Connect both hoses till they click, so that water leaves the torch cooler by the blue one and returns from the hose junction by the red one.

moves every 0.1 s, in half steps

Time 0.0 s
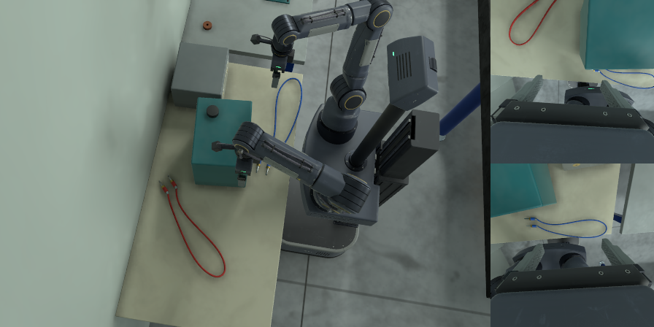C569 R543838463500600500516500599110e617788489 L515836373500600500516500599110e584788338

R502498500 L502498500
B500503500
B499512500
B497524500
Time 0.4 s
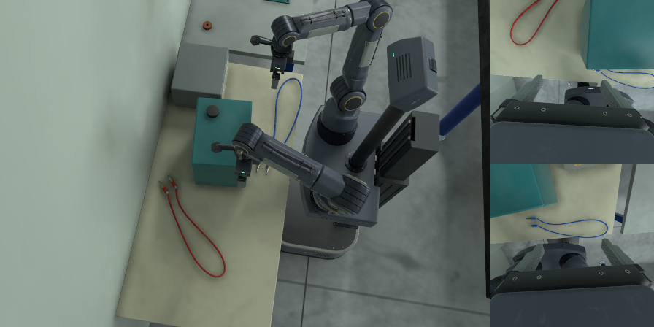C569 R543839462500600499516501599110e616788487 L515836372500600500516500599110e583788336

R503498492 L503500492 B495535500
B494544500
B493552499
B493559499
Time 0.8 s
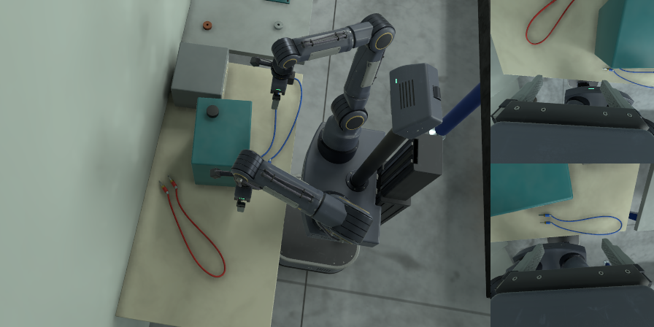C569 R543838439500600500516500599110e616788468 L514836349500600500516500599110e583788317

B492561500
B492564500
B492564500
B492562500
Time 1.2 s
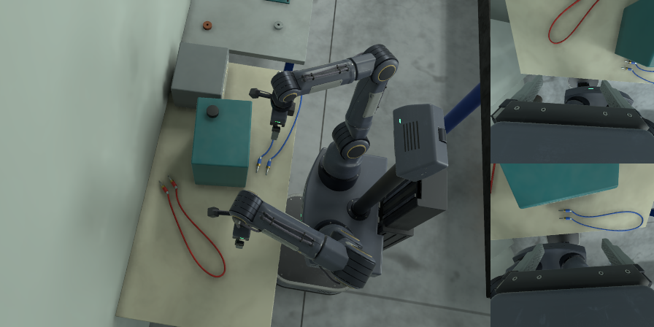C569 R542838410500600500516500599110e615788440 L513836321500600500516500599110e582788289

B493555500
B494549499
B495540499
B496530500
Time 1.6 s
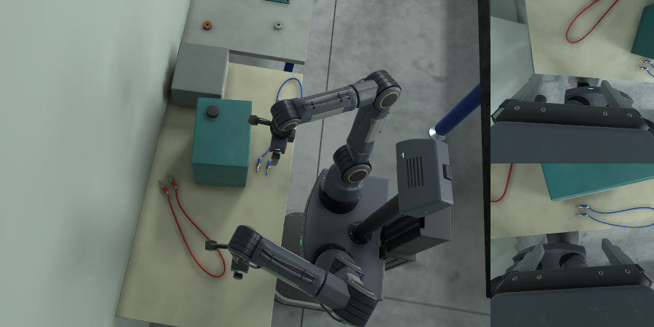C569 R541838392500600500517500599110e614788418 L512837303500600500517500599110e581788267

B498518500
B499508500
hold
hold
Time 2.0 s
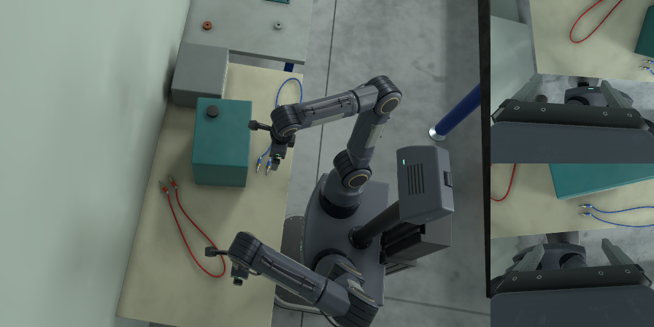C569 R541838388500600500517500599110e614788413 L512836299500600500517500599110e581788262

hold
R502500500500500500460 L504500500500500500460
R502508504500496502460 L507504511500496502460
R503520508501490506460 L511512527500492504460
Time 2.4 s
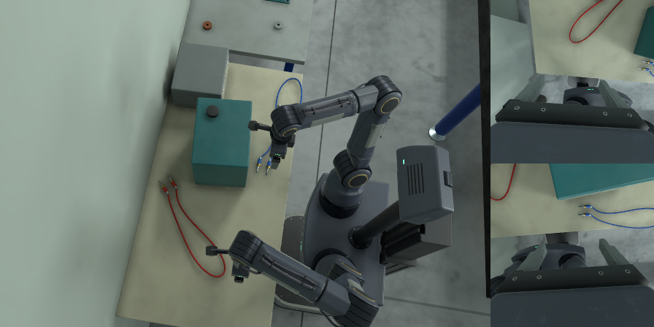C569 R541840388499600500514500599093e615788413 L513837300499600500514500599096e581788262

R503538514501480510460 L517524547501486506460
R502552520501474512460 L521532564501480510460
R500562524499470514465 L524538578501476510462
R501564526500468516500 L526540580501476510500
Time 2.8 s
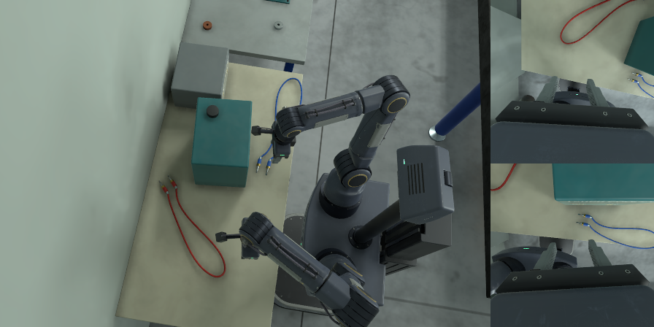C569 R541850392491600499497500600060e621789414 L516844312494600500501500600054e581788264

R500564524498468516500 L526540580499476512500
R502566522498466516500 L526542580499476512500
R502564522498468516500 L526542580501476510500
R500564522496468517500 L526542578499476510500
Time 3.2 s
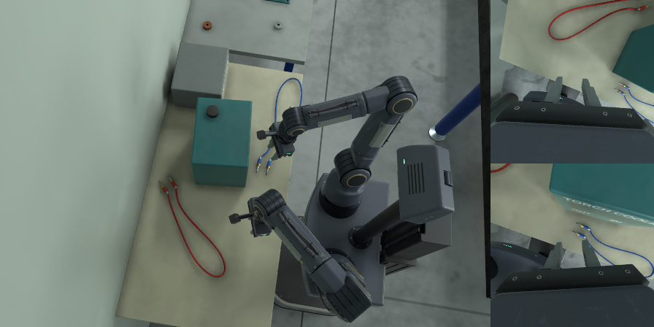C569 R540867398479598493470500595036e627790414 L522854332485599497481500598036e577787270

R500564522494468517500 L526540578497476512500
R500564520493468515500 L526540578499476510500
R498564520493468515500 L526540578499476510500
R498564518491466513500 L526542576497474510500
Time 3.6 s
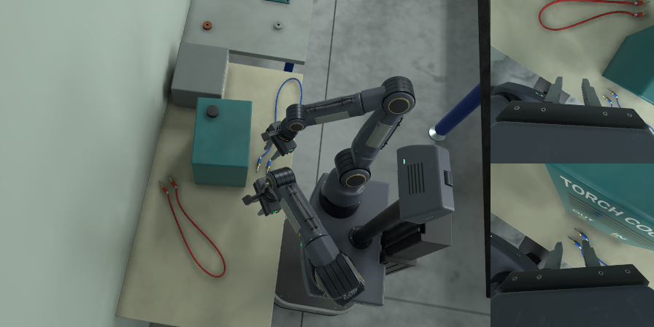C569 R540881402471594482447500585036e627790414 L528864349478597491463500593036e571787283

R498564518491466513500 L526542576497474510500
R496564519491466513500 L526540576497476510500
R494564521491466513500 L528540578495476511500
R492562521489466513500 L528542578495476509500
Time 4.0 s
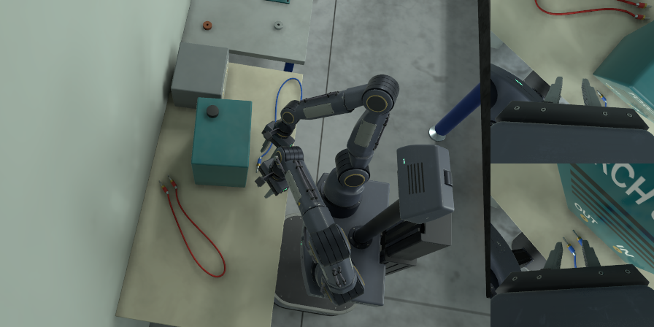C569 R539894406469590469430501571036e614789414 L533872364474595484448500585036e568790303

R490560519489468511500 L526540574495476509500
R488556517491472509500 L525534564495478509500
R489542511493478509500 L521526548497484506500
R492526505495484507500 L513518529498490504500
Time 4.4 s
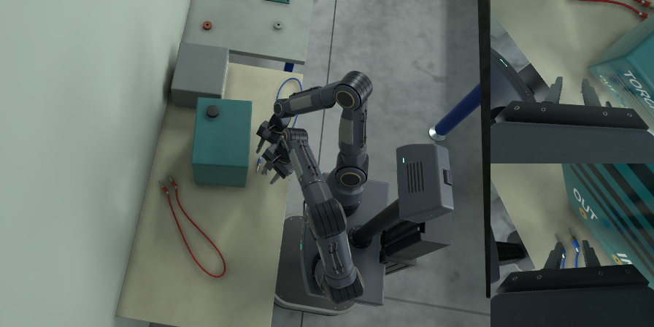C569 R536907411471585455416500555036e595792418 L538880380472593475434501575036e569796322

R496510498 L507508511
R500502498 L504500502
hold
R502498498500500500500
hold
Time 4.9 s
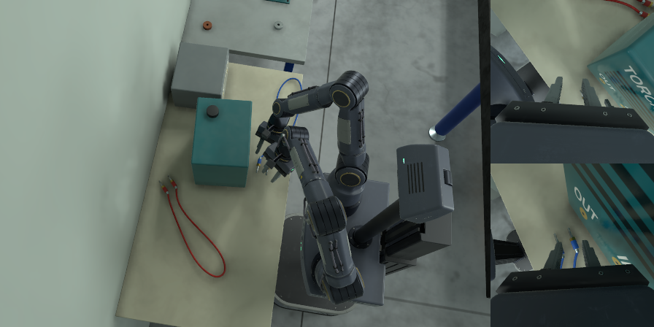C569 R535908411472584454415500553036e592793420 L538881381471592475434500575036e570797324

hold
R502496498 L502498496
hold
R504496496 L502498496
hold
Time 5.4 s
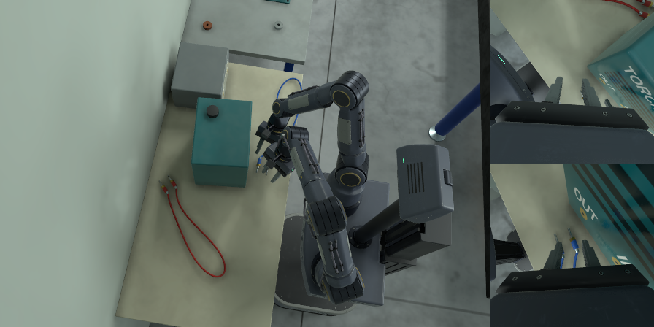C569 R536907411472584454415500553036e593793419 L538880380471592475434500575036e570797324

R502498498
hold
R500510498 L502498498
R495530494500498500500
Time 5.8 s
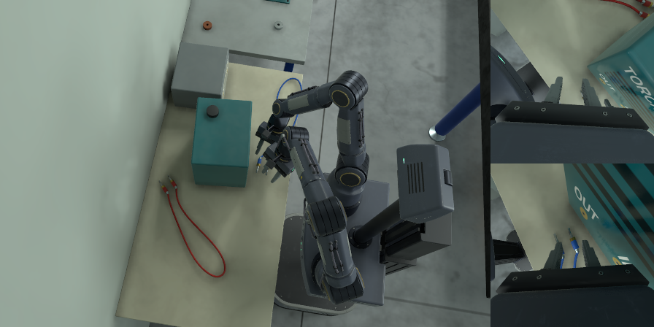C569 R535909411472584454415500552036e592793420 L538880380471592475434500575036e570797324

R491550493
R491560491
R493554493
R497536494
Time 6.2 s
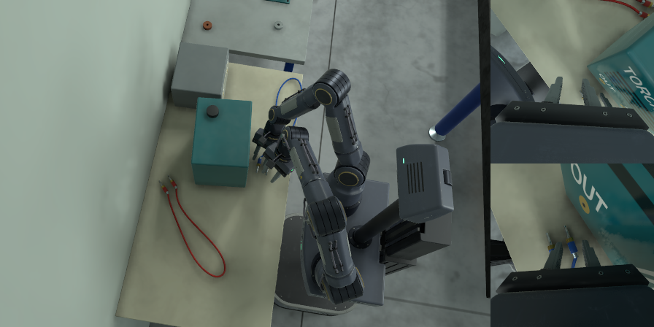C569 R533921409472584454414500552036e581800425 L538880380471592475434500575036e570797324

R502518496
R504506498
hold
hold
R500498498500500500464
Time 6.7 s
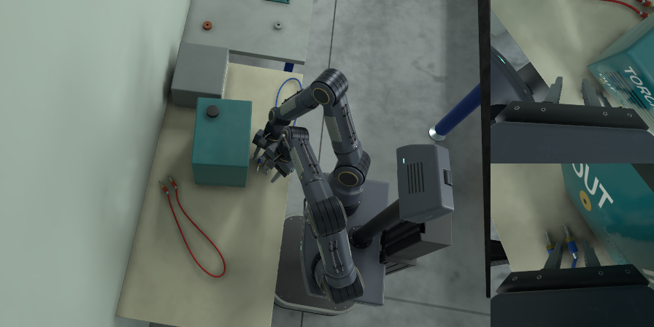C569 R533923409472584454415500552036e579801426 L538880380471592475434500575036e570797324

hold
hold
hold
hold
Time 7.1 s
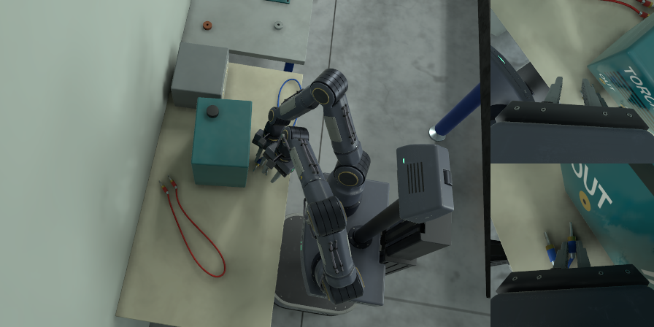C569 R533923409472584454414500552014e579801426 L538880380472592475434500575036e570797324

hold
hold
hold
R502488500 L504502500500496500500
R504472504 L506508503500494500500
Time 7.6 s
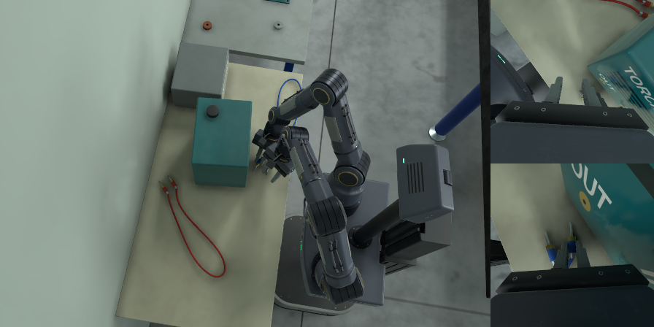C569 R533922410472584454415500552013e580801426 L538881381472592474433500574036e570797324

R511452511 L509514509502490500500
R516432522498500502500 L511522513502484500500
R522422538496502502500 L514526515502482500500
R523422550494502503500 L514528517502482500500
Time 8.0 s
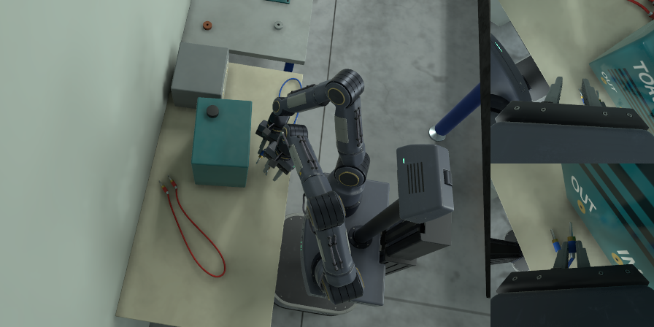C569 R536909415471583453415500553013e592794422 L541885384475593472426500567036e570800329

R520422560494502505500 L510528521502480500500
R513424565492502505500 L510530523502480500500
R509422569492504503500 L511532527500480502500
R505422568492504503500 L509532533500480502500
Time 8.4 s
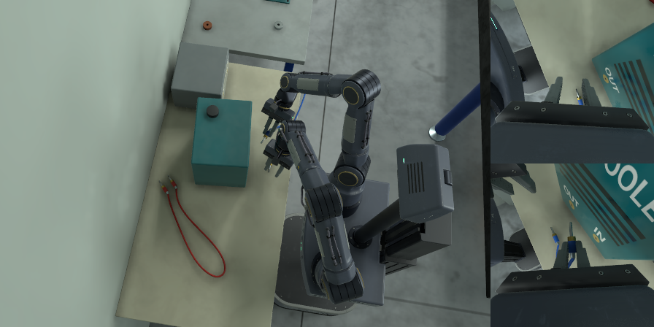C569 R539894427467580450416500554013e601792420 L542891388479593470417499556036e570806337

R501420566492504505500 L508532537500480500500
R499418566492504505500 L506534540500478500500
R495418565494504505500 L504536544500478500500
R488418563494506505500 L505538546500478500500
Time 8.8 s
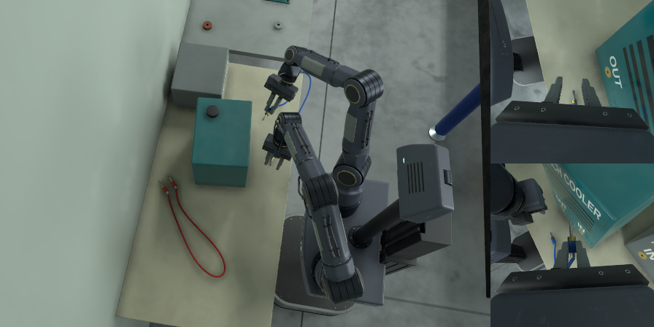C569 R540876443464576447418500557013e603792421 L544899397484593466409499542036e570816348

R482422558492506505500e471510513 L504536544500480500500
R479428554492504505500 L504534542500480500500
R480446536494502505500 L503524530500486500500
R486464523 L504516518500490500500
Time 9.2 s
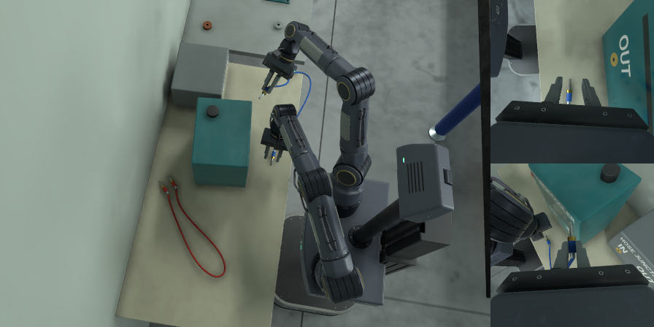C569 R536859456459572444420501560013e597794423 L545907408490592463404500527036e569829356

R493482509498502502500 L503506508
R498494500
hold
hold
hold
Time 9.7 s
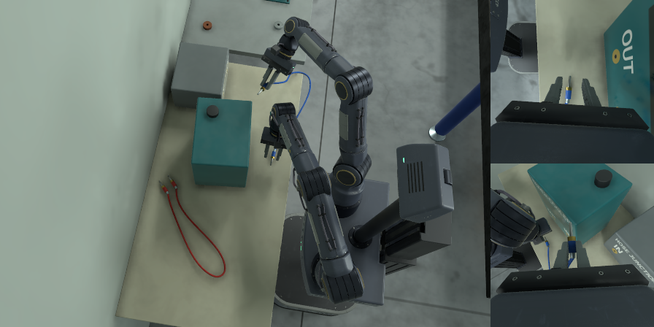C569 R534857458458571444420500561013e596795424 L545908409490592463403500525036e569832358

hold
R502498498502500500500 L507510513506502497500
L515522531512502497500
L518534536514502497500
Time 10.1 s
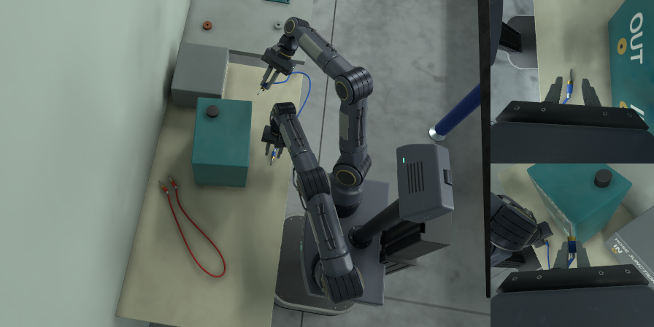C569 R534857458458572445420500561013e597794424 L546911414492594468403500526036e569834359

L515542533512504497500
L510544519
L504538504504500500500
L502530496
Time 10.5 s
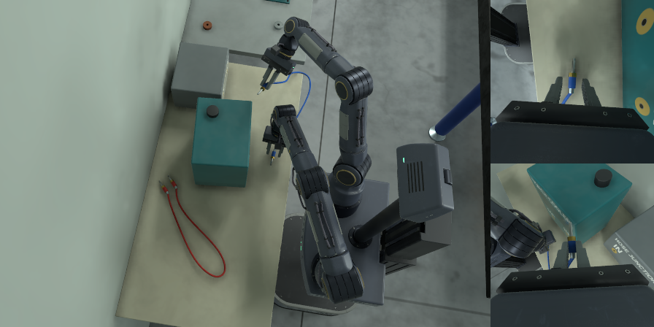C569 R534857458458572445420500561013e597794424 L548920417493596472404500527036e569839361

L499522494
L502510496
L502502498
hold
hold
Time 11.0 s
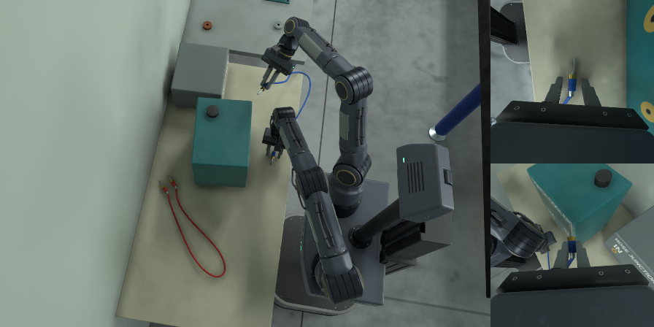C569 R534857458458572445420500561013e597794424 L548923417493596472404500527036e569840361

L502498498500500500464
hold
hold
hold
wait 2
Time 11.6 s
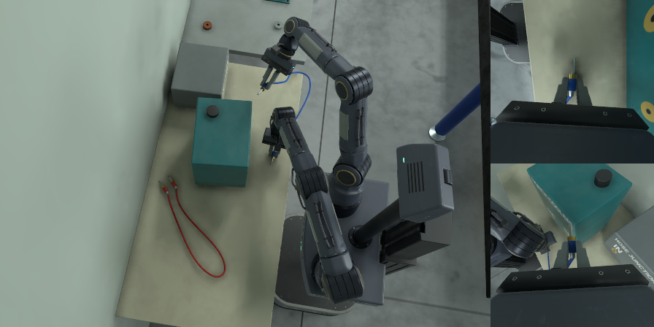C569 R534857458458572445420500561013e597794424 L548923417493596472404500527015e569840361

hold
hold
R502504502500504500500 L502488498
R501512508502510500500 L502474500
R498524516502518498500 L502456502500504500500
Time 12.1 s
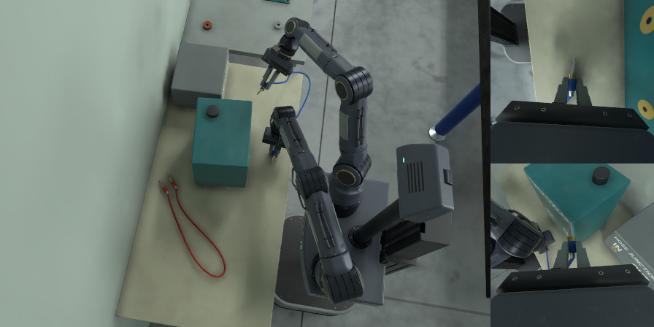C569 R534859459456572446422500563013e597794424 L548921417493596472404500527014e569839361

R494534523504526498500 L504446500498510500500
R492542523504530498500 L503444494498520502500
R492544521504532498500 L503450488496528502500e505468487
R492542517504530496500 L500460484496532502500
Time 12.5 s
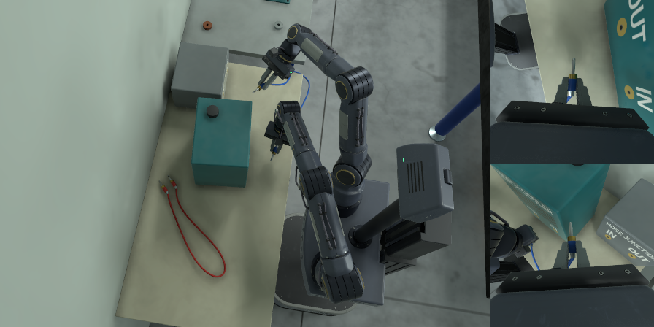C569 R532868464447574458438500578013e597794424 L548909417488595472408500540014e571832359

R489542515504528496500 L498470480494534503500
R491538513504526496500 L500476478494536503500
R493534511504526498500 L500480478496536502500
R491534507504524498500 L500482480496536502500
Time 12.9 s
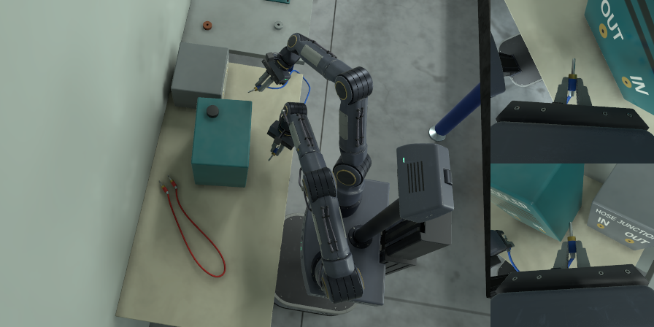C569 R530877468442576471455500589013e597794424 L548904413479594474422500563014e572824354

R491534507502524496500 L500482480496536504500
R491532507502524496500 L500486480496536504500
R493532507502524498500 L500488478496536504500
R493532507502522498500 L498490478496536504500
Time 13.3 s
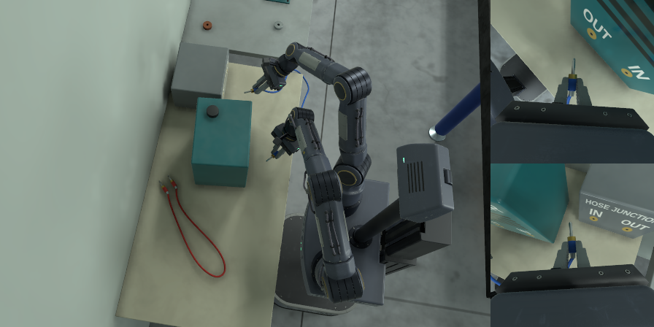C569 R528885470440578482472500596013e595794424 L547901409469593478442500582014e574816350

R493534507502522496500 L498490478496536504500
R490534505502522496500 L498494478496536504500
R490532505502522498500 L498498480498536504500
R490534505500524498500 L498504480498538504500
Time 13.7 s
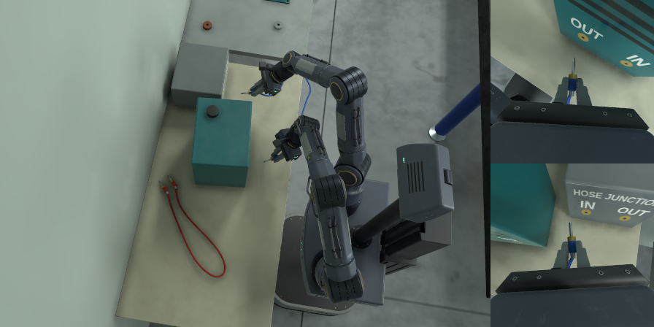C569 R525893472440579493488500599013e592796425 L546901405461591486467500594014e575810344

R488536505500524496500 L496510480498536504500
R484540506502522496500e466514503 L492516479498536504500e488486477
R481540508502522498500 L488522479498534504500
R473546507500520498500 L478532482498532502500
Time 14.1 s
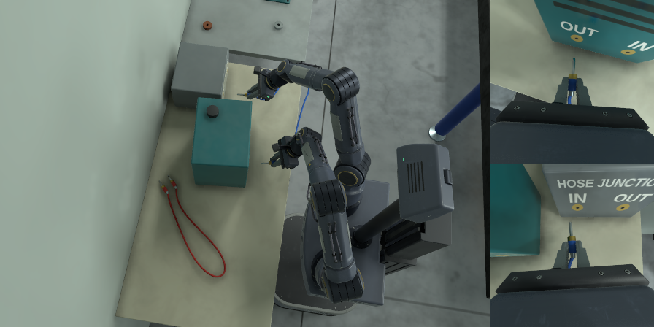C569 R522902474441581503505500600013e586798426 L545904401456590497493500600014e573806339

R467548507500516498500 L471538487500526502500
R468538505500510498500 L469536491500516502500
R476522500 L475524492
R488508497 L487512493
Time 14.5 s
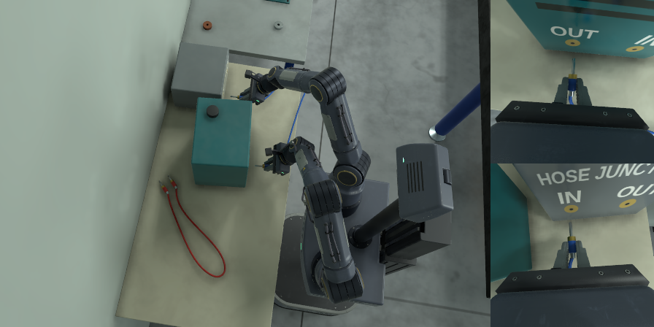C569 R515911476443582507513500599013e579803429 L539911401455589503506500600014e570808339

hold
L497500494
hold
hold
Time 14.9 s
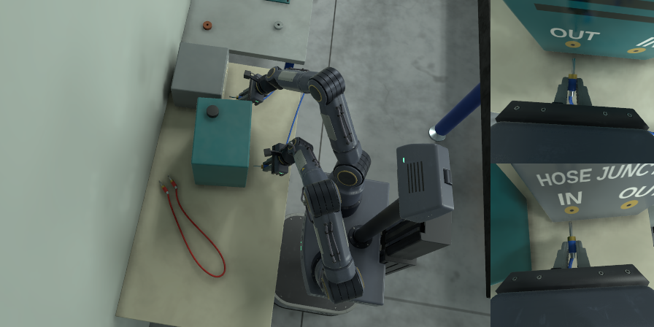C569 R514911475443582507513500599013e578804429 L538912400455589503506500600014e570808340

R502484498
R504466498
R506438495
R508416495
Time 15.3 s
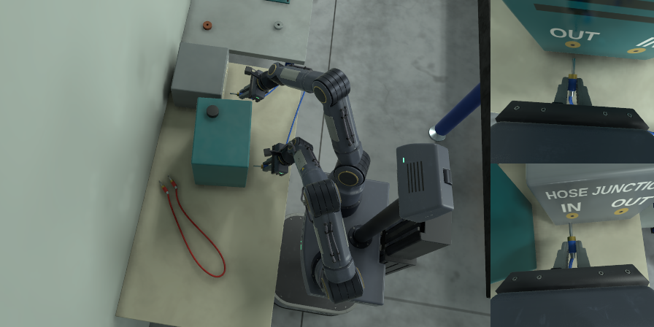C569 R515902475443582507513500599013e581800426 L538912401455589503506500600014e570808339

R508404495
R506404495
R506424495e525478473
R501446494
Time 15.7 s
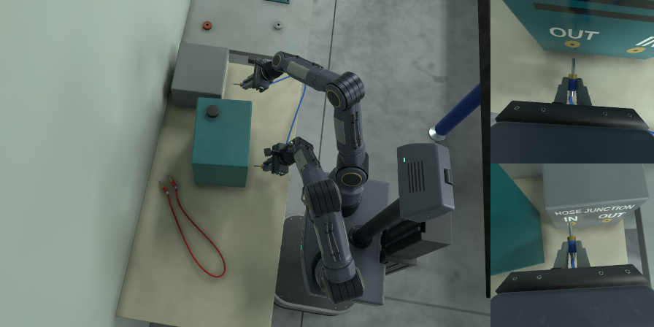C569 R518885476443582508513499599013e589794418 L538912401455589503506500600014e570808340

R495498490
R489546489
R489576489
R491586493
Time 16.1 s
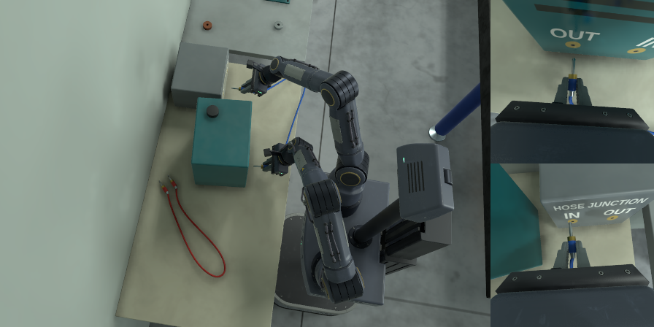C569 R516893475443582507512500599013e585796421 L538912400455589503506499600014e570808339

R494586497
R496576496
R496552496
R498528498
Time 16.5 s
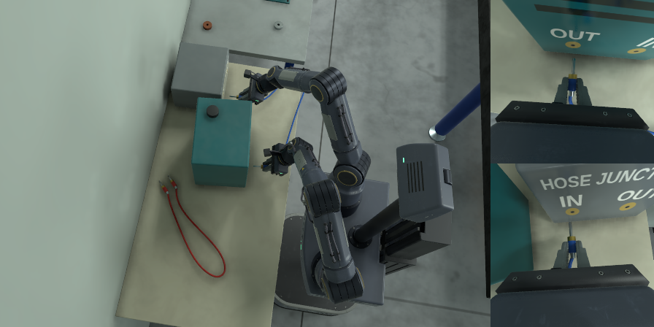C569 R515909475443582507513500599013e579803428 L538912400455589503506500600014e570808339

R500512498
hold
hold
hold
R506484501500500502500
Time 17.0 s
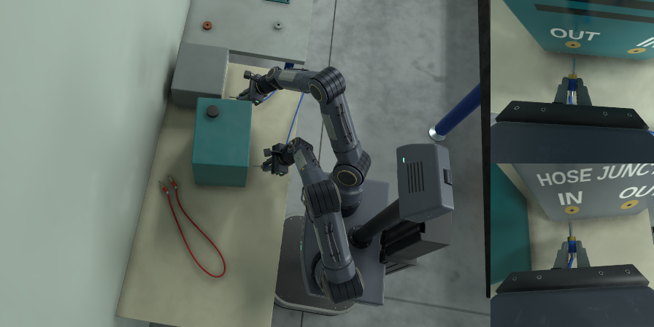C569 R514911475443582507513500599013e579804429 L538912400455589503506500600014e570808340

R515466509500498504500e513488493
R526442515501496506500e527480489
R534422523501494510500e543474488
R541408528501492510500
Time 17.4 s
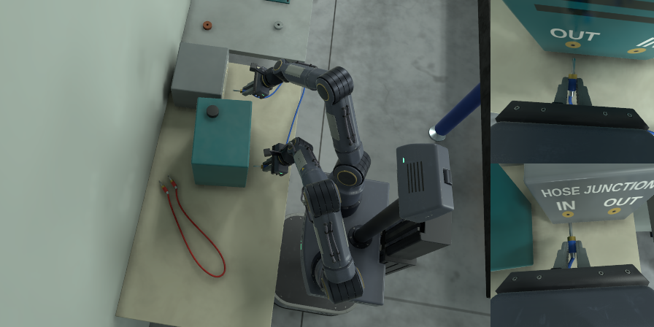C569 R518902478440580506510500599013e585799427 L538912400455589503506500600014e570808340

R543406528501490510500
R543404528501490510500
R543406530499490512500
R545404530499490512500
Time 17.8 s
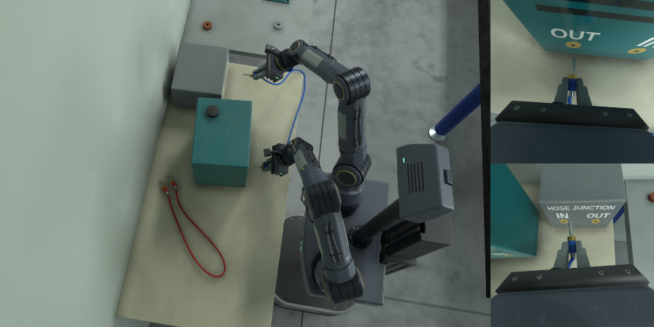C569 R528880486432573502502500600013e596795424 L538912400455589503506500600014e570808340

R547408531501490512500
R551412531499490512500
R554416533499488514500 L502498498500500500500
R554416533499488514500
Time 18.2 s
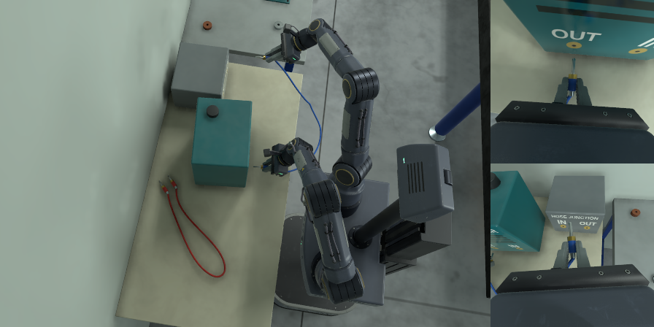C569 R538863492427568497496500600013e602794424 L538912400455589503506500600014e570808340

R551414531499490512500
R543414524499492512500
R534414515499492510500
R525416508499494508500
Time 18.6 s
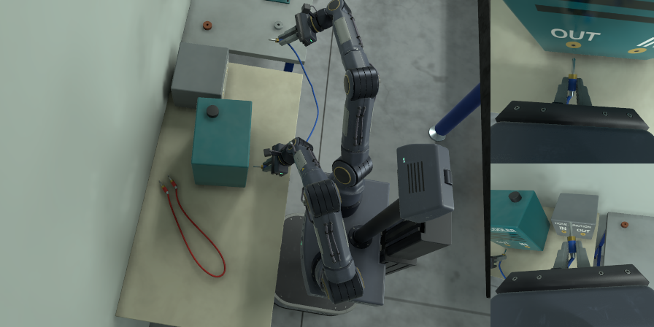C569 R549842499421560490488500599013e603795427 L538912400455589503506500600014e570808340

R519420506499496506500
R512440503498496504500
R508462501
R506480499500500502500
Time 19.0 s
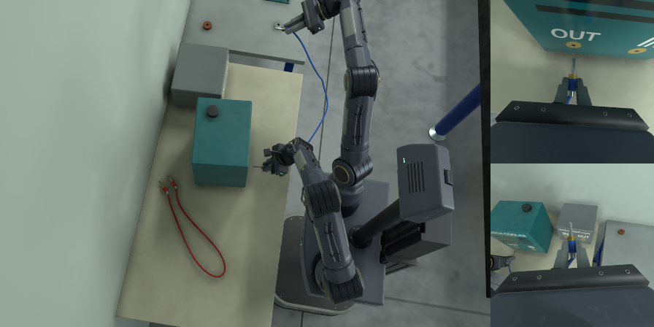C569 R552829500419558488485500599013e603796429 L538912400455589503506500600014e570808340

R504492498500500502500
hold
hold
R502498496
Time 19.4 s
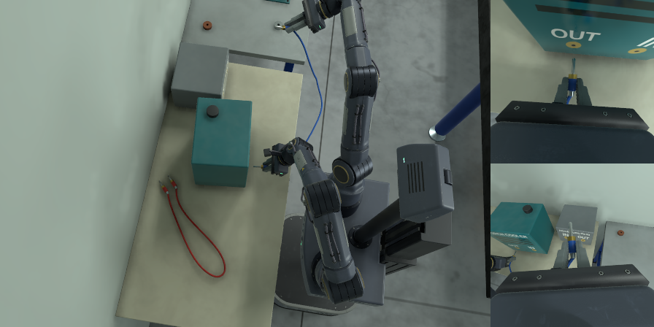C569 R552828500419557487485500599013e603796429 L538912400455589503506500600014e570808340

hold
hold
hold
R502500496
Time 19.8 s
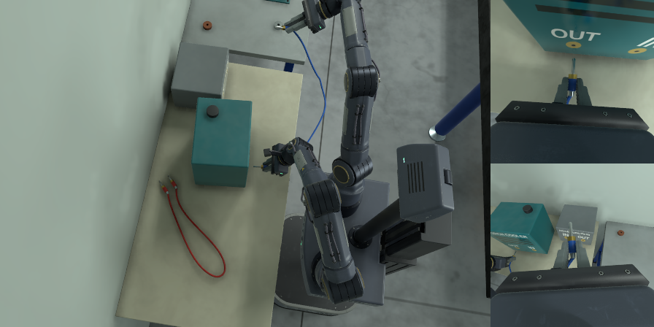C569 R552828500419557488485500599013e603796429 L538912400455589503506500600014e570808340

R497510488502504498500
R492522479502508496500
R482542464501516492500
R475562450501522488500
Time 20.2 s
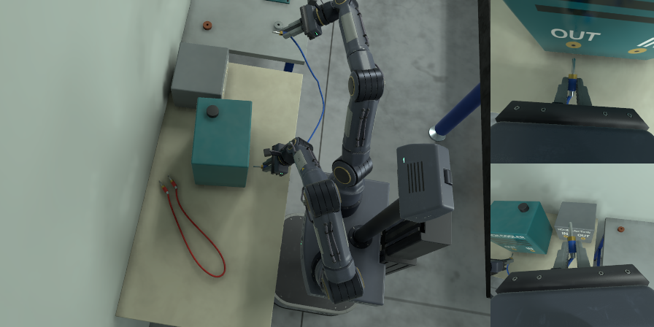C569 R549834496420560493492500600013e607792422 L538912400455589503506500600014e570808340

R472574441501524486500
R472578439501524486500
R470580439501526486500 L502500498
R470580441500526484500
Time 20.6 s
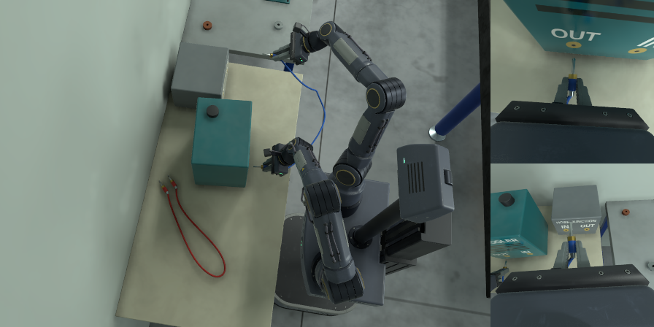C569 R542852484426567508510500599013e619788412 L538912400455589503506500600014e570808340

R469584451499520486500
R468586465499512488500
R468592477499504488500
R468596485497500490500
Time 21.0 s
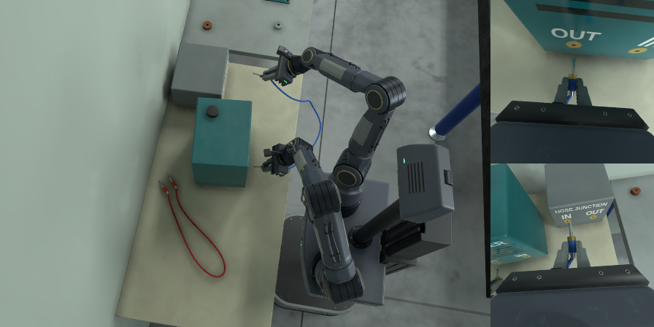C569 R535871476435574514520500598013e616789414 L538912400455589503506500600014e570808340

R467600487497498490500
R465596491499498492500
R461596494499496492500
R457594496499494490500
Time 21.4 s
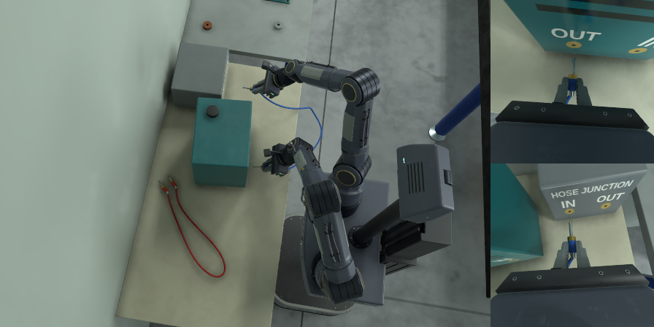C569 R526894474440579511518500598013e599794424 L538912400455589503506500600014e570808340

R454582501499494492500
R454568503500494496500e431544535
R464548504500496498500
R476526500
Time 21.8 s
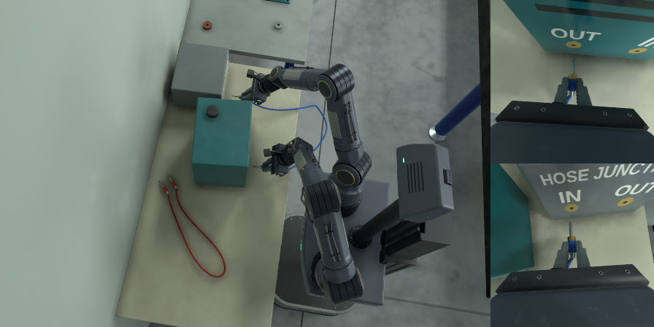C569 R516910475443582508514501599013e584803431 L538912400455589503506500600014e570808340

R488510499502500500500
R498500498
hold
hold
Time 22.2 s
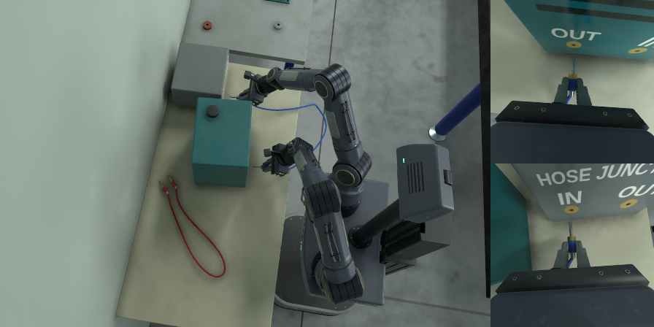C569 R515911475443582508514500599013e583804432 L538912400455589503506500600014e570808340

R496498500 L494498497500502500500
R488496503 L487498495
R481496506 L479498496
R477496506498500500500 L476498496
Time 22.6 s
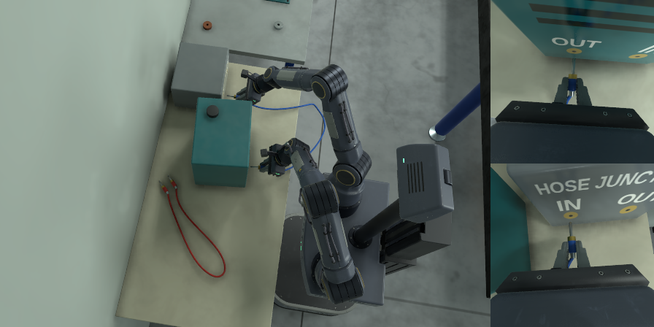C569 R511911477443582508514500599013e581805432 L534912400455589503507500600014e568808339

R474498505 L474498499
R474498503500500500500 L476498498
R480498500 L482498500
R488498499 L488498499
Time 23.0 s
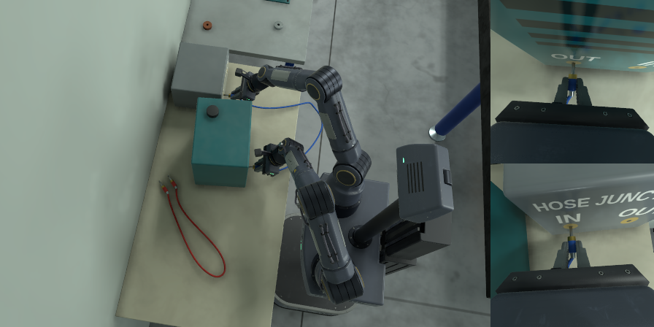C569 R507911478443582508514500599013e577807432 L530912400455589503507500600014e566809339

L494498499
hold
hold
R492498499 L492498499
R484498500 L484498500
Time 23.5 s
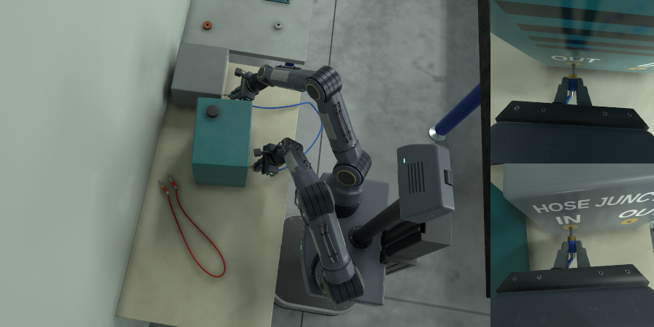C569 R506911478443582507514501599013e576807432 L529912400455589503507500600014e565809339

R474498501 L472498499
R466498501 L466500499
R468498501 L466500499
R466498503 L464500502
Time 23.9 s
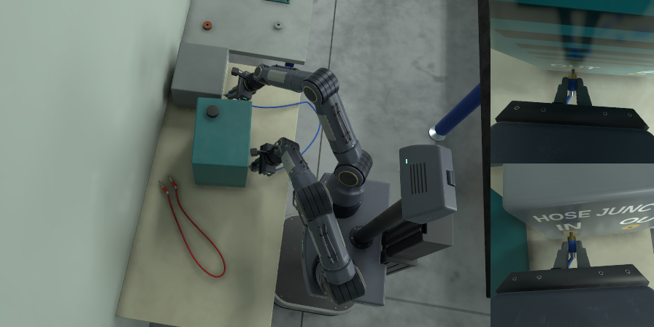C569 R503911478444583507513501599013e573809431 L526912400456590503507500600014e562810338

R472498503 L470500501
hold
hold
R496498498 L494500499
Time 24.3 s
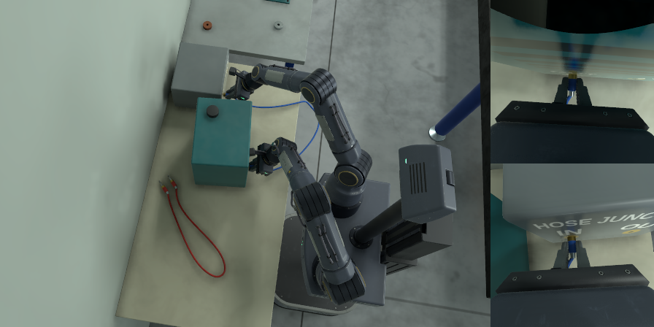C569 R501911478444583507513501599013e572809431 L525912400456590503507501600014e562811338

R504498498 L504500498
R506498497 L506498497
R504498496
R504498496
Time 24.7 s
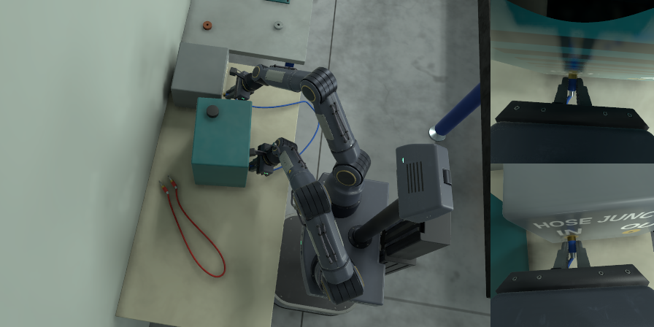C569 R501911478443582508514500599013e573809432 L525912400455589503507500600014e563810338

hold
L504498498
hold
R506498495500500500523 L504498498500500500522
hold
R506498497
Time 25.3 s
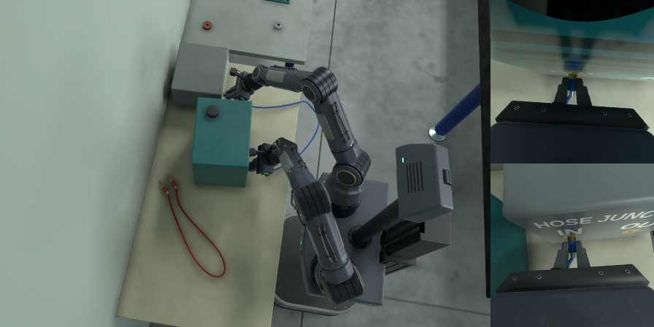C569 R501911478443582508514500599013e574808432 L525912400455589503507500600014e563810338

hold
hold
hold
hold
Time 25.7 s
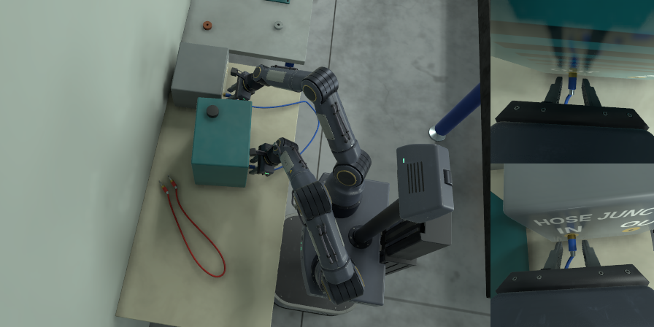C569 R502911478443582508514500599036e574808432 L525912400455589503507500600036e563810338

hold
hold
hold
R508488497 L508488497
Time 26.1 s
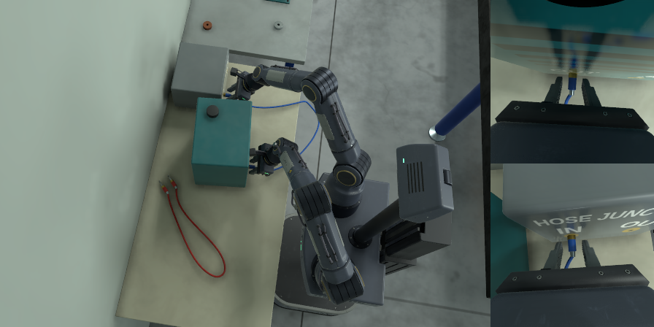C569 R502911478443582508514500599036e574808432 L525912400455589503507500600036e563810338

R516474496 L516476496
R523452494 L527460489500502500500
R527432491500502500500 L532450477500504500500
R523412488500504498500 L530448457502508502500e508456445
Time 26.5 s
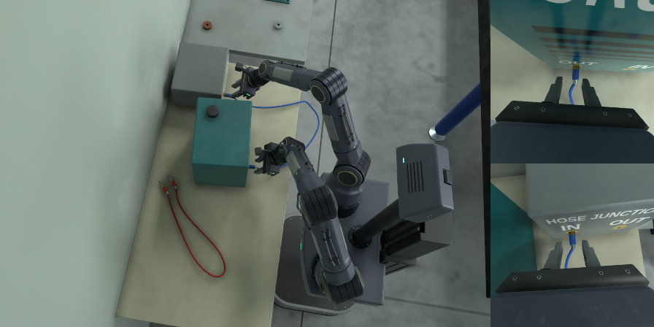C569 R507899477443582508515500599036e579802428 L531903397455589504509500600036e566804334

R511404485500506498500 L520458436500512502500e503454431
R492402481500510500500 L500468418500516500500e500456422
R477406476498512500500 L483480411500518500500
R463406470498512498500 L461488411500522502500
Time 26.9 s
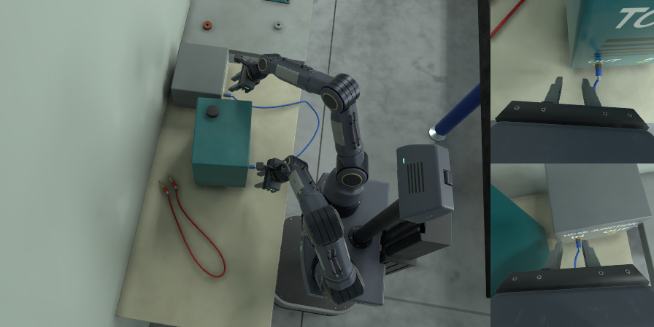C569 R505881474444582511521501598036e586794418 L530897382455589510520499598036e566795317

R454412462500514498500e493484450 L444494421502524502500
R447422455500516500500e483488449 L425500437502524502500
R443428450500516500500 L413502453500524502500
R442436446500516498500 L404502467500526502500
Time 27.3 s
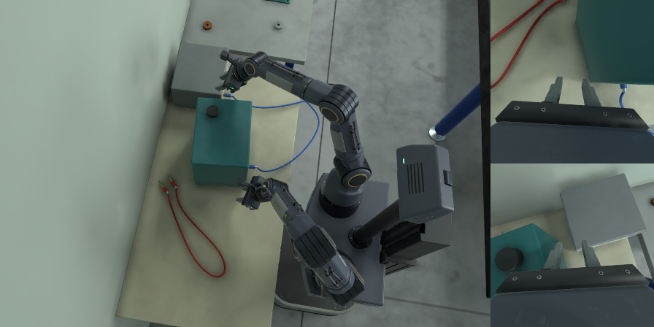C569 R493863465446583517532501595036e583792407 L514897368456588519538499592036e559793302

R442448442500516498500 L402502484502524502500
R441458436500516500500 L397506494502524502500
R443468431500514500500 L394508501500524502500
R445478431500514500500 L398508508500524502500
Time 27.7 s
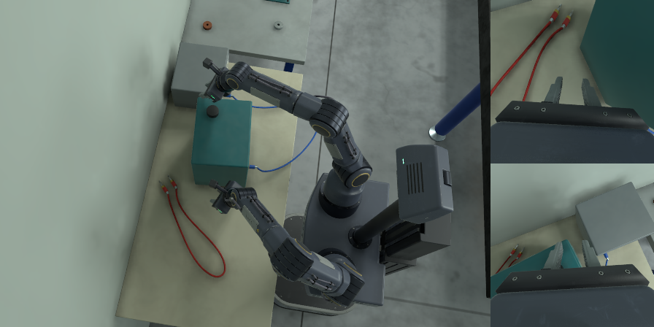C569 R479854450450583524544501590036e575792396 L488899367461587528556499583036e545800295

R447486429500514500500 L399508514500522502500
R450494427500514498500 L401510516500522502500
R452498426500514498500 L401512518500522502500
R452502422500512500500e454530440 L400516522500522502500
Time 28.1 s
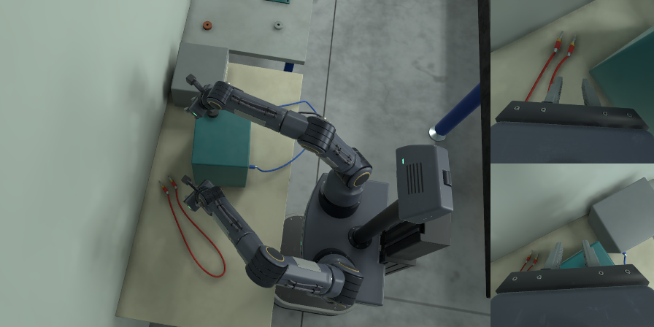C569 R467853434454584529553500585036e566797384 L466902371465587534569499572036e529815293

R456506426500512500500e456534444 L404520526500520502500
R459508428500512500500 L406522526500520502500
R463508435500512500500 L416522525500518502500
R473506450500508498500 L440516520500514502500
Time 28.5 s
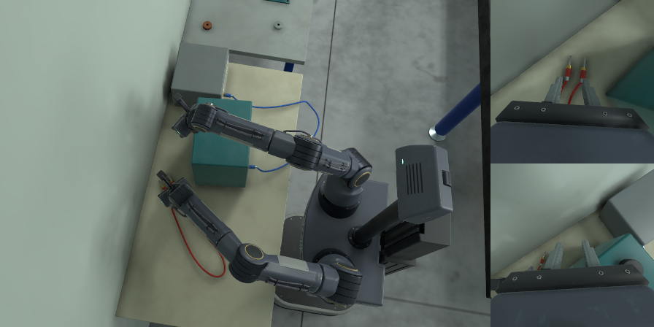C569 R458855419457584533561500579036e558804373 L446907377471587539579499562036e518836298

R485502469500506498500 L463510512500508502500
R494500484 L485502508500504502500
hold
L502496500
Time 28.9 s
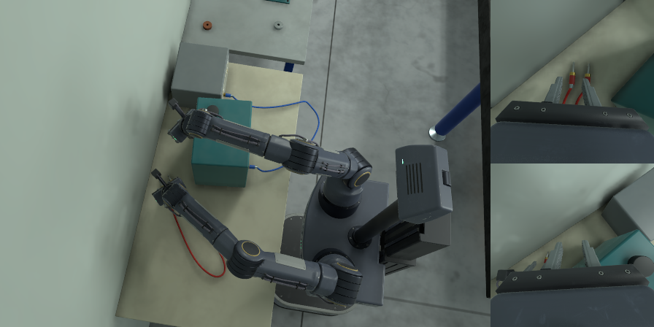C569 R456855416458584534562500578036e555806371 L443908378471587540581500559036e516842302

hold
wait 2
R504498502 L504498502
hold
hold
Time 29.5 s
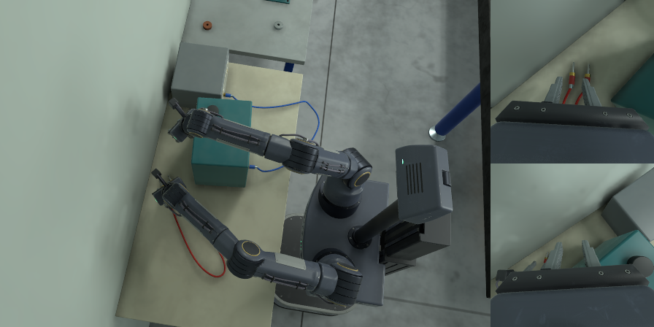C569 R456855416458584534562500578036e556806371 L443908378471587540580500559036e516842302

hold
L500520504498502500500
L497542508
L497556510498502498500
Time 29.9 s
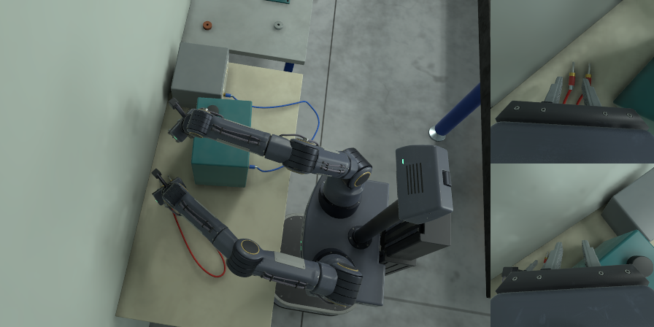C569 R456855416458584534562500578036e556806371 L442912379471587539581500559036e516845304

L497558508
L499544506500502500500
L500526502
L502512500
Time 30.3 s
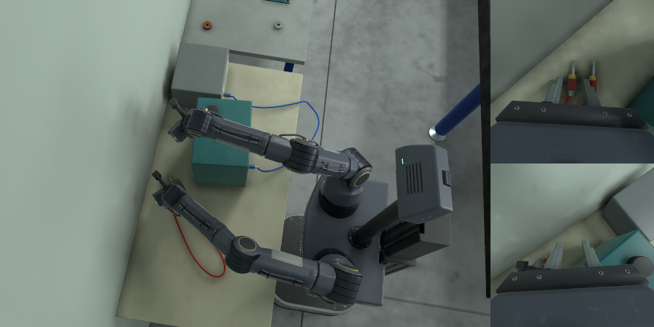C569 R456855416458584534562500578036e556806371 L441922381473588539582500558036e515852307

hold
hold
hold
L502498500500500500464
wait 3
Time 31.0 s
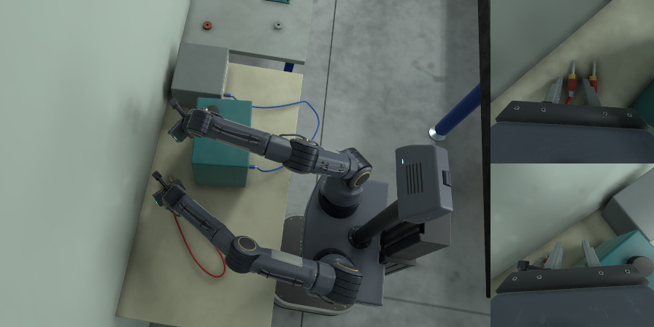C569 R456855416458584534562500578036e556806371 L441923381473588539582500558036e515853307

hold
hold
hold
hold
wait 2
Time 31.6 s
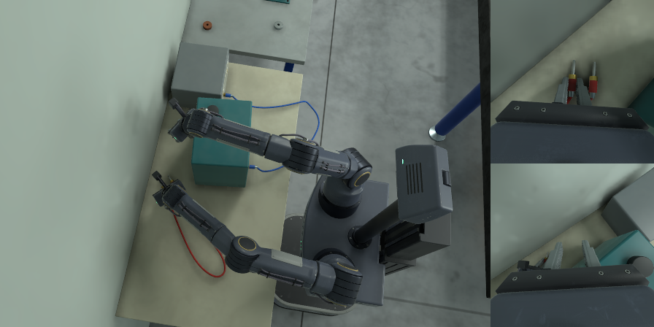C569 R456855416458584534562500578036e556806371 L441923381473588539582500558014e515853307

R499504494 L504486496
R493512487500502500500 L505472493
R483522474500506500500 L505452485e502476482
R478532462500510500500 L506434475502500502500e499466466
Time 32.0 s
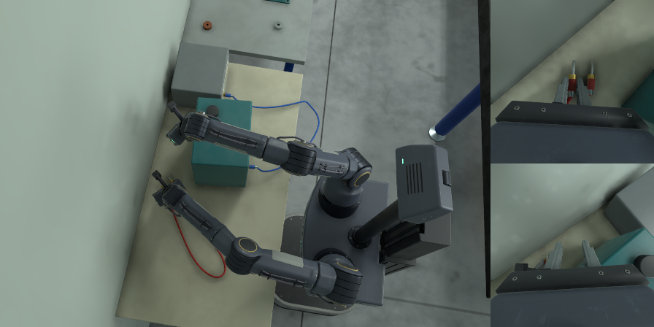C569 R454858414459584534564500577036e553809370 L442917379472588539582500558014e515849305

R473542454500510500500 L504422459504500502500
R471546451500510498500 L502420443506500503500
R471546453500512498500 L502424436508502503500
R473546452500512500500 L501428432508502503500
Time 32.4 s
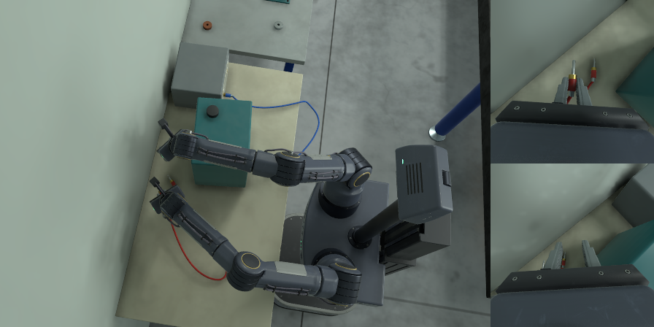C569 R447868403463585538570499571036e546819365 L442901368470585543582500557014e516837290

R477550454500510500500 L499430428509502505500
R481554456500510500500 L499432430509500505500
R487564455500512500500 L501430428509500505500
R493572454500514500500 L503428431509500507500
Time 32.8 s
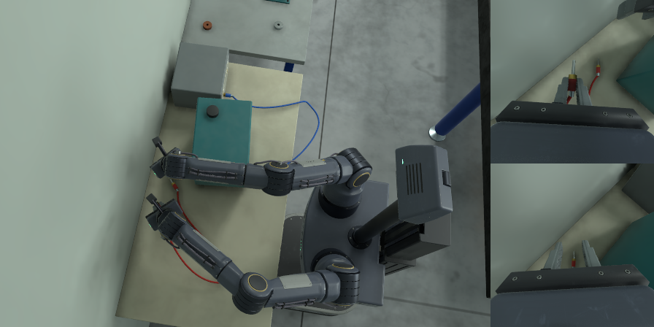C569 R442881393467585541576498565036e540830360 L441886352467581549582499557014e521829274

R506578461498514502500 L506430439509500507500
R521582468498514502500 L507432449509500505500
R533580472500514502500 L508434461507500505500
R540572480502512502500e515524448 L509444473507500505500
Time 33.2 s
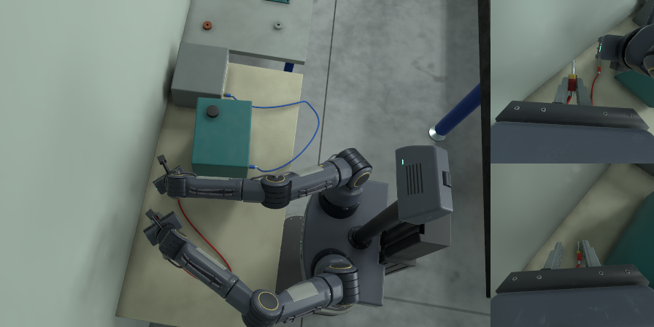C569 R444896386471585544582499557036e540837352 L442873342463576554582499557014e527822263

R537556486500508502500 L508456483505498506500
R523532494500504502500 L507472491
R514514501500502500500
L502496500500500500500
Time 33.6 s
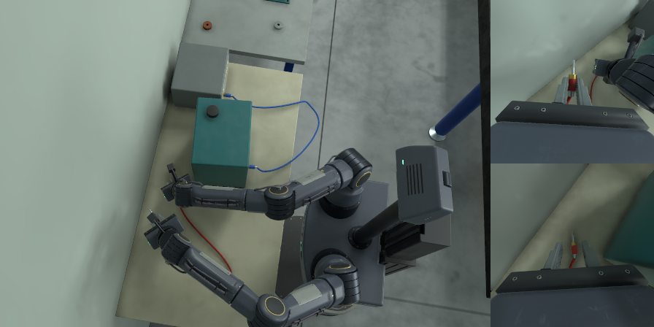C569 R451907383472584546585500552036e543839345 L443865338461574555582500558014e530820261

hold
hold
hold
hold
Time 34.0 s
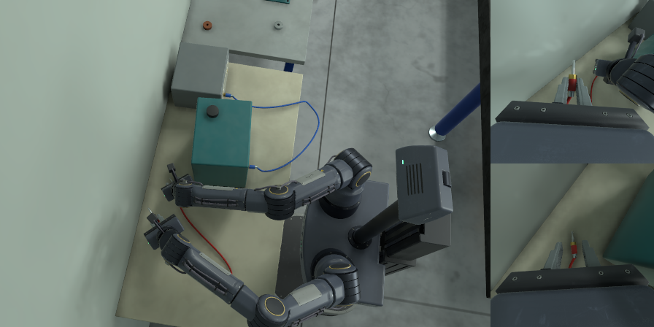C569 R451907383472584546585500552036e543839345 L443865338461574555582500558014e530820260

L502498504
hold
hold
hold
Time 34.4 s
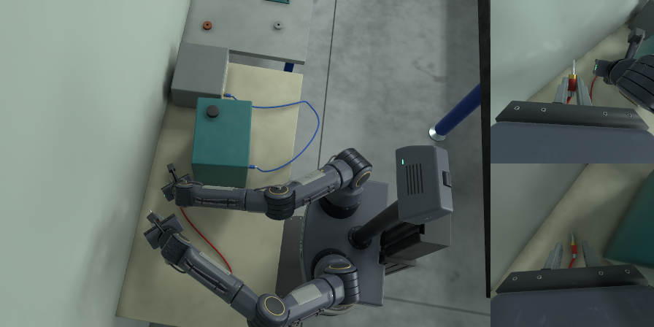C569 R451907383472584546585500552036e543839345 L443865338461574555582500558014e530820261

R504520500498498500500
R506542499498494500500
R506558499498492500500
R504558500498492500500
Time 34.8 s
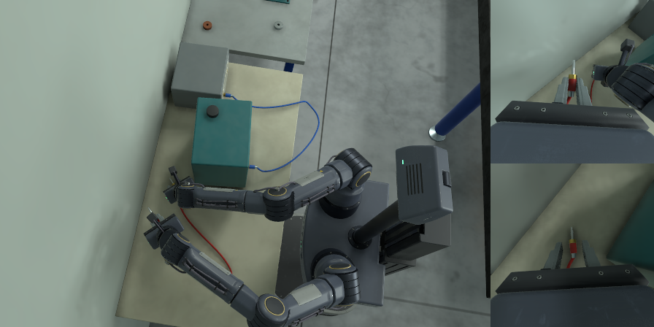C569 R451917383470585544583500556036e542841345 L443865338461574555582500558014e530820261

R502546502
R502528504
R502512502
hold
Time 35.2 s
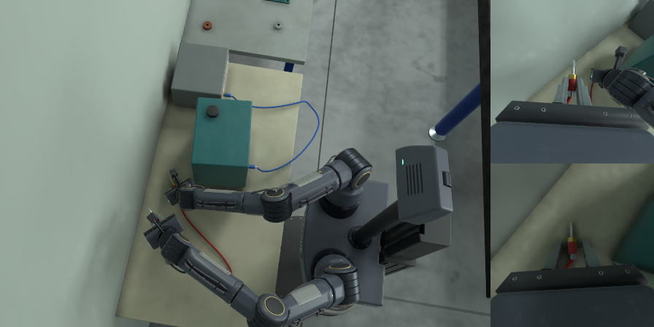C569 R451923383470585543582500557036e541844345 L443865338461574555582500558014e530820261

hold
R502498502500500500464
hold
hold
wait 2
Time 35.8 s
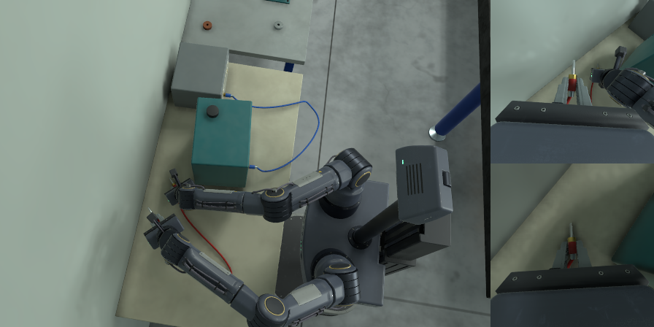C569 R451923383470585543582500557015e541844345 L443865338461574555582500558014e530820261

hold
hold
hold
R502486500 L510492497500498500500
R504470498 L517484490500496500500
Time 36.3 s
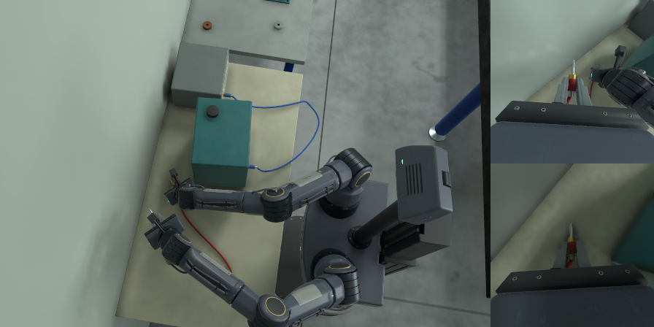C569 R451921383470585543582500557014e541843345 L444864338460573555581500559014e531819260

R509446491 L526474479498494498500
R513424485502498500500 L535468470498492498500e532474479
R516408480504494502500 L541464468498490498500
R520400478504494504500 L541464468498490498500
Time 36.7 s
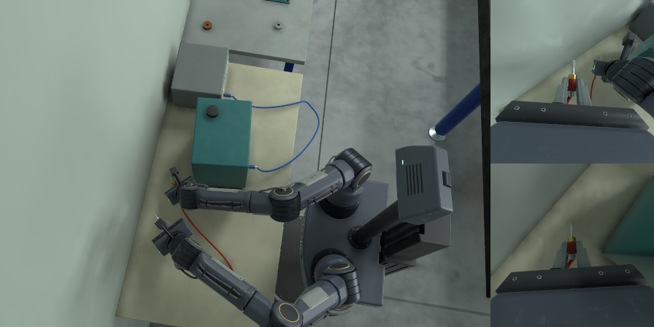C569 R454904379468584544581500559014e546835343 L451857331457574551577500564014e538813256

R524396479504492504500 L541464472498490498500
R529396485506490501500e545450485 L540466474498490498500
R531398487504490504500 L542468476498490498500
R537398488502488504500 L544468477498490496500
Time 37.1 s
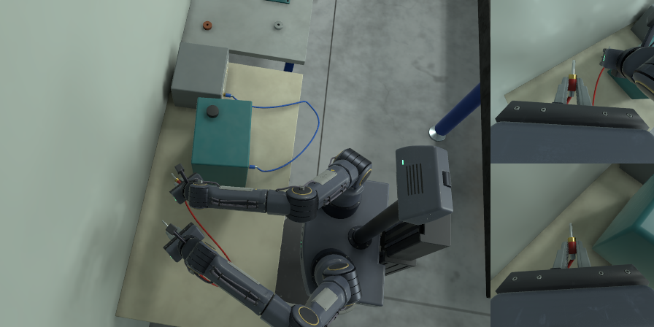C569 R459884375463582544577500564014e557822340 L458851325455575548572500569014e549805253

R545404489502488502500 L549468483498490496500
R551406489504488502500 L553468487496490498500
R561416486502488502500 L557470490498490498500
R571420483500486502500 L562472494498488498500
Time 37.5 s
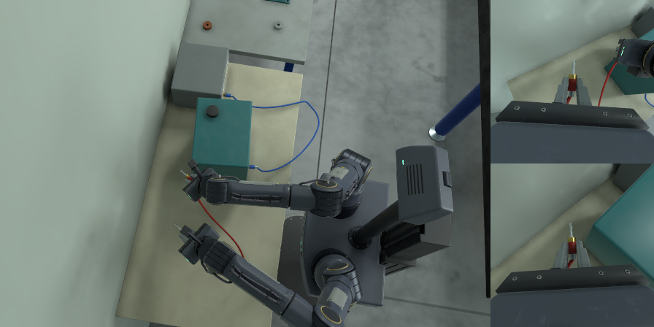C569 R471862372457580541569500572014e572808340 L470844321452577542566500575014e562798253

R579428486500486502500 L566472499498488498500
R583434490502486500500 L571472505498488496500
R588440495500488500500e592460515 L569474509498490496500
R591442501500488500500 L569476511498490498500
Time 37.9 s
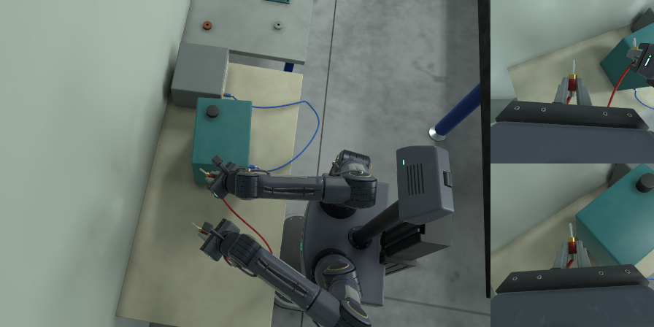C569 R487850369452580537562501578014e594797343 L483839322450578537559500580014e577792255

R592448511500488500500 L568478515498490498500
R593452523500490498500e594464557 L564480518498490498500
R592458535500492498500e593470567 L561482522498490498500
R589462543502492500500 L557484526500490498500
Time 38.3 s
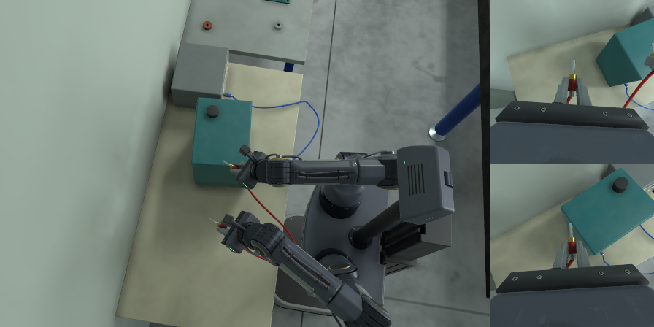C569 R509838374449580532554501584014e615789354 L499834326448579532552500585014e588789257

R590468553502492500500 L552486533500490498500
R588474559500494498500 L548488537500492498500
R581482566500496498500e578508540 L543490544500494498500
R576486573502496498500e571520503 L537492549500492498500
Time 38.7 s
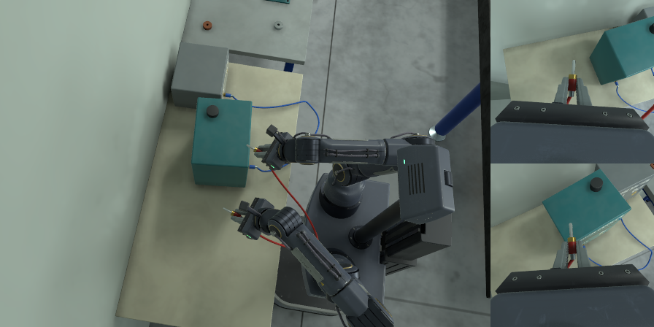C569 R526834386448580529550501587014e635789368 L508832333447580529547500588014e590789257

R568488580502494498500e555526472 L536494555500492500500
R557488587502494498500e534524458 L538496560500492500500
R546490596500494500500e513512473 L539498568500492500500
R535494603500494500500e495500488 L538498575500492500500
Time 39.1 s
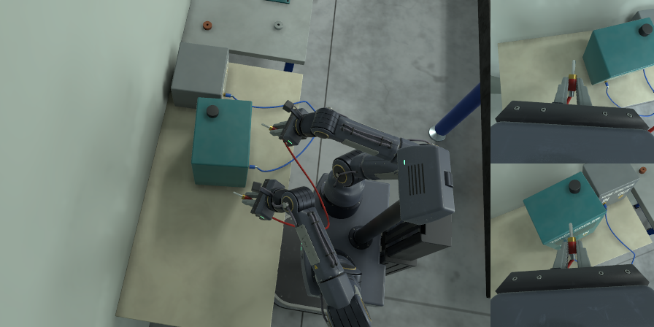C569 R539832407447580526544500590014e643793363 L517831348445580525541500591014e577790259

R521498604500492500500e474490499 L538498579500492500500
R511498605502492500500e452484501 L538502581500492500500
R503500604502492500500e418478486 L538504581500492500500
R496502601500492500500e398476488 L536506579500492500500
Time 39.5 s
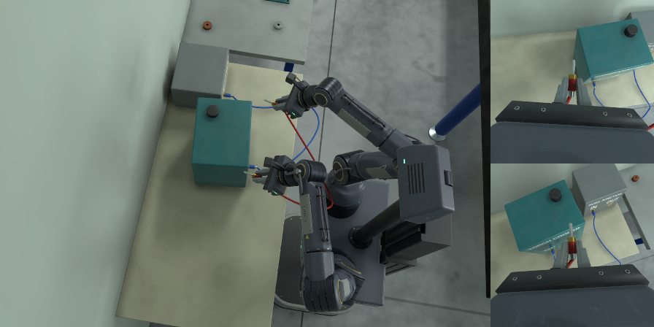C569 R541832427445580523539500592014e632789362 L524832364444580521535500594014e562791273

R488508602500492502500e404476522 L539508583500492500500
R484512600502492502500e434478561 L541514584500492500500
R482518600502492500500e452480585 L543520588500492500500
R482526596500490500500e455486591 L545528588500492498500
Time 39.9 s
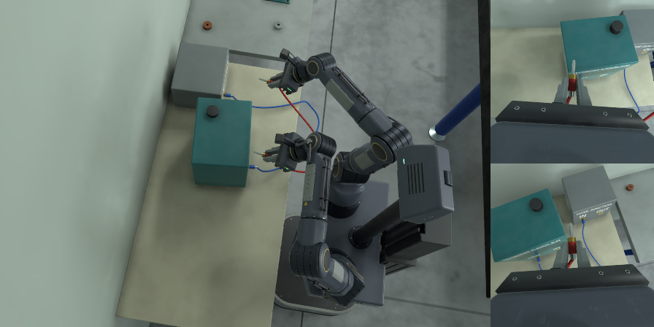C569 R537836452444581519533500595014e616784373 L534836385443580517528500596014e556794295

R484536596500490502500e455492591 L541538586500490498500
R487542590502490502500e474500597 L534542581502490500500
R489548588502490500500 L530548579502490500500
R490552583500490500500 L524554576500490500500
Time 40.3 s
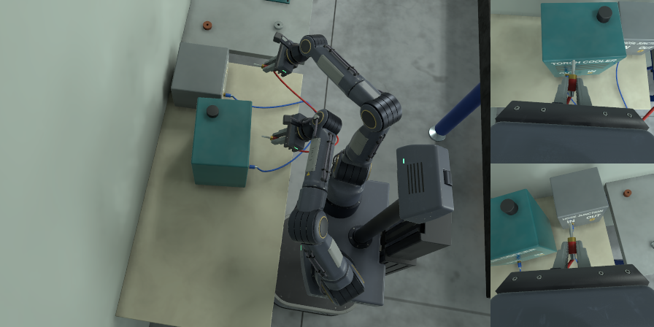C569 R534846473442580515525500597014e611784397 L541846403442581512520500598014e557800318

R490558577500492500500 L514560575500490500500e509546590
R489564573502492500500 L509566571502490498500e509552586
R489570567502492500500 L504574564502490498500e510552577
R488578562500492500500 L504582556500492500500e511554569
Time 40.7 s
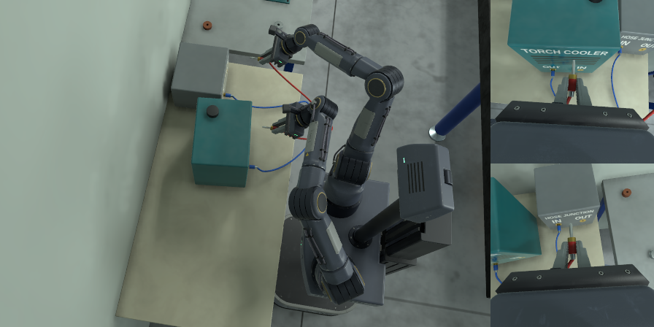C569 R532862490442580511519500598014e620795426 L542862419442581507512500599014e559810337

R487584548502494500500 L504588544500494500500e508552558
R485592534502494500500 L505594534502494498500e503552548
R486596525 L505598526502496498500e500550540
R484596522500498500500e496564565 L506600519500498500500e500550536
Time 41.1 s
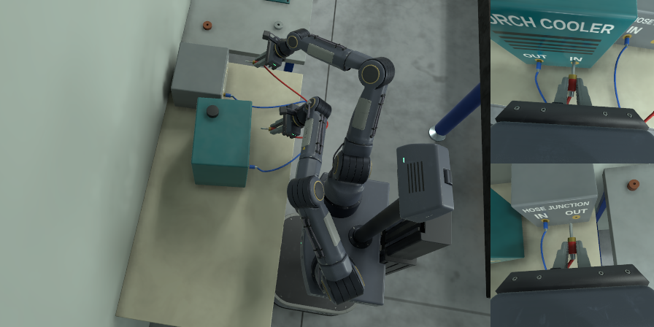C569 R529883498441581509515500599014e620808444 L543884427442582504507500600014e560822347

R482598518500496500500e490568561 L507598513500498500500e499550534
R477598514e484570558 L507596511e501550530
R467590511e479572552 L497590508502498500500e499548526
R461580510e475572547 L488580505e494546525
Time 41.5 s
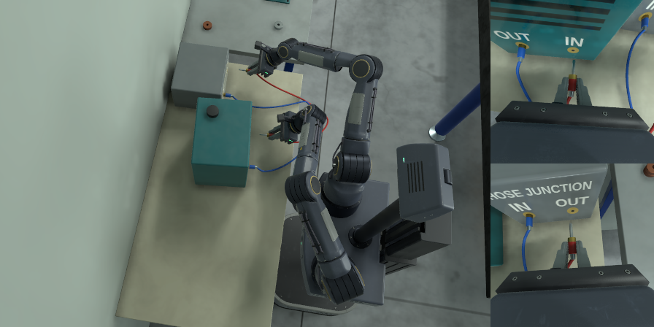C569 R522904502441580507513500599014e618823456 L543904430442582503506500600014e560832354

R467560507e476560537 L482558502500498500500
R474536503e480542522 L484536500
R488512501502498500500e487520509 L492516497
R498502498e494508505
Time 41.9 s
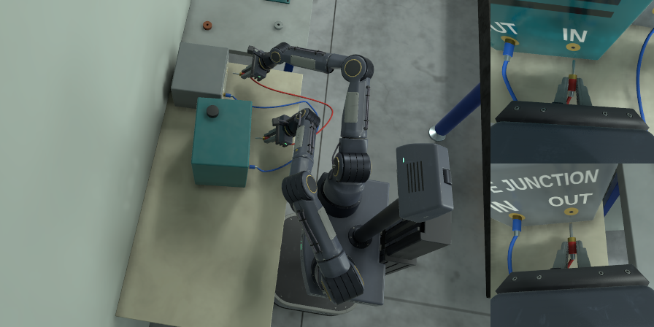C569 R517911503441581508512500599014e613832461 L540912430442582503505500600014e559838356

R502496498500500500500
L502498498
hold
hold
L502498496
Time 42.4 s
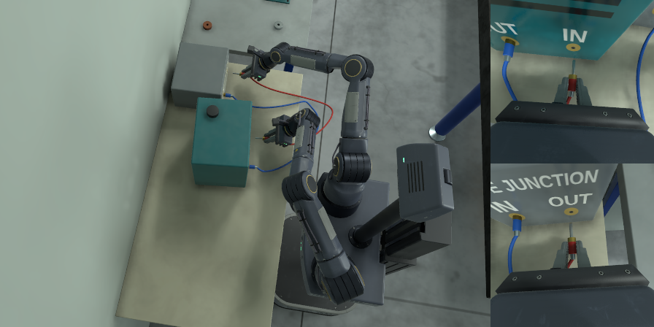C569 R517911503441581507513500599014e613832461 L540912430442582503505500600014e559837356

R500496496 L499498494
hold
L502496496
hold
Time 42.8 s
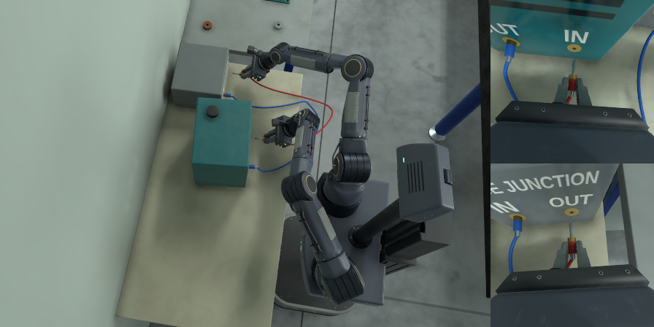C569 R517911503441581507513500599014e613832461 L539911430442582503505500600014e558837355

hold
R496498500 L496500498
R488498503e493516507 L488500497
R480498504e489522509 L478500496
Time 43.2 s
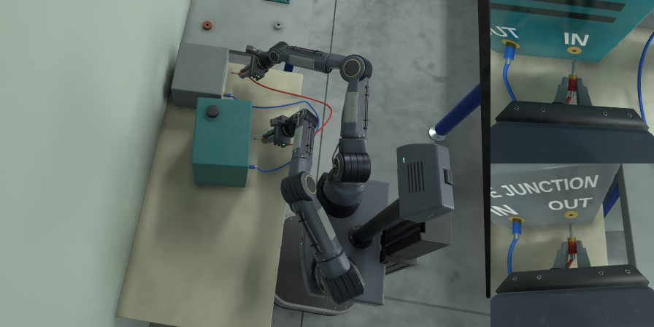C569 R515911504441581507513500599014e612833462 L537912430442582503505500600014e558837355

R476498504e485522510 L474498497
R476498502e483520508 L474498499
R478498500e485520508 L476498498
R482496500e489520507 L482498498
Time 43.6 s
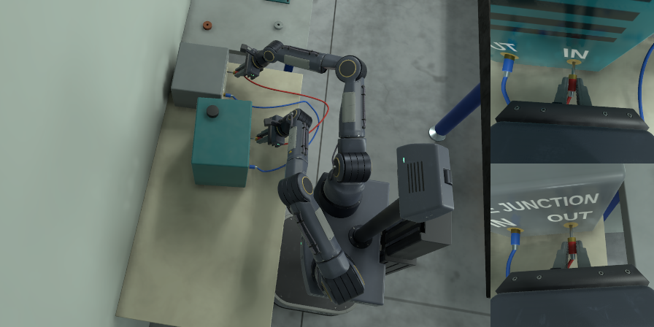C569 R510911505441581507513500599014e609837464 L532912430442582503505500600014e556838354

R486498499e490516505 L486498499
R494498499
hold
hold
R492498499 L490498499
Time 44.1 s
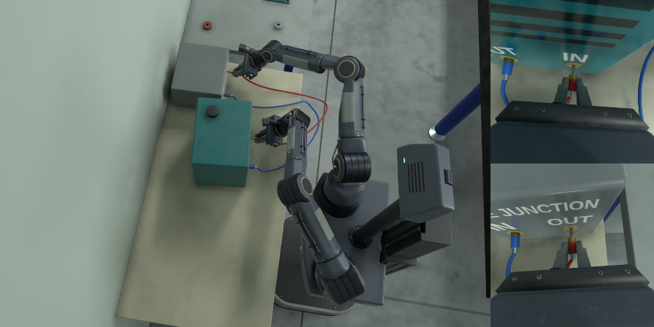C569 R509911505442581507513500599014e608839464 L531912430442582503505500600014e555839354

R484498500 L482498500
R472498501 L472500499
R466498501 L468500499
R466498501e481524506 L466500499
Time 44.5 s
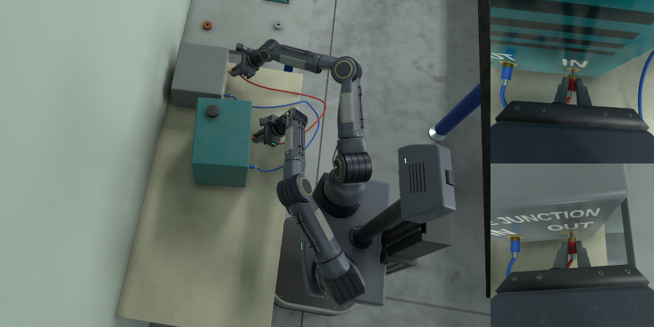C569 R507911505443582507512500599014e605840465 L529912430443582503505500600014e554840354

R464498504e487528507 L462500500
hold
hold
hold
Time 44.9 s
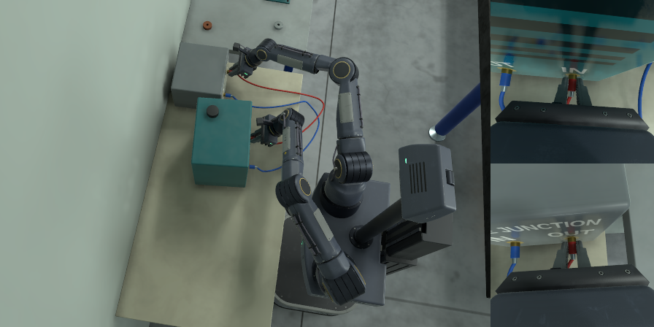C569 R504911506443582507512500599014e604843465 L526912430443582503505500600014e553840354

R494498499 L494500499
R506498497 L506500497
R508498497 L508500497
hold
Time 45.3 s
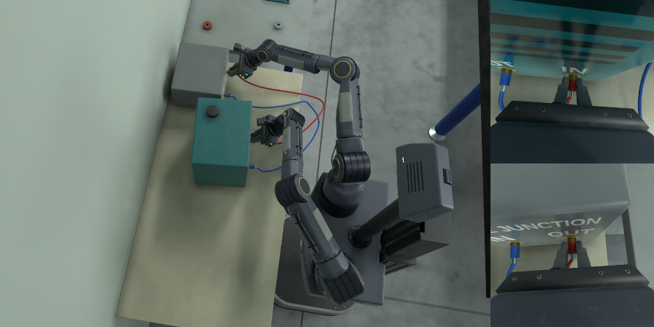C569 R504911505442581508513500599014e605842465 L526912430442582503505500600014e554839354

hold
R504498496500500500521 L506500495500500500522
hold
hold
L504498498
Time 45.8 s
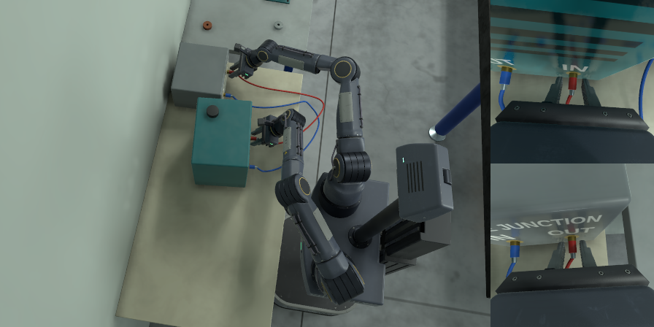C569 R505912505442581508513500599027e606842465 L527912430442582503505500600036e554839354

hold
hold
hold
hold
R506488497 L508488497
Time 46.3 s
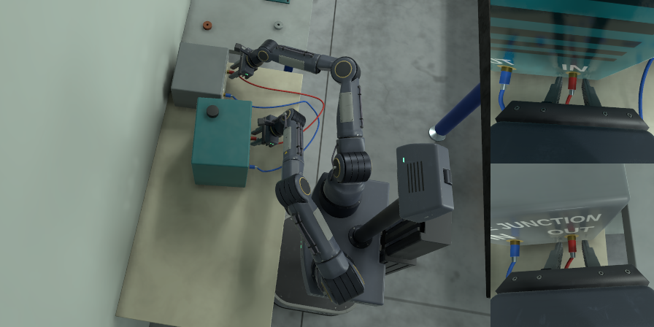C569 R505911505442581507513500599035e606842465 L527912430442582503505500600036e554839354

R514478497 L514478497
R524462496 L522464496
R530448495 L530450497
R535436492 L538436496
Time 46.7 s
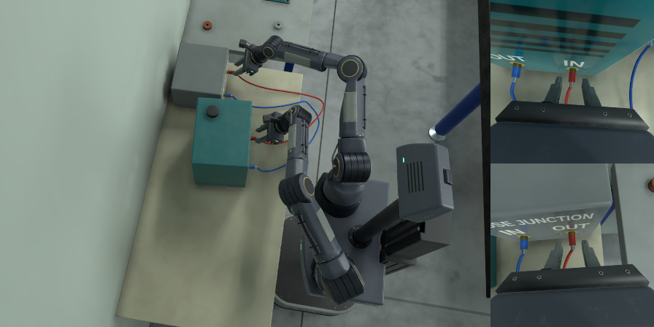C569 R510903505442581508513500599035e610837464 L532903430442582503506500600036e556835353

R537430492 L540428496e518472494
R537428492 L538428494
R534432495 L534434497
R526446495 L526446497
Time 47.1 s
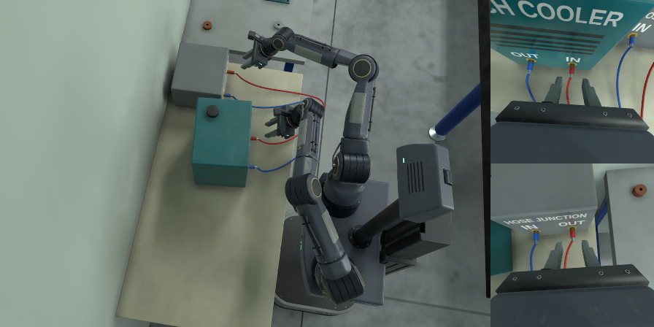C569 R517890504442581508513500599035e618828459 L539890429442582503506500600036e560828351

R518464496 L518464496
R510482497 L510484497
R504492498
R502498498
hold
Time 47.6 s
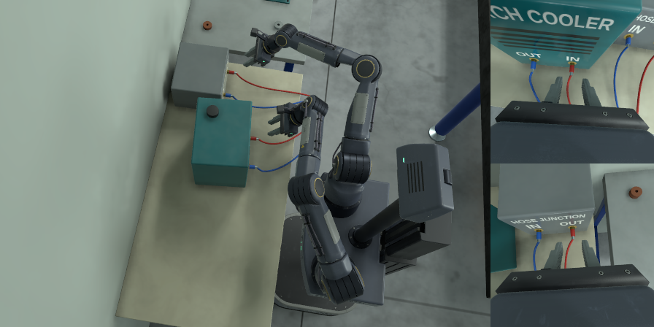C569 R519885503442581508513500599035e619826458 L541885429442582503505500600036e562826351

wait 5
R504498498
hold
R502498498
hold
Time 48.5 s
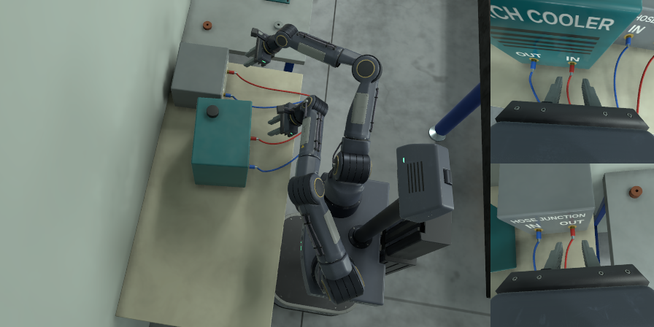C569 R519885503442581508513500599035e620826458 L541885429442582503505500600036e562826351

hold
hold
hold
hold
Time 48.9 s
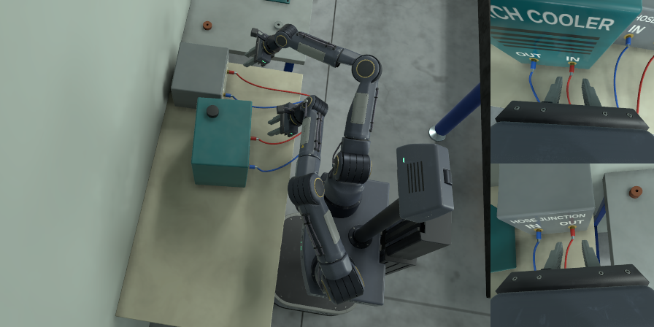C569 R519885504442581508513500599035e619826458 L541885429442582503505500600036e562826351

hold
hold
hold
hold
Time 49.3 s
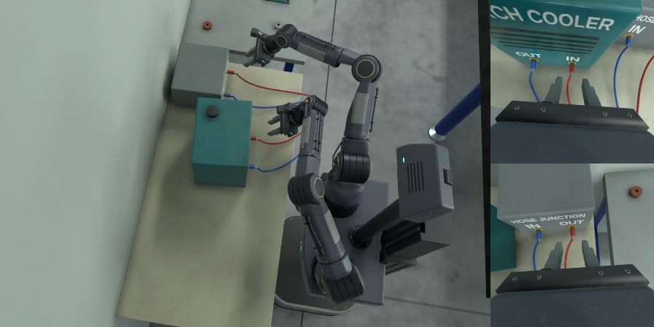C569 R519885504442581508513500599035e619826458 L541885429442582503505500600036e562826351

done
